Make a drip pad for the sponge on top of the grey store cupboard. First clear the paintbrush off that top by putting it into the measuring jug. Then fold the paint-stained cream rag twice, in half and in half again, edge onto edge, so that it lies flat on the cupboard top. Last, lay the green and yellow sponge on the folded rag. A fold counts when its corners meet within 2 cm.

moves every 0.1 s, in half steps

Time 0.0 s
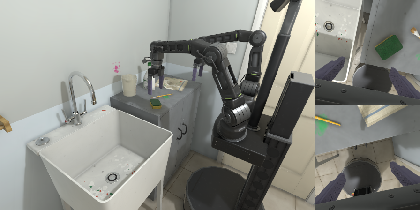C529 R581620584500600500555500583110e655538546 L502620517500600500555500584110e570547466

R502498499500500500460 L502498499500500500460
R502498499500500500460 L504500505500506500460
R502500499500500500460 L508504514501514502460
R502502505501504502460 L514506527502524504460
R502504519503508501460 L518510540503538503460
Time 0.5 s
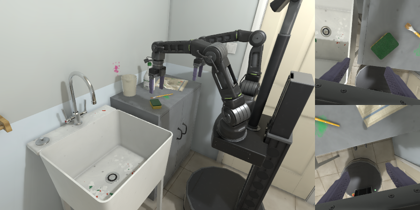C529 R581621586499600500557500582084e655538546 L504621522499600501566500575082e570547467

R502510539504516500460 L522514549503546503460
R499518557505524502460 L523514553502548504460
R499520568506530504460 L523514553502548504466
R499520572508532503460 L523512553504548505500
R499522572508532503500 L523512553504548505500
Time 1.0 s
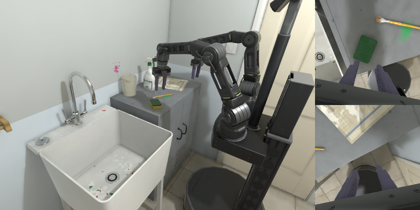C529 R580626603499600506576497565039e645539545 L510626536496600505593502538037e570548471

R499522572508532503500 L525514552503548503500
R500520574508530503500 L523514553503548503500
R500520574508530503500 L522514551504548505500
R499520572508530503500 L522514551502548505500
R499520572508532503500 L523512553502546504500
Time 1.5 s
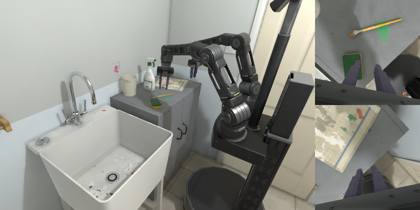C529 R580632624500599513591495540022e631544548 L516630551496600508600505492034e569551476

R499520572509532505500 L523514553503546503500
R499520572509530505500 L522514551503548503500
R498520571508530503500 L525512552504548505500
R501520572508532503500e450540531 L525512552504548505500
R501520572508532503500 L524514550503548503500
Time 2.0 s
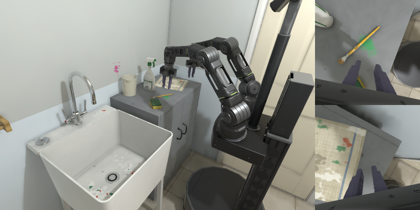C529 R580638644502598519599496511022e618553557 L523634566497599513586509449034e567556484

R499520572508530503500 L522514551503548503500
R499520572508530503500 L523514553504548505500
R500520570508530503500 L525514552504548505500
R500520570510530502500 L525520552503546503500
R500520570510530502500 L526530554503546503500
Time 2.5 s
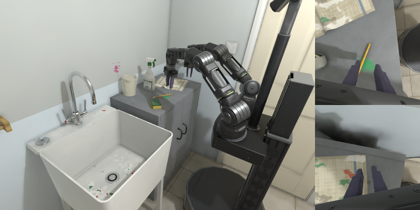C529 R580645664507597524598498481022e610567569 L529639581501599515554512417034e565564493

R499516557508526503500 L522536545503534503500
R500510539506518504500 L514536527
R503504521503510503500 L507524510
L503508501
R499496498
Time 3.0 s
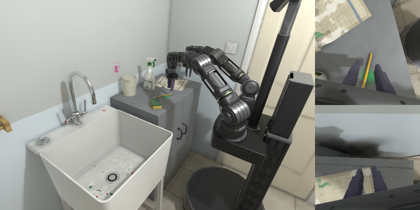C529 R580647672508596526595500469022e608575577 L532646587502599516545514412034e564569498

hold
R501498497
hold
hold
R502494495 L502498495
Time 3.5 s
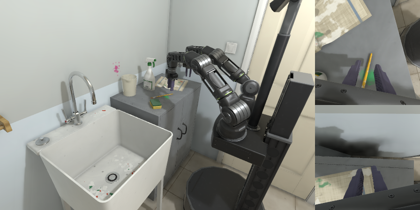C529 R580647672508596526595500469022e608575577 L532646587502599516545514412034e564569498

hold
hold
hold
L498514496497502499500
L498530495494502496500
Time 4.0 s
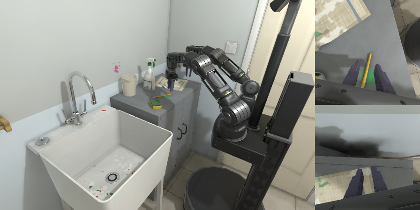C529 R580647672508596526595500469022e608575576 L532648587503599515544512411034e564570499

L498546495489500496500
L498552495487498495500
L498542496489500496500
L498524496494500496500
hold
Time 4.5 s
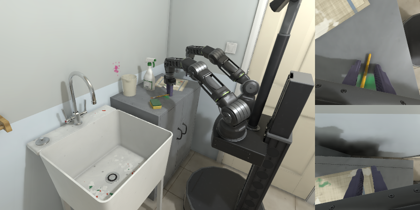C529 R580647672508596526595500469022e608575576 L531659586507600506545502411034e563580505

L501500497
hold
hold
L501502497
L501504497
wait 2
L501504497500500500466
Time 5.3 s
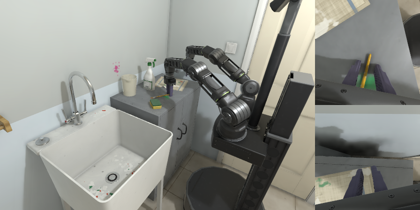C529 R580647672508596526595500469022e608575576 L531659587507600506545502411034e563581506

hold
hold
L501504497
hold
hold
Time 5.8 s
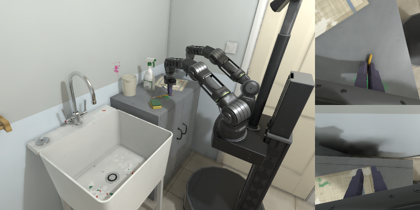C529 R580647672508596526595500469022e608575577 L532659586507600505545502411006e563581506

hold
hold
hold
hold
L499486498505500502500
L499464498511500504500
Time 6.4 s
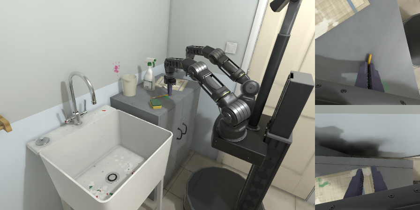C529 R580647672508596526595500469022e608575577 L531658586506600507545503411005e563579505

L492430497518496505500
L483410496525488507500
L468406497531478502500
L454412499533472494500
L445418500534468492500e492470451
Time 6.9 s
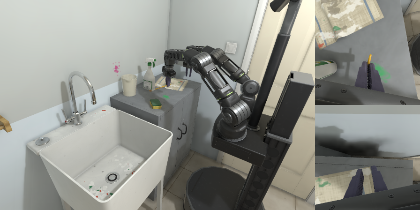C529 R580647672508596526595500469022e608575576 L524636587501595531558524422005e562564490

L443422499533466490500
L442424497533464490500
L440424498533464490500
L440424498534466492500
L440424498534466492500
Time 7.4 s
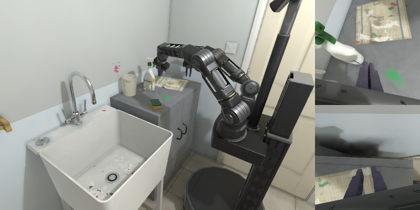C529 R580647672508596526595500469022e608575577 L508616587495581558581537455000e560558478

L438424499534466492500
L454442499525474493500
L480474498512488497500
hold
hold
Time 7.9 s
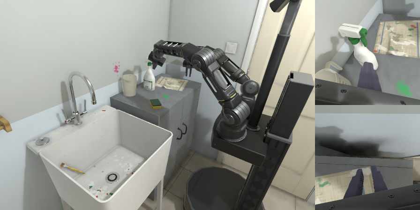C529 R580647672508596526595500469022e608575576 L498604587487571570590539478000e559556472

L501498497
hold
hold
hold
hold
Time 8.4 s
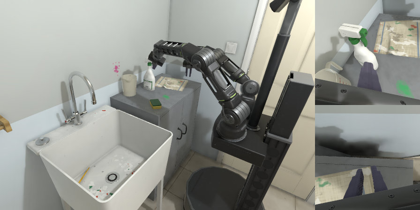C529 R580647672508596526595500469022e608575576 L498604587486571570589539478000e559556472

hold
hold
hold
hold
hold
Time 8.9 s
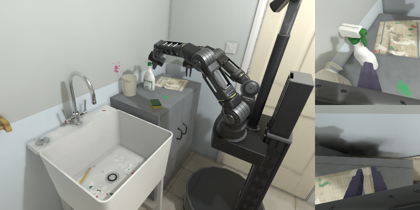C529 R580647672508596526595500469022e608575576 L498604587487571569589539478000e559556472

hold
hold
L497504479498494496540
L495510459499486492500
L489518430497478488500
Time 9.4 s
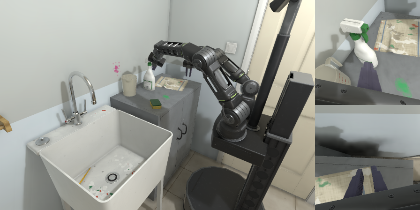C529 R580647672508596526595500469022e608575576 L497606583485572568592536482000e560554470

L483524407495470485500
L482528394495466483500
L481530392492466482500
L482530394492466482500
L482530394494466481500
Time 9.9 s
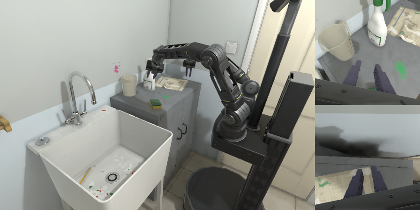C529 R580647672508596526595500469022e608575577 L492613556477578558597521510038e566548456

L484530394494466481500
L484530394493466484500
L485530395493466484500
L483532396495464485500
L482534394496462486500
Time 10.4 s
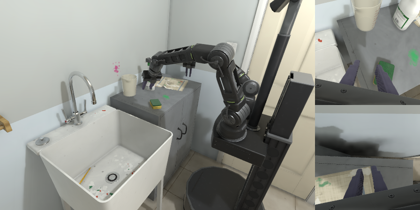C529 R580647672508596526595500469022e608575577 L487622528473584546591506541040e571545446

L482534394494460487500
L483532396495460489500
L482534399496458491500
L481536397497456493500
L483536396497456493500
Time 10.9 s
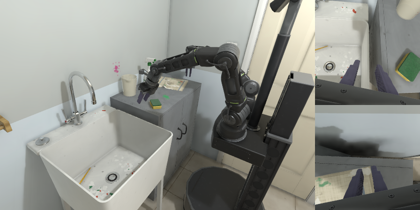C529 R580647672508596526595500469022e608575577 L481632499466589531568500573040e575544439

L483538396498454495500
L481538397498454496500
L482538399498454496500
L484538398497452497500
L484538398497452497500
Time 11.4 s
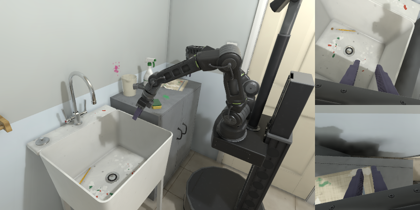C529 R580647672508596526595500469022e608575577 L476643471460591513530499595040e575544436

L483534402497456499500
L489526424497466499500
L494518450499476498500
L498508475500488500500
L500500491
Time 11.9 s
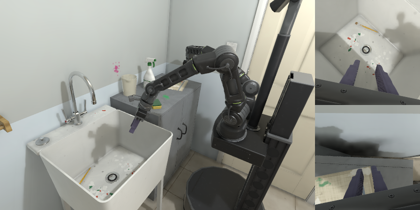C529 R580647672508596526595500469022e608575577 L472650454460591501502500600040e572545438

hold
hold
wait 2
L501498502
L502498504
hold
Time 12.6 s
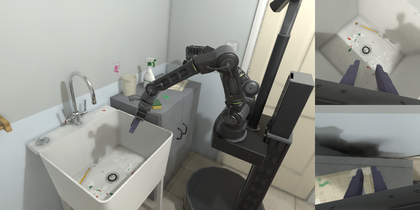C529 R580647672508596526595500469022e608575577 L472650454459591501502500600040e572545438

hold
hold
R499490487503492501500 L507496506503494497540
R497478473504480500500 L515492515509488492540
R493462455509466500500 L523488527519480488540
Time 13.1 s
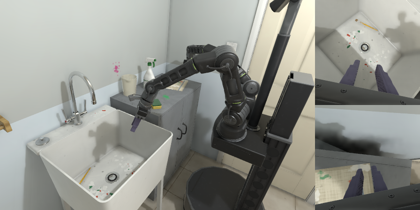C529 R579644668505595529598501480022e609571572 L474649456463593503496495600043e572545438

R491452440513456501500 L530484535525474482540
R489450430515452500500 L532480538526470480536
R488452429513450501500 L531480541526470480500
R488456427512450503500 L533480545528470479500
R488460422513450505500 L533478545528470479500
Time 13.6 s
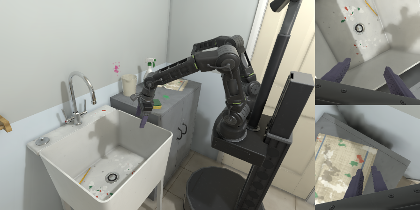C529 R575631649486590541596503526022e624549552 L483644468478596519465475590084e573545437

R485464417513450505500 L533480545528470479500
R484468413511450506500e599460467 L532480543529470481500
R482472414510452509500e600472478 L529480542527472482500
R483476416508454509500e589482479 L529482542524472481500
R483478411508454509500e573488472 L528484544526472480500
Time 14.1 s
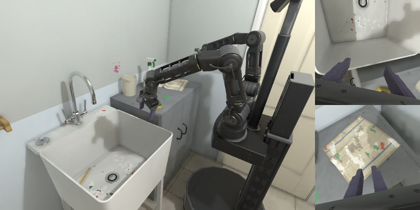C529 R570624626461584538574504567022e650538543 L491639480488592537436464568084e575545436

R481478408509452511500e561492465 L526486545527472482500
R482480405507450512500e556496463 L528490544527472482500
R486480403508450514500e551500467 L527492547527470482500
R485480402506450515500e548502470 L526492550528470479500
R487480401506450515500e542504475 L527494552528470479500
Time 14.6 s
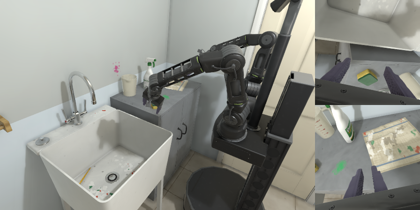C529 R565619600437575520535505593022e666538534 L498637493492582557414465537084e577544434

R487482401505448515500e534504478 L525500552528470479500
R489484400503448516500e519504479 L524504555529470481500
R492484401502448519500e508502479 L523508558529470481500
R494486402500448520500e500500485 L521512558527470482500
R499488402497448519500e490498493 L522516560526470480500
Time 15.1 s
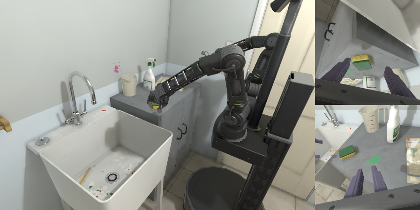C529 R562615573423563488488504599022e671538527 L504639509487567573403478503084e577544434

R501488402495448519500e483498501 L522518560528470479500
R501490403495450519500e481496511 L519518559529470481500
R504492404493450518500e480496524 L517518558527470482500
R507492405491450519500e479496537 L514516546521474484500
R508490409491450519500e478498545 L509510531515482489500
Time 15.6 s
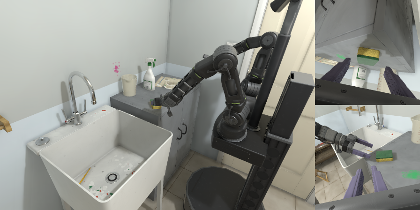C529 R563613547428547450444503583022e666538531 L508645523477552582403498474084e572545438

R509492426494458516500e481498541 L507504516510490493500
R508494448496470511500e489500535
R504496470498484505500
R503498488499494503500
hold
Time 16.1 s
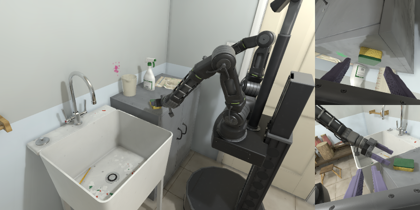C529 R563612537435541435429500571022e663538538 L509645525476550583404501472084e571546439

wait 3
R503500501
hold
R503500501
hold
hold
L497510512
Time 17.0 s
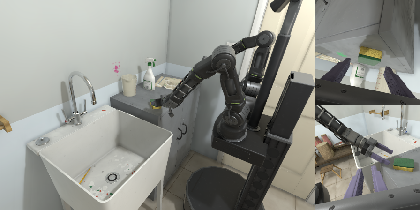C529 R564612537435541435429500571022e663538538 L509645524476550583404501472084e571546439

L492522526
L487536536e463516549
L486542539
L493534529
L497520514501500502500
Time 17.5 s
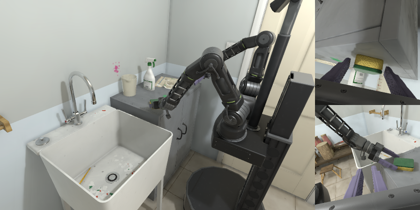C529 R563612538435541436429500571022e663538538 L505654533476550583404501472084e562550450

R502498499
hold
L502498499
hold
L502500499500500500462
hold
L502498499
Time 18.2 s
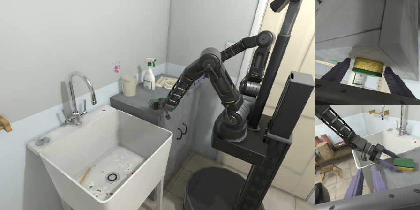C529 R563612538435541435429500571022e663538539 L505656534476550583404500472084e561551452

hold
hold
hold
hold
hold
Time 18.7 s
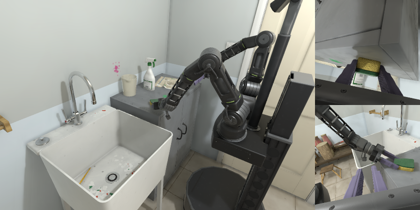C529 R563612538435541435429500571022e663538539 L505655534476550583404500472048e561551452

hold
hold
L503486497
L502472495
L504452494
L506440493
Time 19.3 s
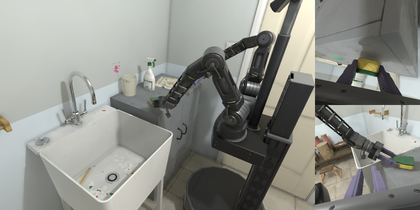C529 R563612538435541435429500571022e663538538 L505650533476550583404500472047e565548448

L505448491
L502464495
L501480497
hold
hold
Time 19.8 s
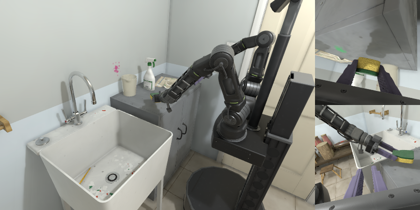C529 R563612538435541435429500571022e663538539 L506642532476550583404500472047e570546443

hold
hold
L503498501500500500490
hold
L502498499
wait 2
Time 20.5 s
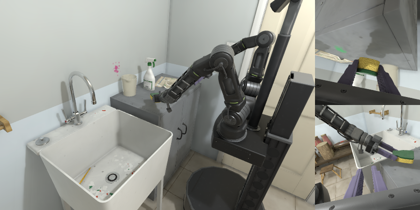C529 R563612538435541435429500571022e663538538 L506642532476550583404500472041e570546443

hold
hold
hold
L497496488493506505500
L491492475487512510500
L487486460478520519500
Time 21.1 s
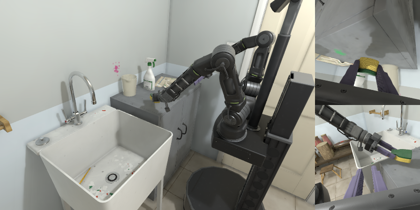C529 R563612538435541435429500571022e663538538 L504641528478554581403493479040e571545442

L479480446469526524500
L475478439466528528500
L474480435466530528500
L474482435465530529500
L471484434463530529500
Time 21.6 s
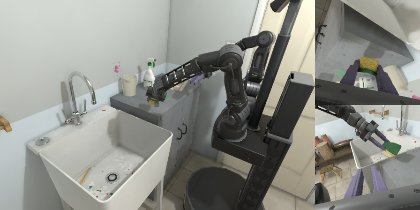C529 R563612537435541435429500571022e663538539 L497635511481573566407465512040e576544436

L469488435465530529500
L465494435464530527500
L461502436464530527500
L458506440465530529500
L456512439465530529500
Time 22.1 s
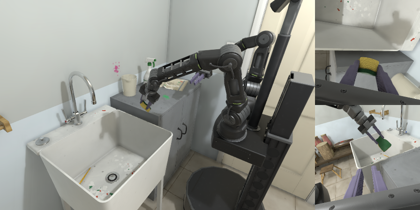C529 R563612537435541436429500571022e663538538 L485635494476586546427453550040e576544437

L452518440465530529500
L448524440465530529500
L444528442465528529500
L442536442465528529500
L440540443465530529500
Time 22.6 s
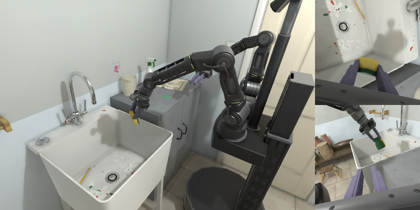C529 R563612537435541436429500571022e663538538 L470644478462589525459460582040e570546441

L438542444466530528500
L437546445467528530500
L435546446465528530500
L435546446465530530500
L435544446465530530500
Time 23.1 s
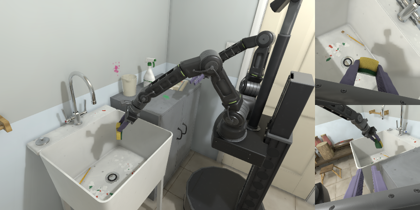C529 R563612538435541436429500571022e663538538 L451657463444582510494483598040e560552446

L438542448468528527500
L453532462475520522500
L469522474483512516500
L486508489492506508500
L498500496499502503500
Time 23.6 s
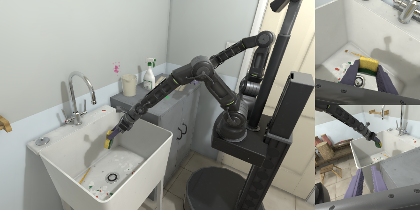C529 R563612537435541436429500571022e663538538 L441664455434575506509500600040e552558446

hold
hold
hold
R503506501e501506502 L503506501e499508503
R504520500e501520502 L503520501e499520503
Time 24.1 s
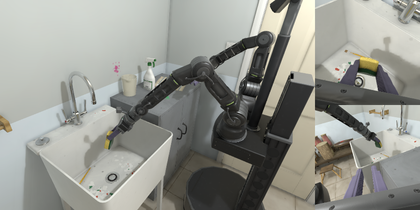C529 R563613537435541436429500571022e663538539 L441665455434574506509500600040e552559446

R504534498e501534502 L502532499e499534503
R502544499e501540506 L502542499e498542501
R502550499e499542512 L502548499e496546500
R503544501e499542507 L502544499e498544501
R503542501e501542502 L503540501e498542501
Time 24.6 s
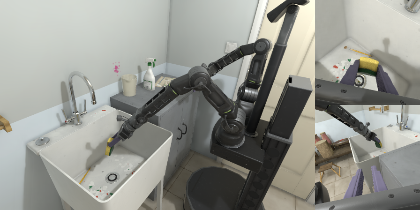C529 R563626537435541435429500571022e664549540 L441677455434575506509500600040e551570447

R503540501e500542500 L503538501e500542500
R503538501e499542498 L502536499e500542500
R503538501e499542498 L500536500e500542500
R502538499e499542498 L503538501e500542500
R502540499e500542500 L503540501e500542500
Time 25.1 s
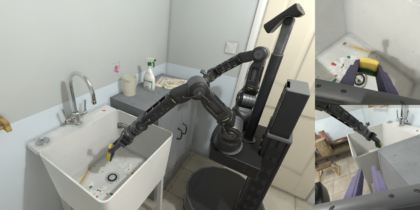C529 R563637537435541435429500571022e663560540 L442689456434575506509500600040e551582447

R502540499e500542500 L502538499e500542500
R503532501e501540493 L502530499e503538501
R503518501e501532487 L502518499e506528499
R504506498 Le502512499
hold
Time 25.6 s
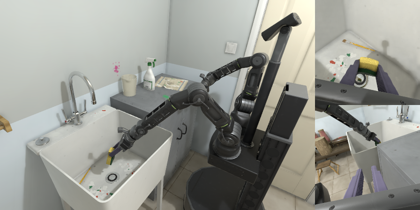C529 R563643537435541436429500571022e663569538 L441694455433574506509500600040e552590446

hold
hold
hold
L491504500499500503500
L475512498500500504500
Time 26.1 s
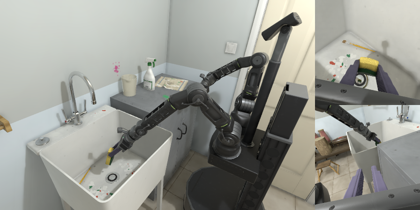C529 R564643537435541436429500571022e664569538 L440696455433574506509500600040e551590447

L456522495501500508500
L441528491500502511500
L435530491501502513500
L433530492502500514500
L431532493502500514500
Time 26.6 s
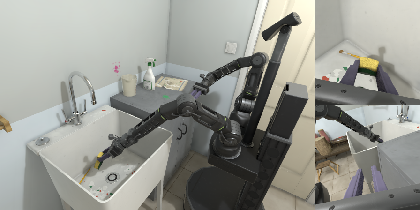C529 R563643537435541436429500571022e664569538 L423704454426567507509500600040e540603444

L431532493501502513500
L432530490501502513500
L432530490499502513500
L431530493500500515500
L437530495502500514500
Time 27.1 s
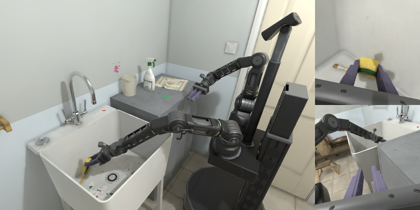C529 R563643537435541436429500571022e664569538 L403714452419558508510500599040e530626441

L452522495502502510500
L469512494501500506500
L486502497500500504500
hold
hold
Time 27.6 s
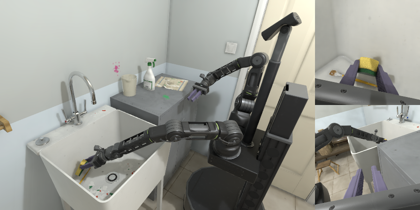C529 R563643537435541436429500571022e664569538 L397717451417555509511500599040e528638439

hold
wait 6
Le500500509
hold
hold
L501496497
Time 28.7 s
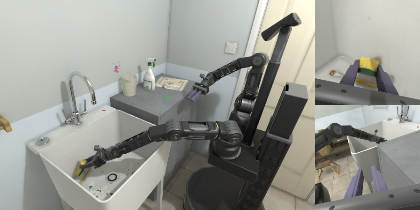C529 R563643537435541436429500571022e664569538 L397717451417555509511500599040e528638440

hold
hold
L503502501
L503508501
L503516501
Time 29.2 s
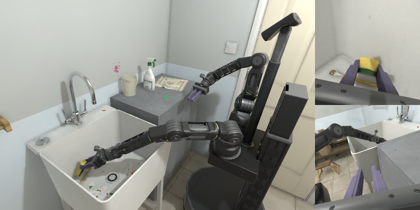C529 R563643537435541436429500571022e664569538 L397718451417555509511500599040e528639440

L502520499
L502524499
L503524501
L501524502
L500520500
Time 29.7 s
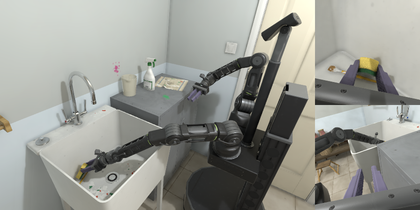C529 R563643537435541436429500571022e664569538 L397725451417555509511500599040e528646440

L502516499
L503510501
hold
hold
hold
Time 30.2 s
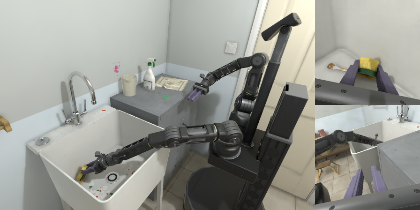C529 R563643537435541436429500571022e664569538 L397728451417555509511500599040e528649441

hold
hold
L507498497
L513498494499500498500
L521498493499502494500
L529498492499502492500
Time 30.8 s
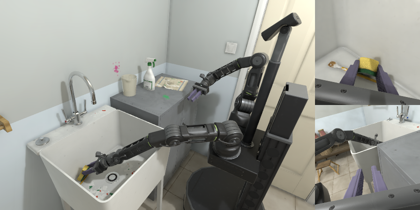C529 R563643537435541435429500571022e664569538 L400728450418556509512500599040e528646439

L532496488499502492500
L533496490500502489500
L540496487498500486500
L546496491497498484500
L547496493498498481500
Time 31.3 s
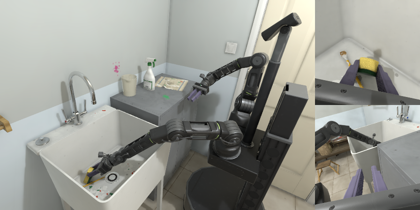C529 R563643537435541435429500571022e664569538 L410728446425565509512501599040e529634436

L544496492498498481500
L535498489497500484500
L524498496500500489500
hold
L504496500
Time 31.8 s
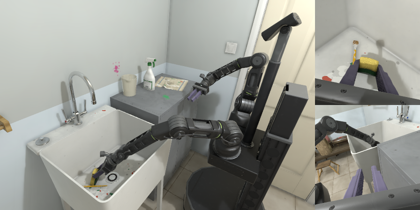C529 R563643537435541435429500571022e664569538 L417728444433574507511500599040e531628434

hold
hold
L501490502
L500480500500498500500
L499472492499492498500
L496470480499486498500
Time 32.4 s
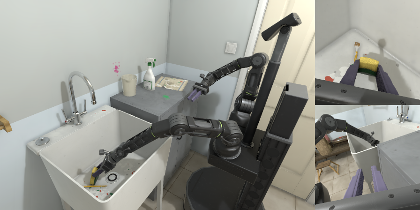C529 R563643537435541436429500571022e664569538 L417724443434575505507500600040e532625435

L491478465499480498500
L490494458501478497500
L493510468501484497500
L497516484499492498500
L499516494
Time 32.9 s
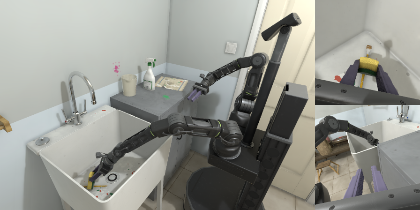C529 R563643537435541436429500571022e664569538 L415725436435576496494500600040e530627438

L500508500499500498500
L509504500
L519498503499498498500
L532496503500498496500
L544498505501498493500
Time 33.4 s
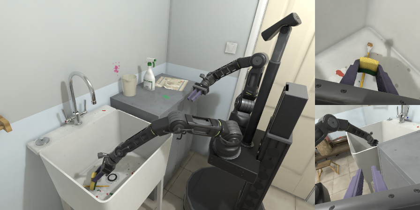C529 R563643537435541435429500571022e664569538 L419726436438578495493500600040e531625440

L549498502499498494500
L552498504499496494500
L550498504501496493500
L550498504501498493500
L550498504501498493500
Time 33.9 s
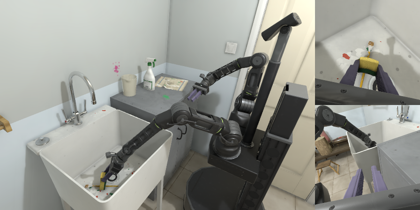C529 R563643537435541435429500571022e664569538 L433726437443582494490500600040e534615442

L547498503501496493500
L537500504
L523500503500498496500
L513498501
hold
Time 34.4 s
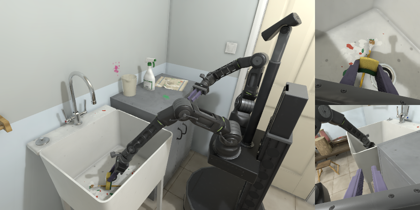C529 R563643537435541435429500571022e664569538 L440727437446584493488500599040e537610444

hold
hold
L509498500
L516494502
L521472504
L521446504
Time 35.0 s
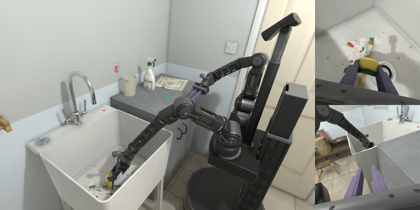C529 R563643537435541436429500571022e664569538 L442725438446584493488500599040e538606445

L517418508500502500500
L510398513499504498500
L509384520500506496500
L509380525500506496500
L512380527502506495500
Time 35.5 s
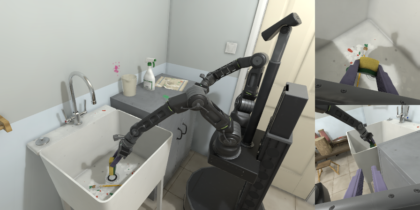C529 R563643537435541435429500571022e664569538 L445697442447585495492501600040e551591440

L514380531504504494500
L522384536508498492500
L531390545512494488500
L541396554521486482500
L551402561526480480500
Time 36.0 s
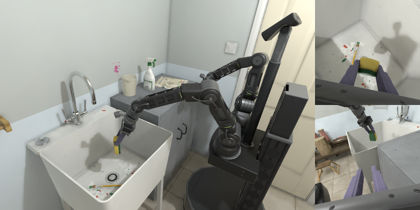C529 R563643537435541435429500571022e664569538 L452667452455589502488491599040e563582438

L561412569530474478500
L567422573534468474500
L570430574536466473500
L570438574536466473500
L567444573536464473500
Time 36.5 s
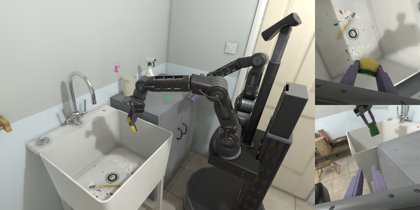C529 R563643537435541435429500571022e664569538 L470647471473594521456469584040e570578437

L563450575536464473500
L562456576538466472500
L560464576538466472500
L554470574536464473500
L552478573536466473500
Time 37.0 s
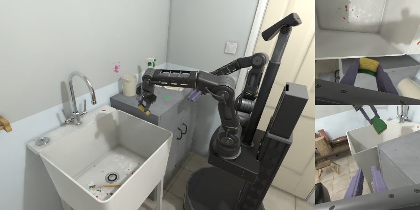C529 R563643537435541435429500571022e664569538 L486636492485588545424461551040e577576434

L548486575537466475500
L543492573537466475500
L538502573536466473500
L536512572536466473500
L534516572537466475500
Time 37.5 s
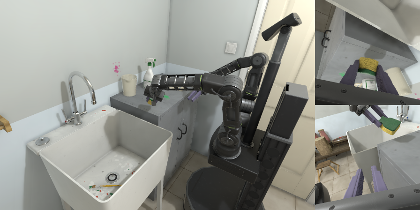C529 R563643537435541435429500571022e664569538 L497636512487572568405472511040e583574431

L532518573537466475500
L529522572535466476500
L527528567533466477500
L521538552527474482500
L513546536517484488500
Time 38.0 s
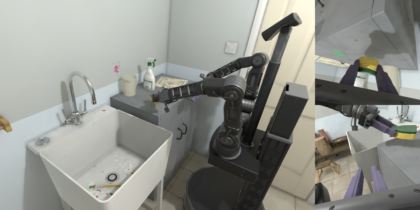C529 R564643537435541435429500571022e663569538 L505644530478552582403497476040e584574431

L506550519508492494500
L501546508
L499534503
L501522502
hold
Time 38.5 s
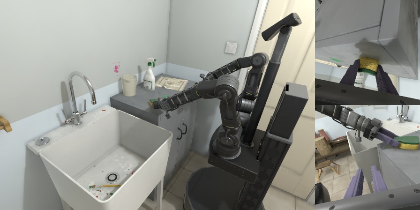C529 R563643537435541436429500571022e664569538 L505655533476550583404500472040e579575434

hold
hold
L502500499500500500532
hold
hold
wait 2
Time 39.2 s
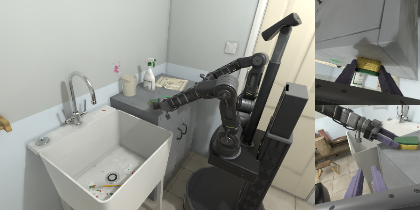C529 R564643537435541435429500571022e664569538 L505655533476550583404500472056e579575434

hold
hold
hold
hold
hold
L503484492
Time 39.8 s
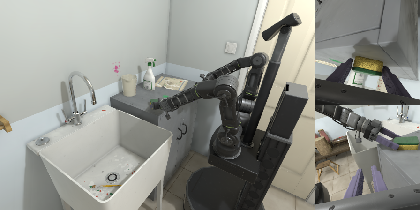C529 R563643537435541435429500571022e664569538 L505655533476550583404500472072e579575434

L507468482499500503500
L507452462495506504500
L506446443490514507500
L496466430480526513500
L486492423471536519500
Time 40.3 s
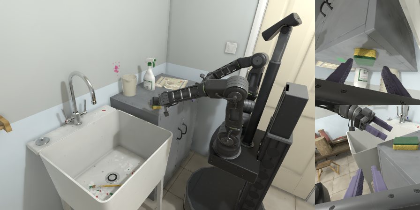C529 R564643537435541435429500571022e664569538 L505645519483557580401489487072e587574429

L481510421468540521500
L479514422466542522500
L475518424466542522500
L473522424466542522500
L471526423467542523500
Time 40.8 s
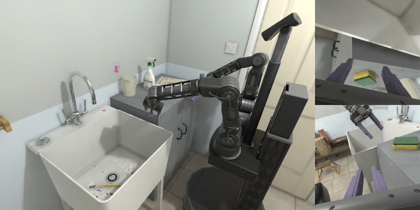C529 R563643537435541436429500571022e664569538 L498649498497578562409472531072e579575431

L468532422468540523500
L464538422468540521500
L459544422468542521500
L454552420468542521500
L449558420468540521500
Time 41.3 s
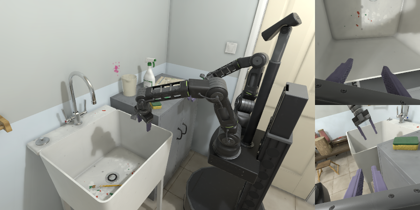C529 R563643537435541436429500571022e663569538 L486662476500593537436471571072e569579436

L445564419468542521500e456524508
L442570418468542521500
L441576419469540520500
L438580422469540520500
L440584428472536517500
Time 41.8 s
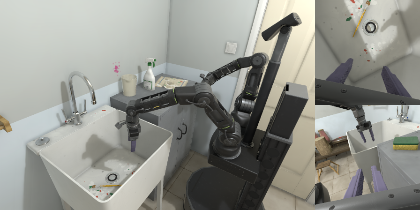C529 R563643537435541436429500571022e664569538 L469683455492599511474488596072e556587439

L447590434477532512500
L454598444482526508500
L460602454486518504500
L470606465492510497500
L478610475497506493500
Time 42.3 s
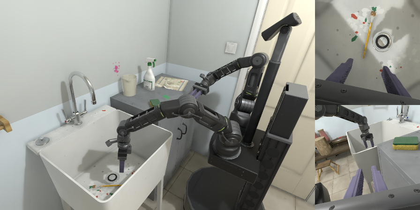C529 R563643537435541436429500571022e663569538 L458711441492600499493500600072e541603440

L481612482500502491500
L483606486500500491500
L489582490501498493500
L493554494502498495500
L498524496
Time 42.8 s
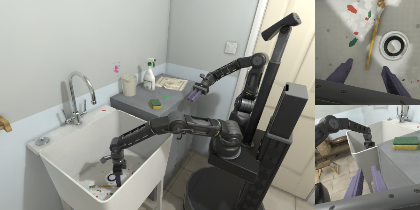C529 R563643537435541436429500571022e663569538 L454734438501600500493500600072e530627441

hold
L501496502
hold
L501502502500500500460
L499516503500498500460
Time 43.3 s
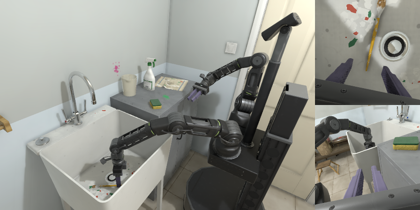C529 R563643537435541436429500571022e664569538 L454735438500600500493500600072e530628441

L496532502500498500460
L496546502498498501460
L498550501498498501465
L500538500
L500520500501500502500
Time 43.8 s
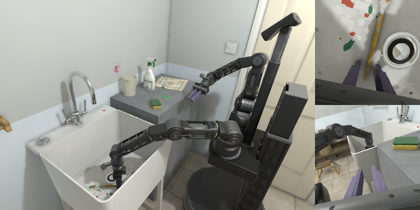C529 R563643537435541436429500571022e663569538 L453746438501600499491501600029e528638442

L501506502
hold
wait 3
L501500502
L501502502
hold
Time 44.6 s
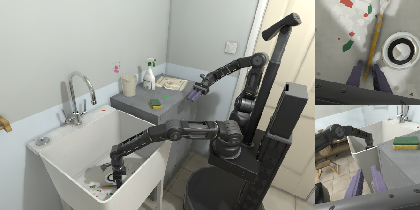C529 R564643537435541436429500571022e663569538 L453747438500600500492500600025e528639442

hold
L501502502500500500475
hold
hold
hold
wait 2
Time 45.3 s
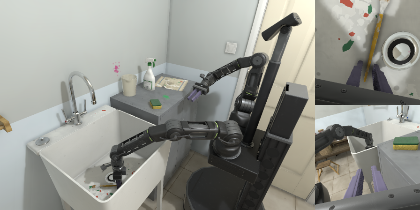C529 R563643537435541436429500571022e664569538 L453747438500600500491500600024e528639442

L502502499
hold
L502502495
hold
hold
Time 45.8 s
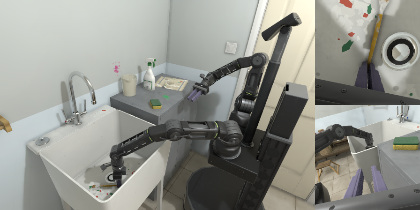C529 R563643537435541435429500571022e664569538 L453747439500600500491500600005e528639442

hold
R503496501 L504500498
R503488501e500490500 L504492498e501490497
R503476501e499476503 L502478499e499478498
R503464501e500464504 L500462500e500466500
R503454501e499460498 L503452501e500456500
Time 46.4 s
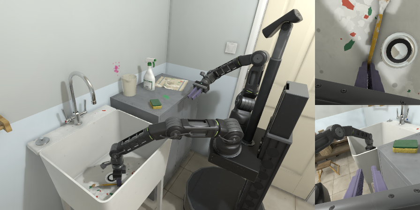C529 R563638537435541436429500571022e663564538 L453742438500600500491500600005e528634441

R502446499e500458489 L503444501e502450499
R504450498e499458494 L501448502e500454500
R504458500e502458504 L500456500e500460500
R503458501e500458504 L502456499e500460500
R503456501e499458503 L502454499e500456500
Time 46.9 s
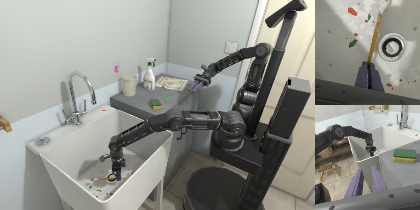C529 R563625537435541435429500571022e663553536 L453729438500600500492500600005e528622441

R503456501e501458502 L503456501e500458500
R503458501e501460502 L503458501e500460500
R503462501e500460504 L502460499e500464500
R503460501e499460503 L503456501e501460502
R503458501e501460502 L503458501e501460502
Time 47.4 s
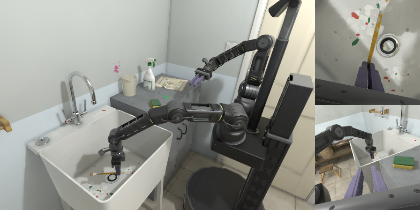C529 R563614537435541436429500571022e663541536 L453718438500600500491500600005e528610441

R504458500e501460502 L500458500e500462500
R504462500e500460504 L503460501e500464500
R503462501e499460503 L503458501e500462500
R503462501e500460504 L503460501e500462500
R503466501e500460511 L502466499e498468501
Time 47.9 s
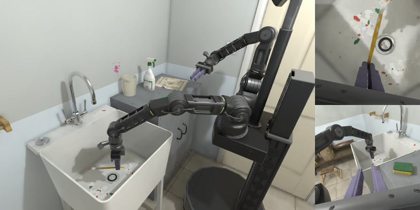C529 R563603537435541436429500571022e663530537 L453707438500600500492500600005e528599441

R504478500e502470514 L502478499e498480501
Re501486508
hold
hold
hold
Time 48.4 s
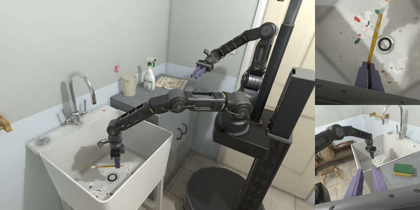C529 R563601537435541436429500571022e664526538 L453705438500600500491500600005e528597441

hold
R500500511501506497500 L504476505502496499500
R500504526502514495500 L506452508504494500500
R501508543503522492500 L510422513508490499500
R499512557504530489500e477500447 L514398518511484495500
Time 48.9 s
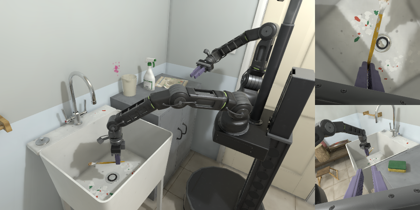C529 R563602543431544443437501577022e663526534 L454696440500600503487497599005e529588440

R498514564505534487500e471502443 L514384522515482494500
R498514566505534487500 L516384526516480493500
R499514568505536487500 L519386538519476494500
R499514568505536487500 L520388550521474493500
R499514568505534487500 L522394560523470492500
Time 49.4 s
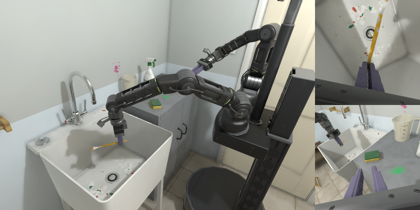C529 R562606561423556469465504594022e656527521 L458665449503598519466483592005e536570437

R502514569505534487500 L525400568526466491500
R504514568503536488500 L526402574528464490500
R504514568501536487500 L526406578530462489500
R504516570501536487500 L525406581531462491500
R507516571501536487500 L523408582531462491500
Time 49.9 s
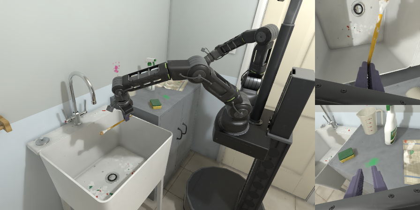C529 R562611580425566495498505600022e649529516 L464639469500589545435466568005e546555436

R509516570499536487500e477504497 L521410583529462492500
R511516570499536487500e478504505 L517412584529464492500
R511516570497536488500 L513414588529464492500
R511516570497536488500 L506420589528464490500
R513518569497536488500 L501428591528464490500
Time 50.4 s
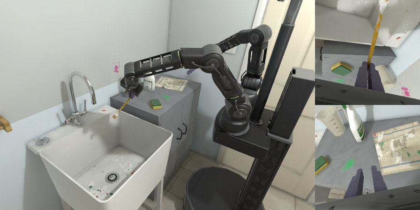C529 R564616599436575518532506594022e640530516 L468616492488575565414459531005e557544435

R514518568495536489500 L496432596527464492500
R515516570495534489500 L492438597525466493500
R515516570493534490500 L489444599524468494500
R514518568493536490500 L482452599524470494500
R516518567493536490500 L478456599524470494500
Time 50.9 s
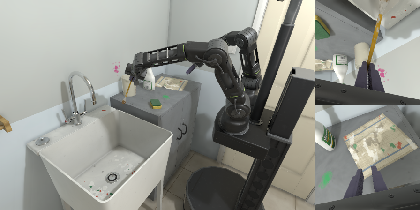C529 R568621618453582532562506578022e624536520 L465600519471560575407464493005e562540439

R515518565492536492500e431538522 L475460598522472495500
R515520565492536492500 L474464601520472496500
R517520564492534491500 L472466600520472496500
R517520563492534491500 L472466600520472496500
R516520561490536493500 L471466598520472496500
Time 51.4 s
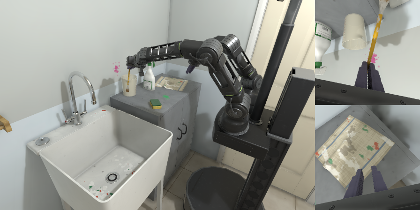C529 R572627636472588537585505553022e606547529 L457591547454548575411475462005e558542450

R514522562490536493500 L471468598522472495500
R515522559490534493500e455554557 L471468598520472496500
R514524557489534494500e461554561 L471468598520472496500
R515526555489536496500e472550567 L470468596520472496500
R514526553488536497500e482550569 L471472593520472496500
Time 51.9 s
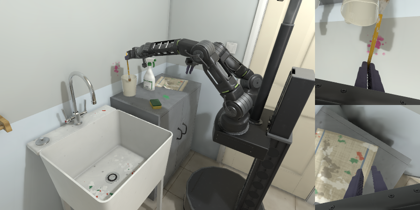C529 R575634652490594534598503521022e596561546 L448583574438537569423490437005e557547475

R513528549488534499500 L476490589518474496500
R512530547487534499500 L480516579514478496500
R510530544485534500500 L490554548507486497500
R510532544487534499500e522536586 L499584518501494497500
R509532540487532501500e535528590 L501596497497498497500
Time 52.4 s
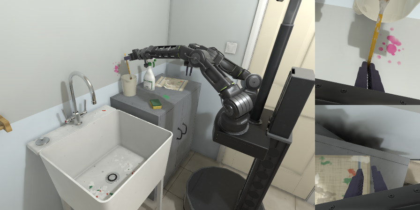C529 R578643665502598522599501487022e597573567 L444592591429534562434501425005e560561496

R508526538487532501500e542534591 L502598495496500495500
R507520530490526502500e537536574 L502592495496502495500
R504512520495516502500e528528553 L503584497497502497500
R501504508 L502566495497500497500
R500498500500502500500 L502544495
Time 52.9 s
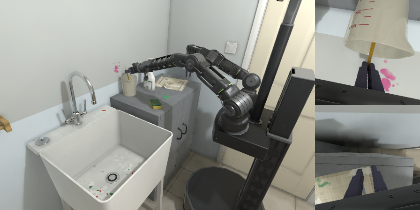C529 R580648673505599513595500468022e605580583 L444616591430538561434500425005e554566495

L503526497499500498500
L501518497
R501498497 L501510497
hold
hold
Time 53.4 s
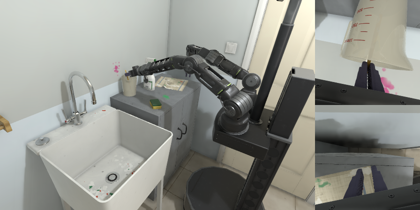C529 R580648673505599513595500468022e605580584 L445621591431539560434500425005e553568495

hold
hold
L501498493
R502496495
L501498493
hold
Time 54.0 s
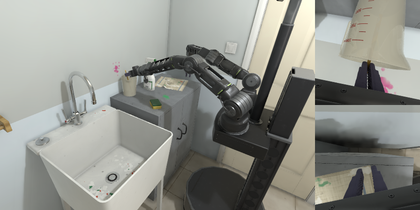C529 R580648673505599513595500468022e605580583 L444621590431539560434500424005e552568495

R501498497
hold
L501498497500500500517
hold
hold
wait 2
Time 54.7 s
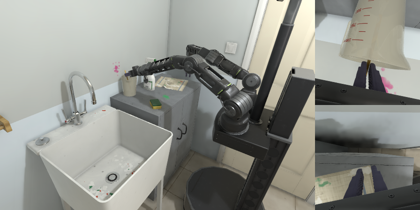C529 R580648673505599513595500468022e605580583 L444621590431539560434500425013e552568495

hold
hold
hold
hold
hold
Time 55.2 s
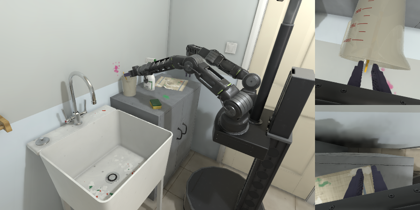C529 R580648673505599513595500468022e605580583 L444621590431539560434500425022e552568495

L512484488
L523470479498502501500
L544450466495506502500
L561442456486510508500
L574452455469524518500
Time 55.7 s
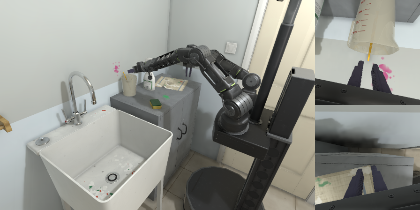C529 R580648672505599513595500468022e605580583 L455610582432541562430490429022e557554486

L579472461453536527500
L577484466448542531500
L575490472446544532500
L575496478447546534500
L577500486450548535500
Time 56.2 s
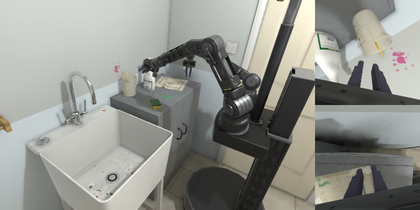C529 R580648673505599513595500468022e605580584 L476607575444551565421443477022e567540474

L574506494454550535500
L573510503459552536500
L574514509461554535500
L574516515463558536500
L574520520465558535500
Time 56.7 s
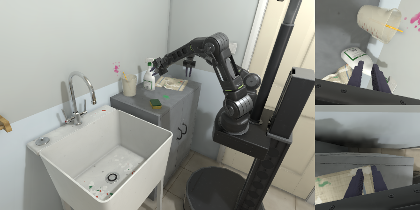C529 R580648673505599513595500468022e605580584 L496611577459559569451422538022e569537466

L573522523467558534500
L575526526469560533500e470516491
L574528529470562531500
L569526529471562533500
L569526529472562532500
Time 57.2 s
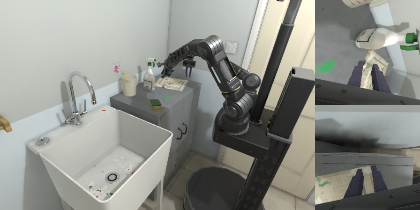C529 R580648673505599513595500468022e605580584 L516619585478570568510432573022e563540465

L569528529473562534500
L567528529475564533500
L566528530477564532500
L563530529479564531500
L562530532481566530500
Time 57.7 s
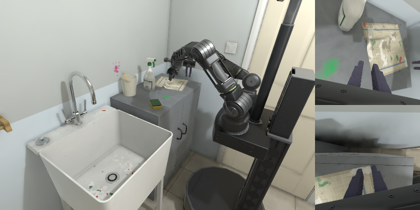C529 R580648673505599513595500468022e605580583 L534627594494580560570460560022e558546473

L558530532484568529500
L554530533486570528500
L552530534488570527500
L553532536490570526500
L550534535489570525500
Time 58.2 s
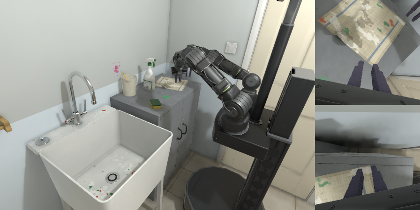C529 R580648673505599513595500468022e605580583 L549636604509587548599488505022e553559487

L551538537491570524500
L551544537492564521500
L538542527495538513500
L522534516499514507500
L511518504
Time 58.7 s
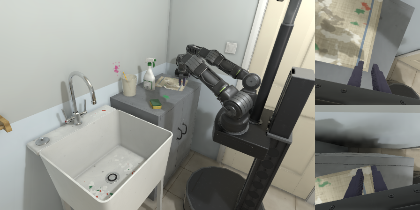C529 R580648673505599513595500468022e605580583 L559647612513591538595500467022e557571502

hold
hold
hold
R501512497 L500512500
R502526499e506504508 L500528500
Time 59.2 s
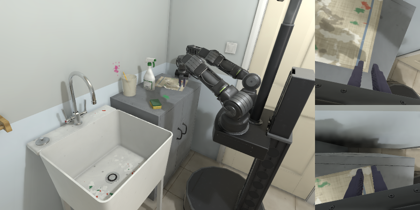C529 R580650673505599513595500468022e605580583 L559649612513591539595500468022e557572502

R500540500e507506512 L500540500
R501542502e505510511 L500542500
R499532498 L501534497
R501518497 L500518496
L500506496
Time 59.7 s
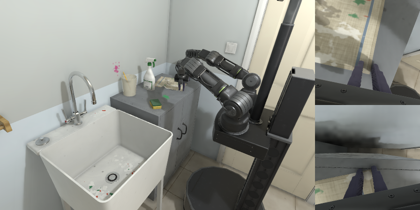C529 R580658673505599514595500468022e606581585 L558658612513591539595500468022e556575503

hold
hold
R501502497500500500478 L501502497500500500478
hold
hold
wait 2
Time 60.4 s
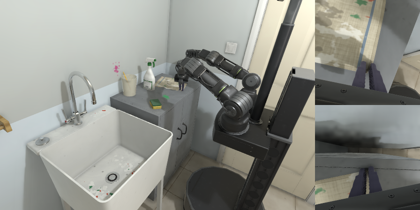C529 R579658673504599514595500468004e606581585 L558658612513591539595500468006e556575503

hold
R503502497
hold
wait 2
R508484492502502504500 L504484494501502502500
R511462486503504507500 L504462489503504507500
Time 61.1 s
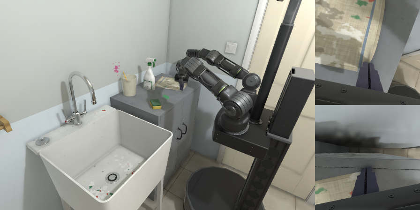C529 R580657673503599514594502467002e606579584 L559656612512591539594502467002e556574503

R516426478506506515500 L504426485506506515500e503454472
R521400473510510518500 L506402480508510518500
R526390469511512519500 L507392477509512520500
R526392469509512520500 L508392479510512522500
R526394469509510520500e536422443 L506394480510512522500
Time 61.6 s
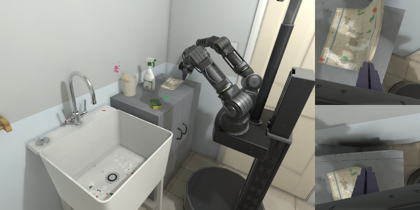C529 R586630666486596524589522459002e611555569 L560629607500588547589522459002e559558493

R528394468509510520500e540430441 L506394478511510519500
R528394464509512520500e548434440 L507396475511510519500
R531394462509512520500e553440437 L508396474509512520500
R533396461509510520500e554448435 L508398474509510520500
R529404466508510518500 L503406477509510520500
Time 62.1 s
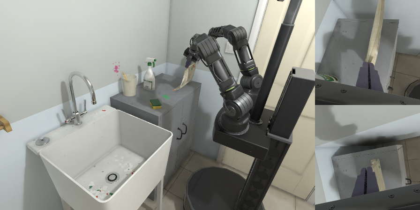C529 R594602657471589534578543454002e625536551 L562601601488582555578542454002e565544480

R498428486506508515500 L479430496507508516500
R465460511507506510500 L451460517506506513500
R444504531 L436506533502504505500
R438540538500502500500 L434540538
R442560536498500496500 L442560536498500496500
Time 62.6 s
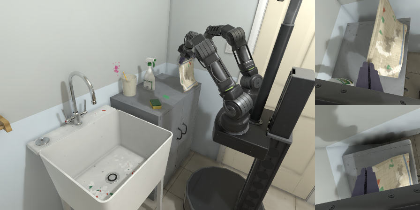C529 R583601662468587537573548452002e623538552 L548600608486580558573548452002e563547483

R448566531498500496500 L448566531498500495500
R450570531498500496500 L451570528498500495500
R449572529498500495500e452558545 L451572528498500495500
R451574528498500495500e454562544 L449572529498500495500
R453570527498500496500e462562543 L453568527498500496500
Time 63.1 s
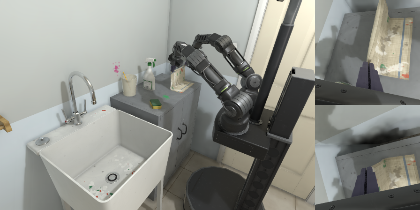C529 R569621671473590535576542450002e611552565 L534620617491583555576542450002e557562495

R463552521499500498500e474550535 L465552520499498498500
R479532511499500498500e484534524 L477532512499498498500
R491512504 L491512504
R497502499 L499502498
hold
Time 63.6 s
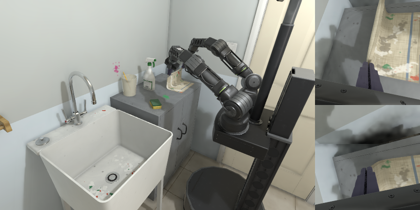C529 R565627674474590534576541450002e608559570 L530627620491584554577540450002e556570500

hold
R501498497
hold
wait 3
R510504489498500495500 L513506490498500495500
R524514481493500488500 L526516480493500490500
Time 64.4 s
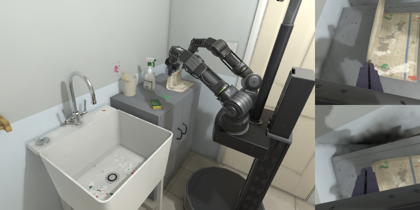C529 R566629673477592533578538450002e607559570 L532628619494585553578537449002e556570500

R541528469488498481500 L541528469488500483500
R554538463486498478500 L555538461485498476500
R557544460486500478500 L561546460485498476500
R557548460487500480500 L557548462487500480500
R554548463488500481500 L552548464490500482500
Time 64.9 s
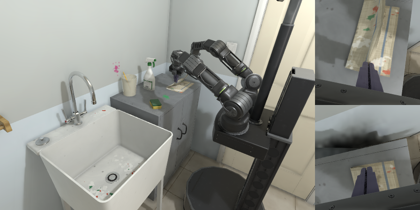C529 R580641664494598520583516447002e605560568 L546640610510590542583516447002e554570498

R547548468491500484500e482516495 L548548466491500484500e483514490
R541546473493500488500 L540546472492500486500
R532544477493500488500 L532546477493502488500
R525542482493500490500 L525544482493502490500
R520538485496500491500 L520538485494500492500
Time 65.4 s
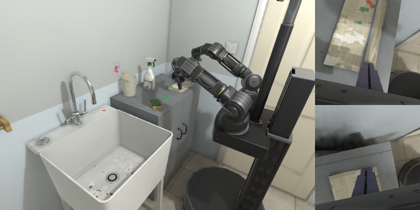C529 R589653658505599513584503446002e602564568 L555652604520591536584503446002e550574496

R515528489497500493500 L515528489
R509516492 L509518492498500496500
R505508496499500498500
hold
L499498498
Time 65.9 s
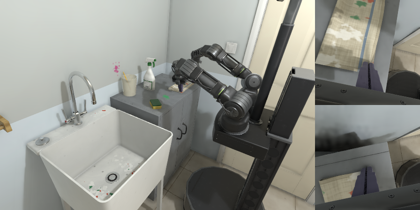C529 R591657657508599512584500446002e601566569 L556656603522591534584500446002e549576497

hold
hold
hold
R501496497500500500516 L501498497500500500516
hold
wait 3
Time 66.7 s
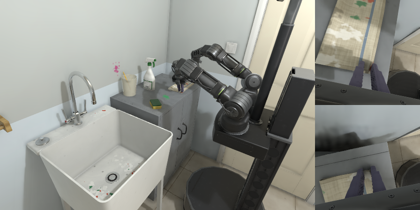C529 R591657657508599512584500446018e601566569 L556656603522591534584500446018e549576497

hold
R500492496 L501492497
R500478496 L501478497
R501462497 L501462497
R501448497 L500448496
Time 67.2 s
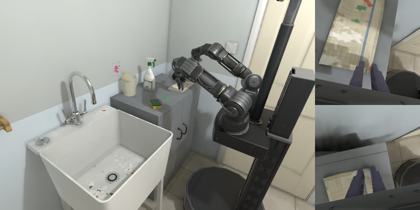C529 R591652657508599512584500446018e602565568 L556651603522591534584500446018e550574496

R501454497 L501454497
R501476497 L503476497
hold
hold
hold
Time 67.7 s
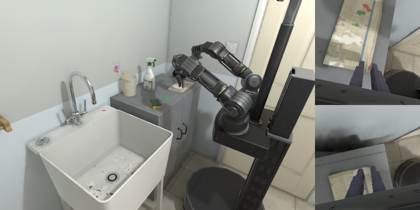C529 R591647657508599512584500446018e603562567 L556646603522591534584500446018e551572496

R493498494501492502540 L501498497500500500540
R485498491501482502540e495502493 L501498497500500500540
R473496488502470499540 L501498497500500500540
R466498487502464499540 L501498497500500500540
R478498490500474500540 L501498497500500500540e488518497
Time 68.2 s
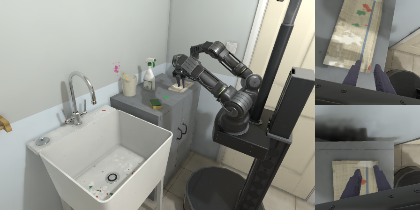C529 R585647655504599514594500467035e603562565 L556646603522591534584500446038e551572496

R494498496500490500540 L501498497500500500540e479534496
R499498498501500502540 L499500498502500499540e478536494
R501498497501502502540 L499500498500500500540e483536496
R501496497500500500540 L501498497500500500539e484538498
R490498493502488499533 L503498501503494501500e485530496
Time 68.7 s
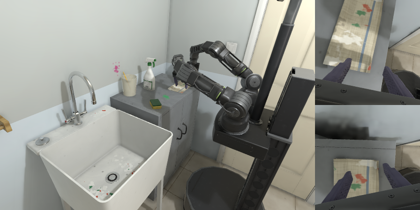C529 R584647655504599514595501470080e603561565 L556646603522591534585500447083e545581495

R473498488502468499500 L505498507504488500500e493508494
R460496485502456499500 L511496515507476501500e501486493
R458496484503454501500 L514496522510464502500e506474493
R458498484501452502500 L518498527512458503500e512468497
R458498484501452502500 L517496528514456503500e519462503
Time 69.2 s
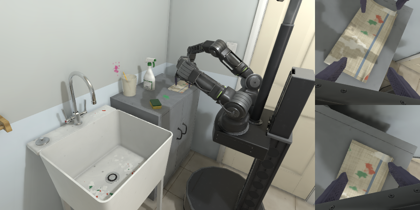C529 R573647651497599516599501511100e604559563 L560646609508588547596505474100e546577493

R459498485503454501500 L517496528514454503500e526462510
R458498484503454501500 L517496528514454503500
R457498482503454501500 L517498528512454503500
R458496484503454501500 L517496528512454503500
R460496483502454499500 L516496526514454503500
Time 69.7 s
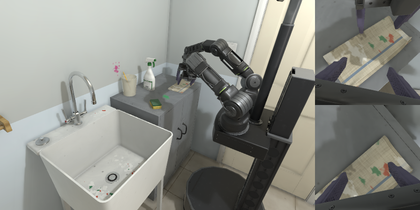C529 R561647648490598515585501553100e605558564 L564646617483582555598508517100e557567499

R460498483500454500500 L515496524514454503500
R460498483501454502500 L517496523514454503500
R460498483503454501500 L517496523514454503500e555508546
R465498485503462501500 L516496521512454503500e556520548
R475498487501474502500 L514496522512454503500
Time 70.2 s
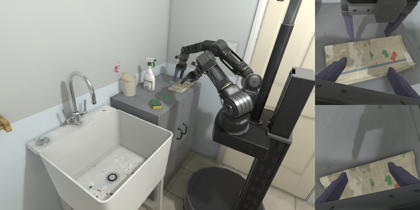C529 R551647644484598511557500582100e606559567 L568645624458574552581506558100e573566510

R488498492500486500500 L516498521514456503500
R496496495500494500500 L518496521515456504500e560550548
L515496515511462504500e551556541
R501498497 L510498509507474501500
L506498504505486502500
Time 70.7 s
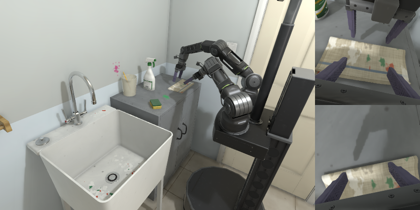C529 R549647644484598510554500584100e606559568 L572645629441569542558500582100e588578521

L502498499503494501500
hold
hold
R501500497 L501502497
R501512497 L501514497
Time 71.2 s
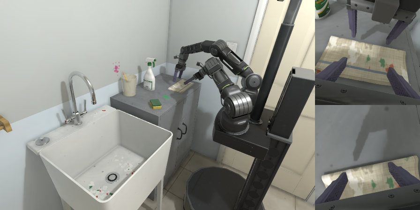C529 R549648644484598510554500584100e606559568 L572646629440568541556500583100e589579522

R501528497 L501528497
R499542498e486522502 L501542497
R500548500 L501548497
R499536498 L498536496
R501520497 L501520497
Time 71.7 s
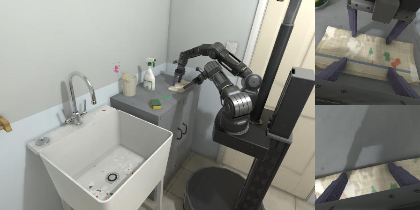C529 R549658644484598510554500584100e603564569 L571656629440568541556500583100e590583523

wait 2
R501504497
L501502497
R501504497500500500490 L501502497500500500490
R501504497500500500490 L501502497500500500490
R501504497500500500490 L501502497500500500490
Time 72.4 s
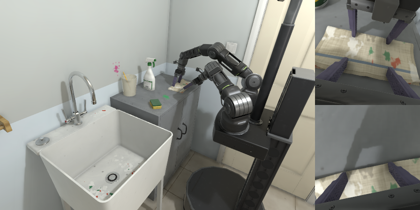C529 R549658644484598510554500584100e603564569 L572656629439568542556500583091e590584524

L501502497499500498490
L501502497499500498490
R501504497500500500490 L501502497500500500490
R501504497500500500490 L503502497500500500490
R503504497500500500490 L503502497499500498490
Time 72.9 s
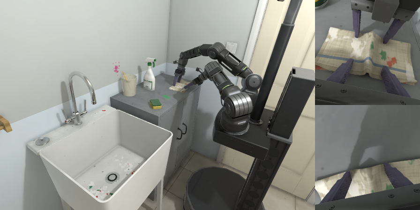C529 R549658644484598510554500584076e603564569 L572656629439568542556500583067e590584524

R503504497500500500490 L501502497499500498490
R501504497500500500490 L501502497500500500490
R501504497500500500490 L500502496500500500490
R501504497500500500490 L500502496499502498490
R501504497500500500490 L501502497499500498490
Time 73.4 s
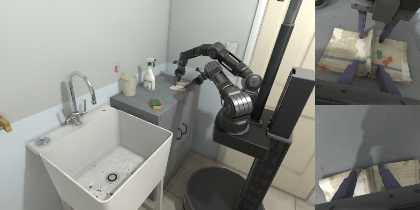C529 R549658644484598510553500585051e603564569 L571656629440568542557500582043e590584524

R501504497500500500490 L503502497500500500490
R501504497500502500490 L503502497500500500490
R501504497500502500490 L501502497499500498490
R501504497500500500490 L501502497499500498490
R501504497500500500490 L503502497500500500490
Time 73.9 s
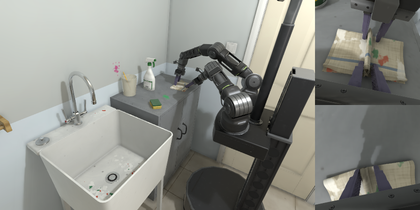C529 R549658644484598510554500584028e603564569 L571656630440568542557499582017e590584524

R501504497500500500490 L502502495500500500490
R501504497500500500490 L502502495497500499491
R501504497500500500490 L501502497497500499495
R501504497500500500493
R501504497500500500494
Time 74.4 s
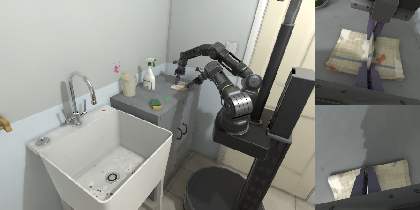C529 R549658644484598510554500584005e603564569 L572656629439568541557500583005e590584524

hold
hold
L501502497500500500490
hold
hold
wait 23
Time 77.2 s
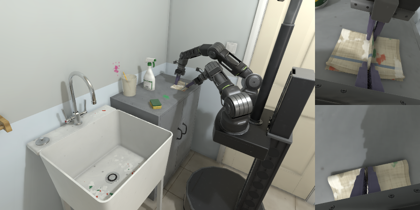C529 R549658644484598510554500584005e603564569 L572656630439568541556500583004e591584524

hold
Le488510499
Le482516499
Le478522499
Le480524498
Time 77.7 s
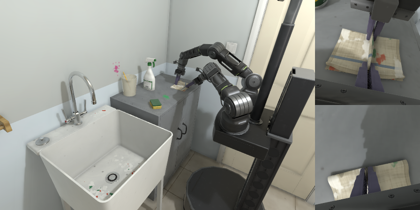C529 R549658644484598510554500584005e603564569 L572656630439568541556500583004e587587524

R501500497 L500498496e479522496
R504486498502500499500 L501484497501500497500e481510495
R504464500505500498500 L503462501505500496500e483490492
R505430502512500493500 L503430501513500494500e477468486
R505408502519500488500 L504410500519500489500
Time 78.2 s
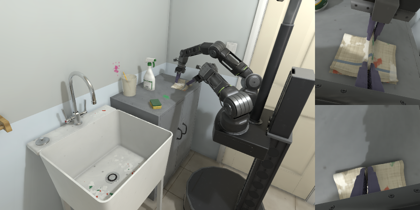C529 R550651645486598514554495584005e603561566 L572649630441568545557495582004e582586522

R502404499529500481500 L501406497529500481500
R497420493538500477500 L496418491538500477500
R483458470540500476500 L480456469540500476500e410460435
R471496449538500477500 L469496448536500478500
R462520438532500479500 L462524438529502481500
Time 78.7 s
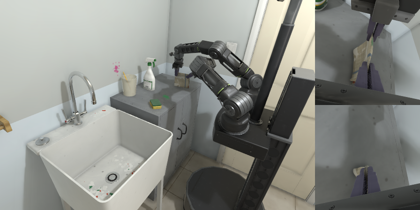C529 R547635639505589544549459577005e597559545 L568633624454560565552458575004e562573507

R461534436524502485500e457556423 L462538434522502486500
R464542437516502491500e465556439 L463544435515500489500
R464544437510500493500 L464546437512500493500e441526445
R466544438507500495500 L466548438507500495500e442542447
R465546441505500496500 L465546441505500496500e452538451
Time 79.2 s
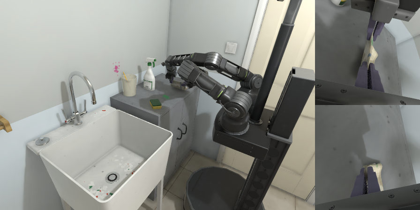C529 R536646623514581557545444569005e588573528 L558645607460555574547443567004e544577490

R470544446 L469542448e466526458
R473538453 L474538455
R483526466 L481526467
R491514480 L489514479
R496506491 L496506491
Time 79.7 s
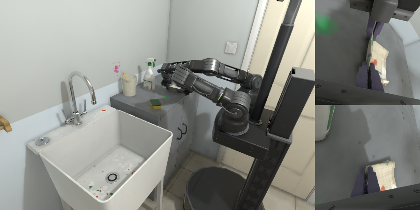C529 R529655612515580558544442569005e586580524 L551654597461554574547442567004e537581481

hold
hold
hold
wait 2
R503498501 L501500502
R503500503
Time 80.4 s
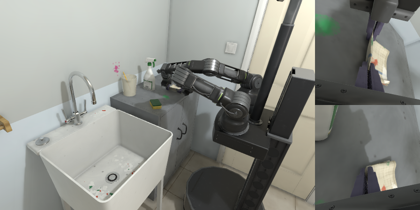C529 R529656612514580558544443569005e586580524 L551654597461554574547442567004e537581481

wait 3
R502498499500500500509 L502498499500500500510
hold
R502498499
hold
hold
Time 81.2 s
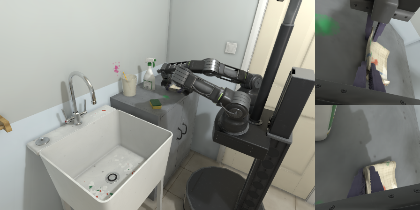C529 R529656612515580558544443569014e586580524 L551654597461555574547442567013e537581481

hold
hold
R499494494 L499496494
R494490487 L495490489
R489482479 L489482479
R485476470499500503500 L485478470499500503500
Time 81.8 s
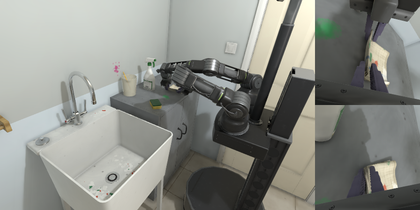C529 R527654610515581558544443569014e586580524 L549652594461554574547442567014e537579478

R479466461495500504500 L479468461493500505500
R476460456490500507500 L477458458490500507500
R479462463488500507500 L480462465490498507500
R487472475490500507500 L488472477490498507500
R495486489 L493486488493500503500
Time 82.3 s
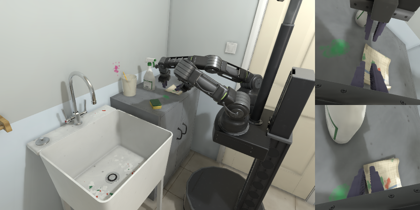C529 R521645600510585551547451573014e588574524 L543643585457558570550450571014e539568469

R498494496498500501500
R502498499 L502498499
hold
hold
hold
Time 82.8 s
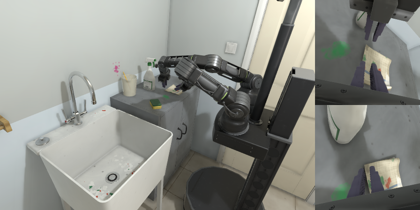C529 R521645600510586551547451574014e588574524 L543643585457558569550451572014e539567469

R505500507495500504540 L502500499500500500540
R510502513492500508540 L499500498498500501540
R516502521485500511540 L493498488495506502540
R519502529480498515540 L480496474490512502540
R522504534479498518540 L462498453480522504540
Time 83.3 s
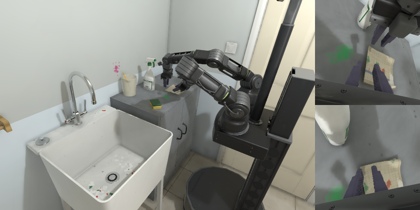C529 R524646605500592540551465579027e591567528 L540643581461562568555456571032e539564465

R521504532478498519540e518464542 L451498438474530505540
R521502532477500517540e519468548 L446496432471532504540
R520502531479500516540 L447494434471530504539
R520504531480500515540 L449494437474530505500e541454469
R518504527482500514534 L451494443476528506500e519482470
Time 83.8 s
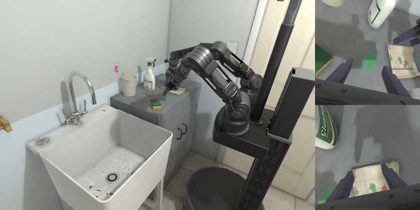C529 R529647614486597521554490584072e597558541 L524642563476576560576477561077e549549450

R517506523486498513500 L454494444475528507500e490514463
R512518517489498509500 L449498433470530507500e474534457
R509530511492500506500 L446496426469534505500
R505534507 L444494426469534505500
R503532501 L449496433471532504500
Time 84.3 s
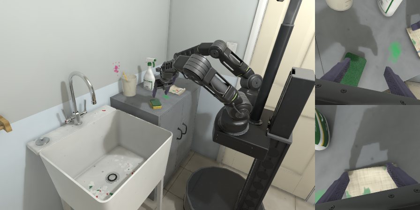C529 R531654617480597513554500584092e599557550 L509640545486589543592495540084e545556439

R502526499 L462498449477524503500
R504516498 L476498465486516502500
L491496484493508503500
R504496498
R505484498
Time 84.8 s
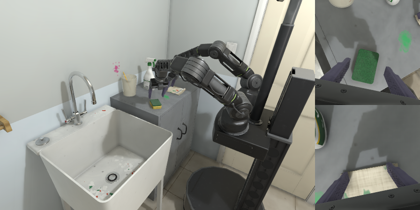C529 R532657617480597513554500584092e599558550 L504640539489593536595500530084e543558438

R511470495
R526454484498500501500
R545452474497500499500
R565470465
R576494458498500496500e538456466
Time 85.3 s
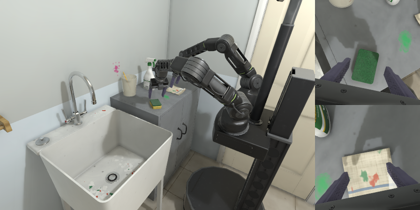C529 R543648611480597512554500584092e607548545 L504640539489593536595500530084e543558438

R574510459498500495500
R560520467
R536534482
R515540494
R504532500
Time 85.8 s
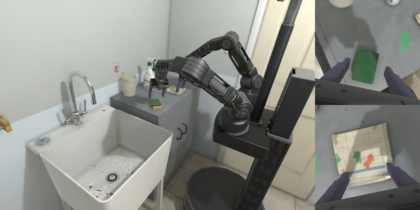C529 R553656605482598511554500584092e612543542 L504640539489593536595500530084e543558438

R502518499
R502506499
hold
hold
R502482499 L500512500500502500500
R501464502 L501526502500504500500e485520500
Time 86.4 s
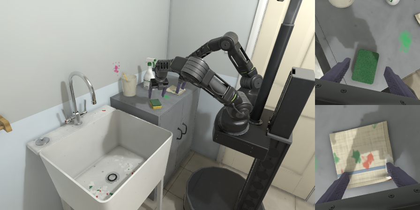C529 R553656605482598511554500584092e611543542 L504641539489593536595500530084e543559438

R497442519501504502500 L503538501500506500500
R495432537502508504500 L503548501
R491442565505512507500e499504512 L502546499500502500500
R489458585508516508500 L503540501
R486468593508516509500 L502530499
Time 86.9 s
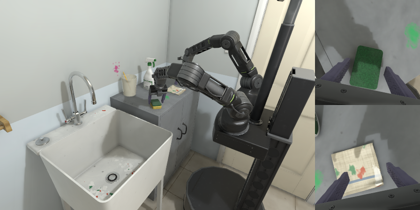C529 R551642618479596517561499579092e612543545 L504653539490593536596500527084e539564439

R485470596507518510500 L503518501
R486470593508518509500
R488472588508516509500 L502500499
R490478568506512508500
R493486544505508507500
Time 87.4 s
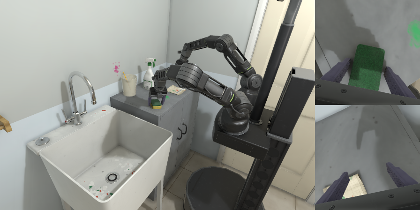C529 R547635642475593526572500569092e609549555 L504656539490593536596500527084e538565439

R496490521503504503500
R501494506
hold
hold
L502498499500500500463
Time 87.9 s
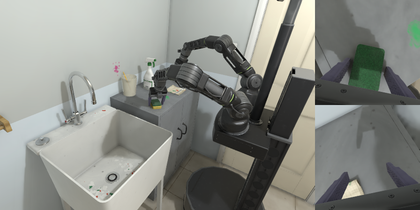C529 R547633645475593527573500568092e608550557 L504656539490593536596500527084e538565439

hold
hold
hold
hold
hold
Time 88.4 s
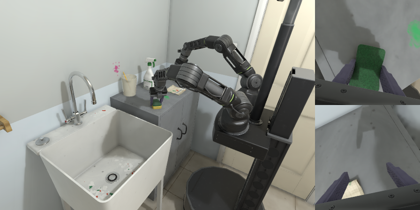C529 R547633645475593527573500568092e608550557 L504656539490593536596500527053e538565439

hold
hold
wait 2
L502482499
L503460503
L512438517500504500500
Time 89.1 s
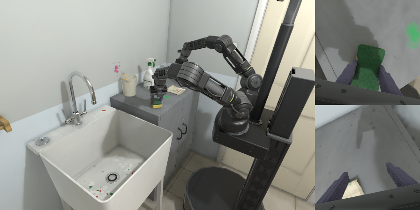C529 R547634645475593527573500568092e608550557 L504652539490593536596500527050e540563439

L524430535500510500500e503490516
L535448561500516500500e493504538
R502500499 L548476584500520500500e483518560
L554494594500522500500e481526572
L556498593501522502500e485526576
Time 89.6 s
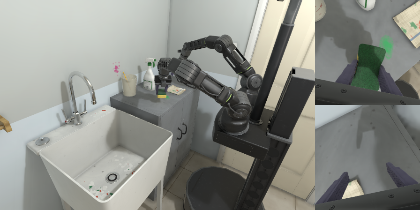C529 R547634645475593527573500568092e608550557 L514641557496593537599499512050e538565451

L556498593501522502500
L555498591500522500500
L555498591500522500500
L554498592503522501500
L554498592503522501500e514536588
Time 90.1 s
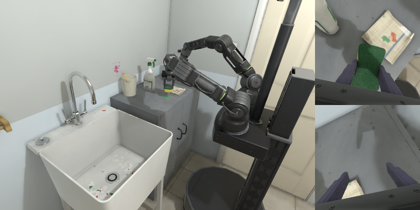C529 R547634645475593527573500568092e608550557 L529641583504593537600499491050e538572474

L555498591501520502500e523540593
L555500590500520500500
L551502587502520499500
L542516571503518501500
L531534552501512502500
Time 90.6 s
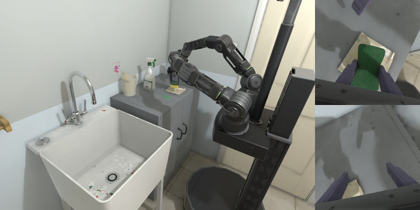C529 R547634645475593527573500568092e608550557 L543643607511593535596499471050e548582499

L516544526503506501500
L506546508503502501500
L499536498
L498522496
L500510496
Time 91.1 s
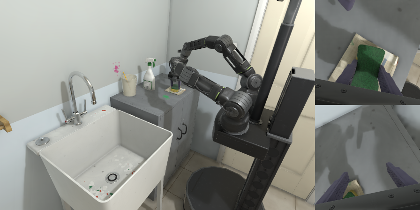C529 R547634645475593527573500568092e608550557 L545654611512593535595500469050e550587503

L501502497
hold
hold
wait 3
L500498496
hold
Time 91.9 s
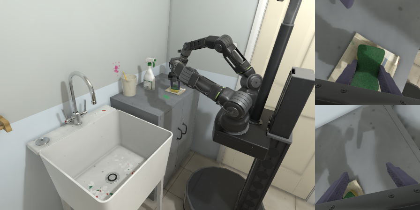C529 R547634645475593527573500568092e608550557 L545654611512593536595500469050e550587502

hold
hold
L501498497500500500525
hold
hold
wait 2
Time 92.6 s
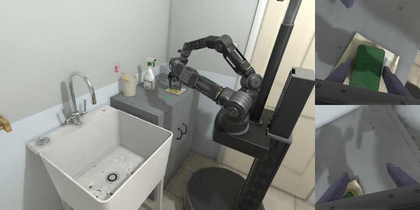C529 R547634645475593527573500568092e608550557 L545654610512593536595500469075e550587502

hold
L500490496
L499476492
L499454487
L498432481
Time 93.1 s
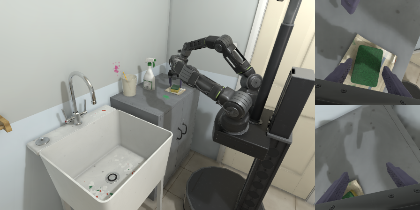C529 R547634645475593527573500568092e608550557 L545647609512593536595500469075e549585501

L504422470e491468474
L511426456
L516438443
L524448435
L526464439
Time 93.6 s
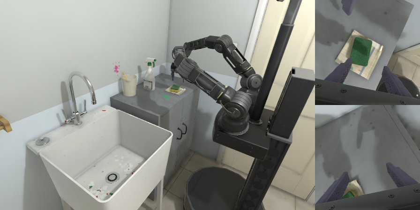C529 R547634645475593527573500568092e608550557 L548630595511593536595500469075e545572488

L521476454
L511486471
hold
L503498497
hold
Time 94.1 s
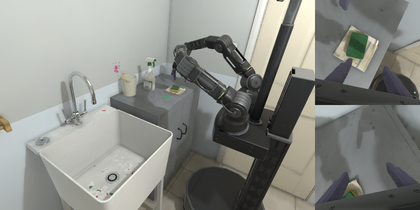C529 R547634645475593527573500568092e608550557 L550628591512593536595500469075e543568481

hold
hold
hold
hold
hold
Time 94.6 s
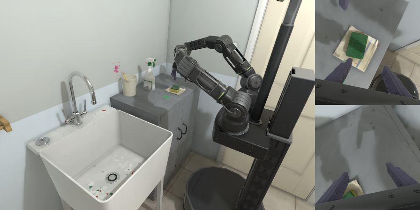C529 R547634645475593527573500568092e608550557 L550628591512593536595500469075e543568482

hold
hold
hold
hold
hold
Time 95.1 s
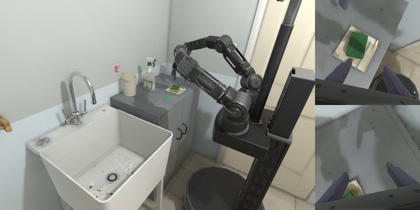C529 R547634645475593527573500568092e608550557 L550628591512593536595500469075e543568482

done
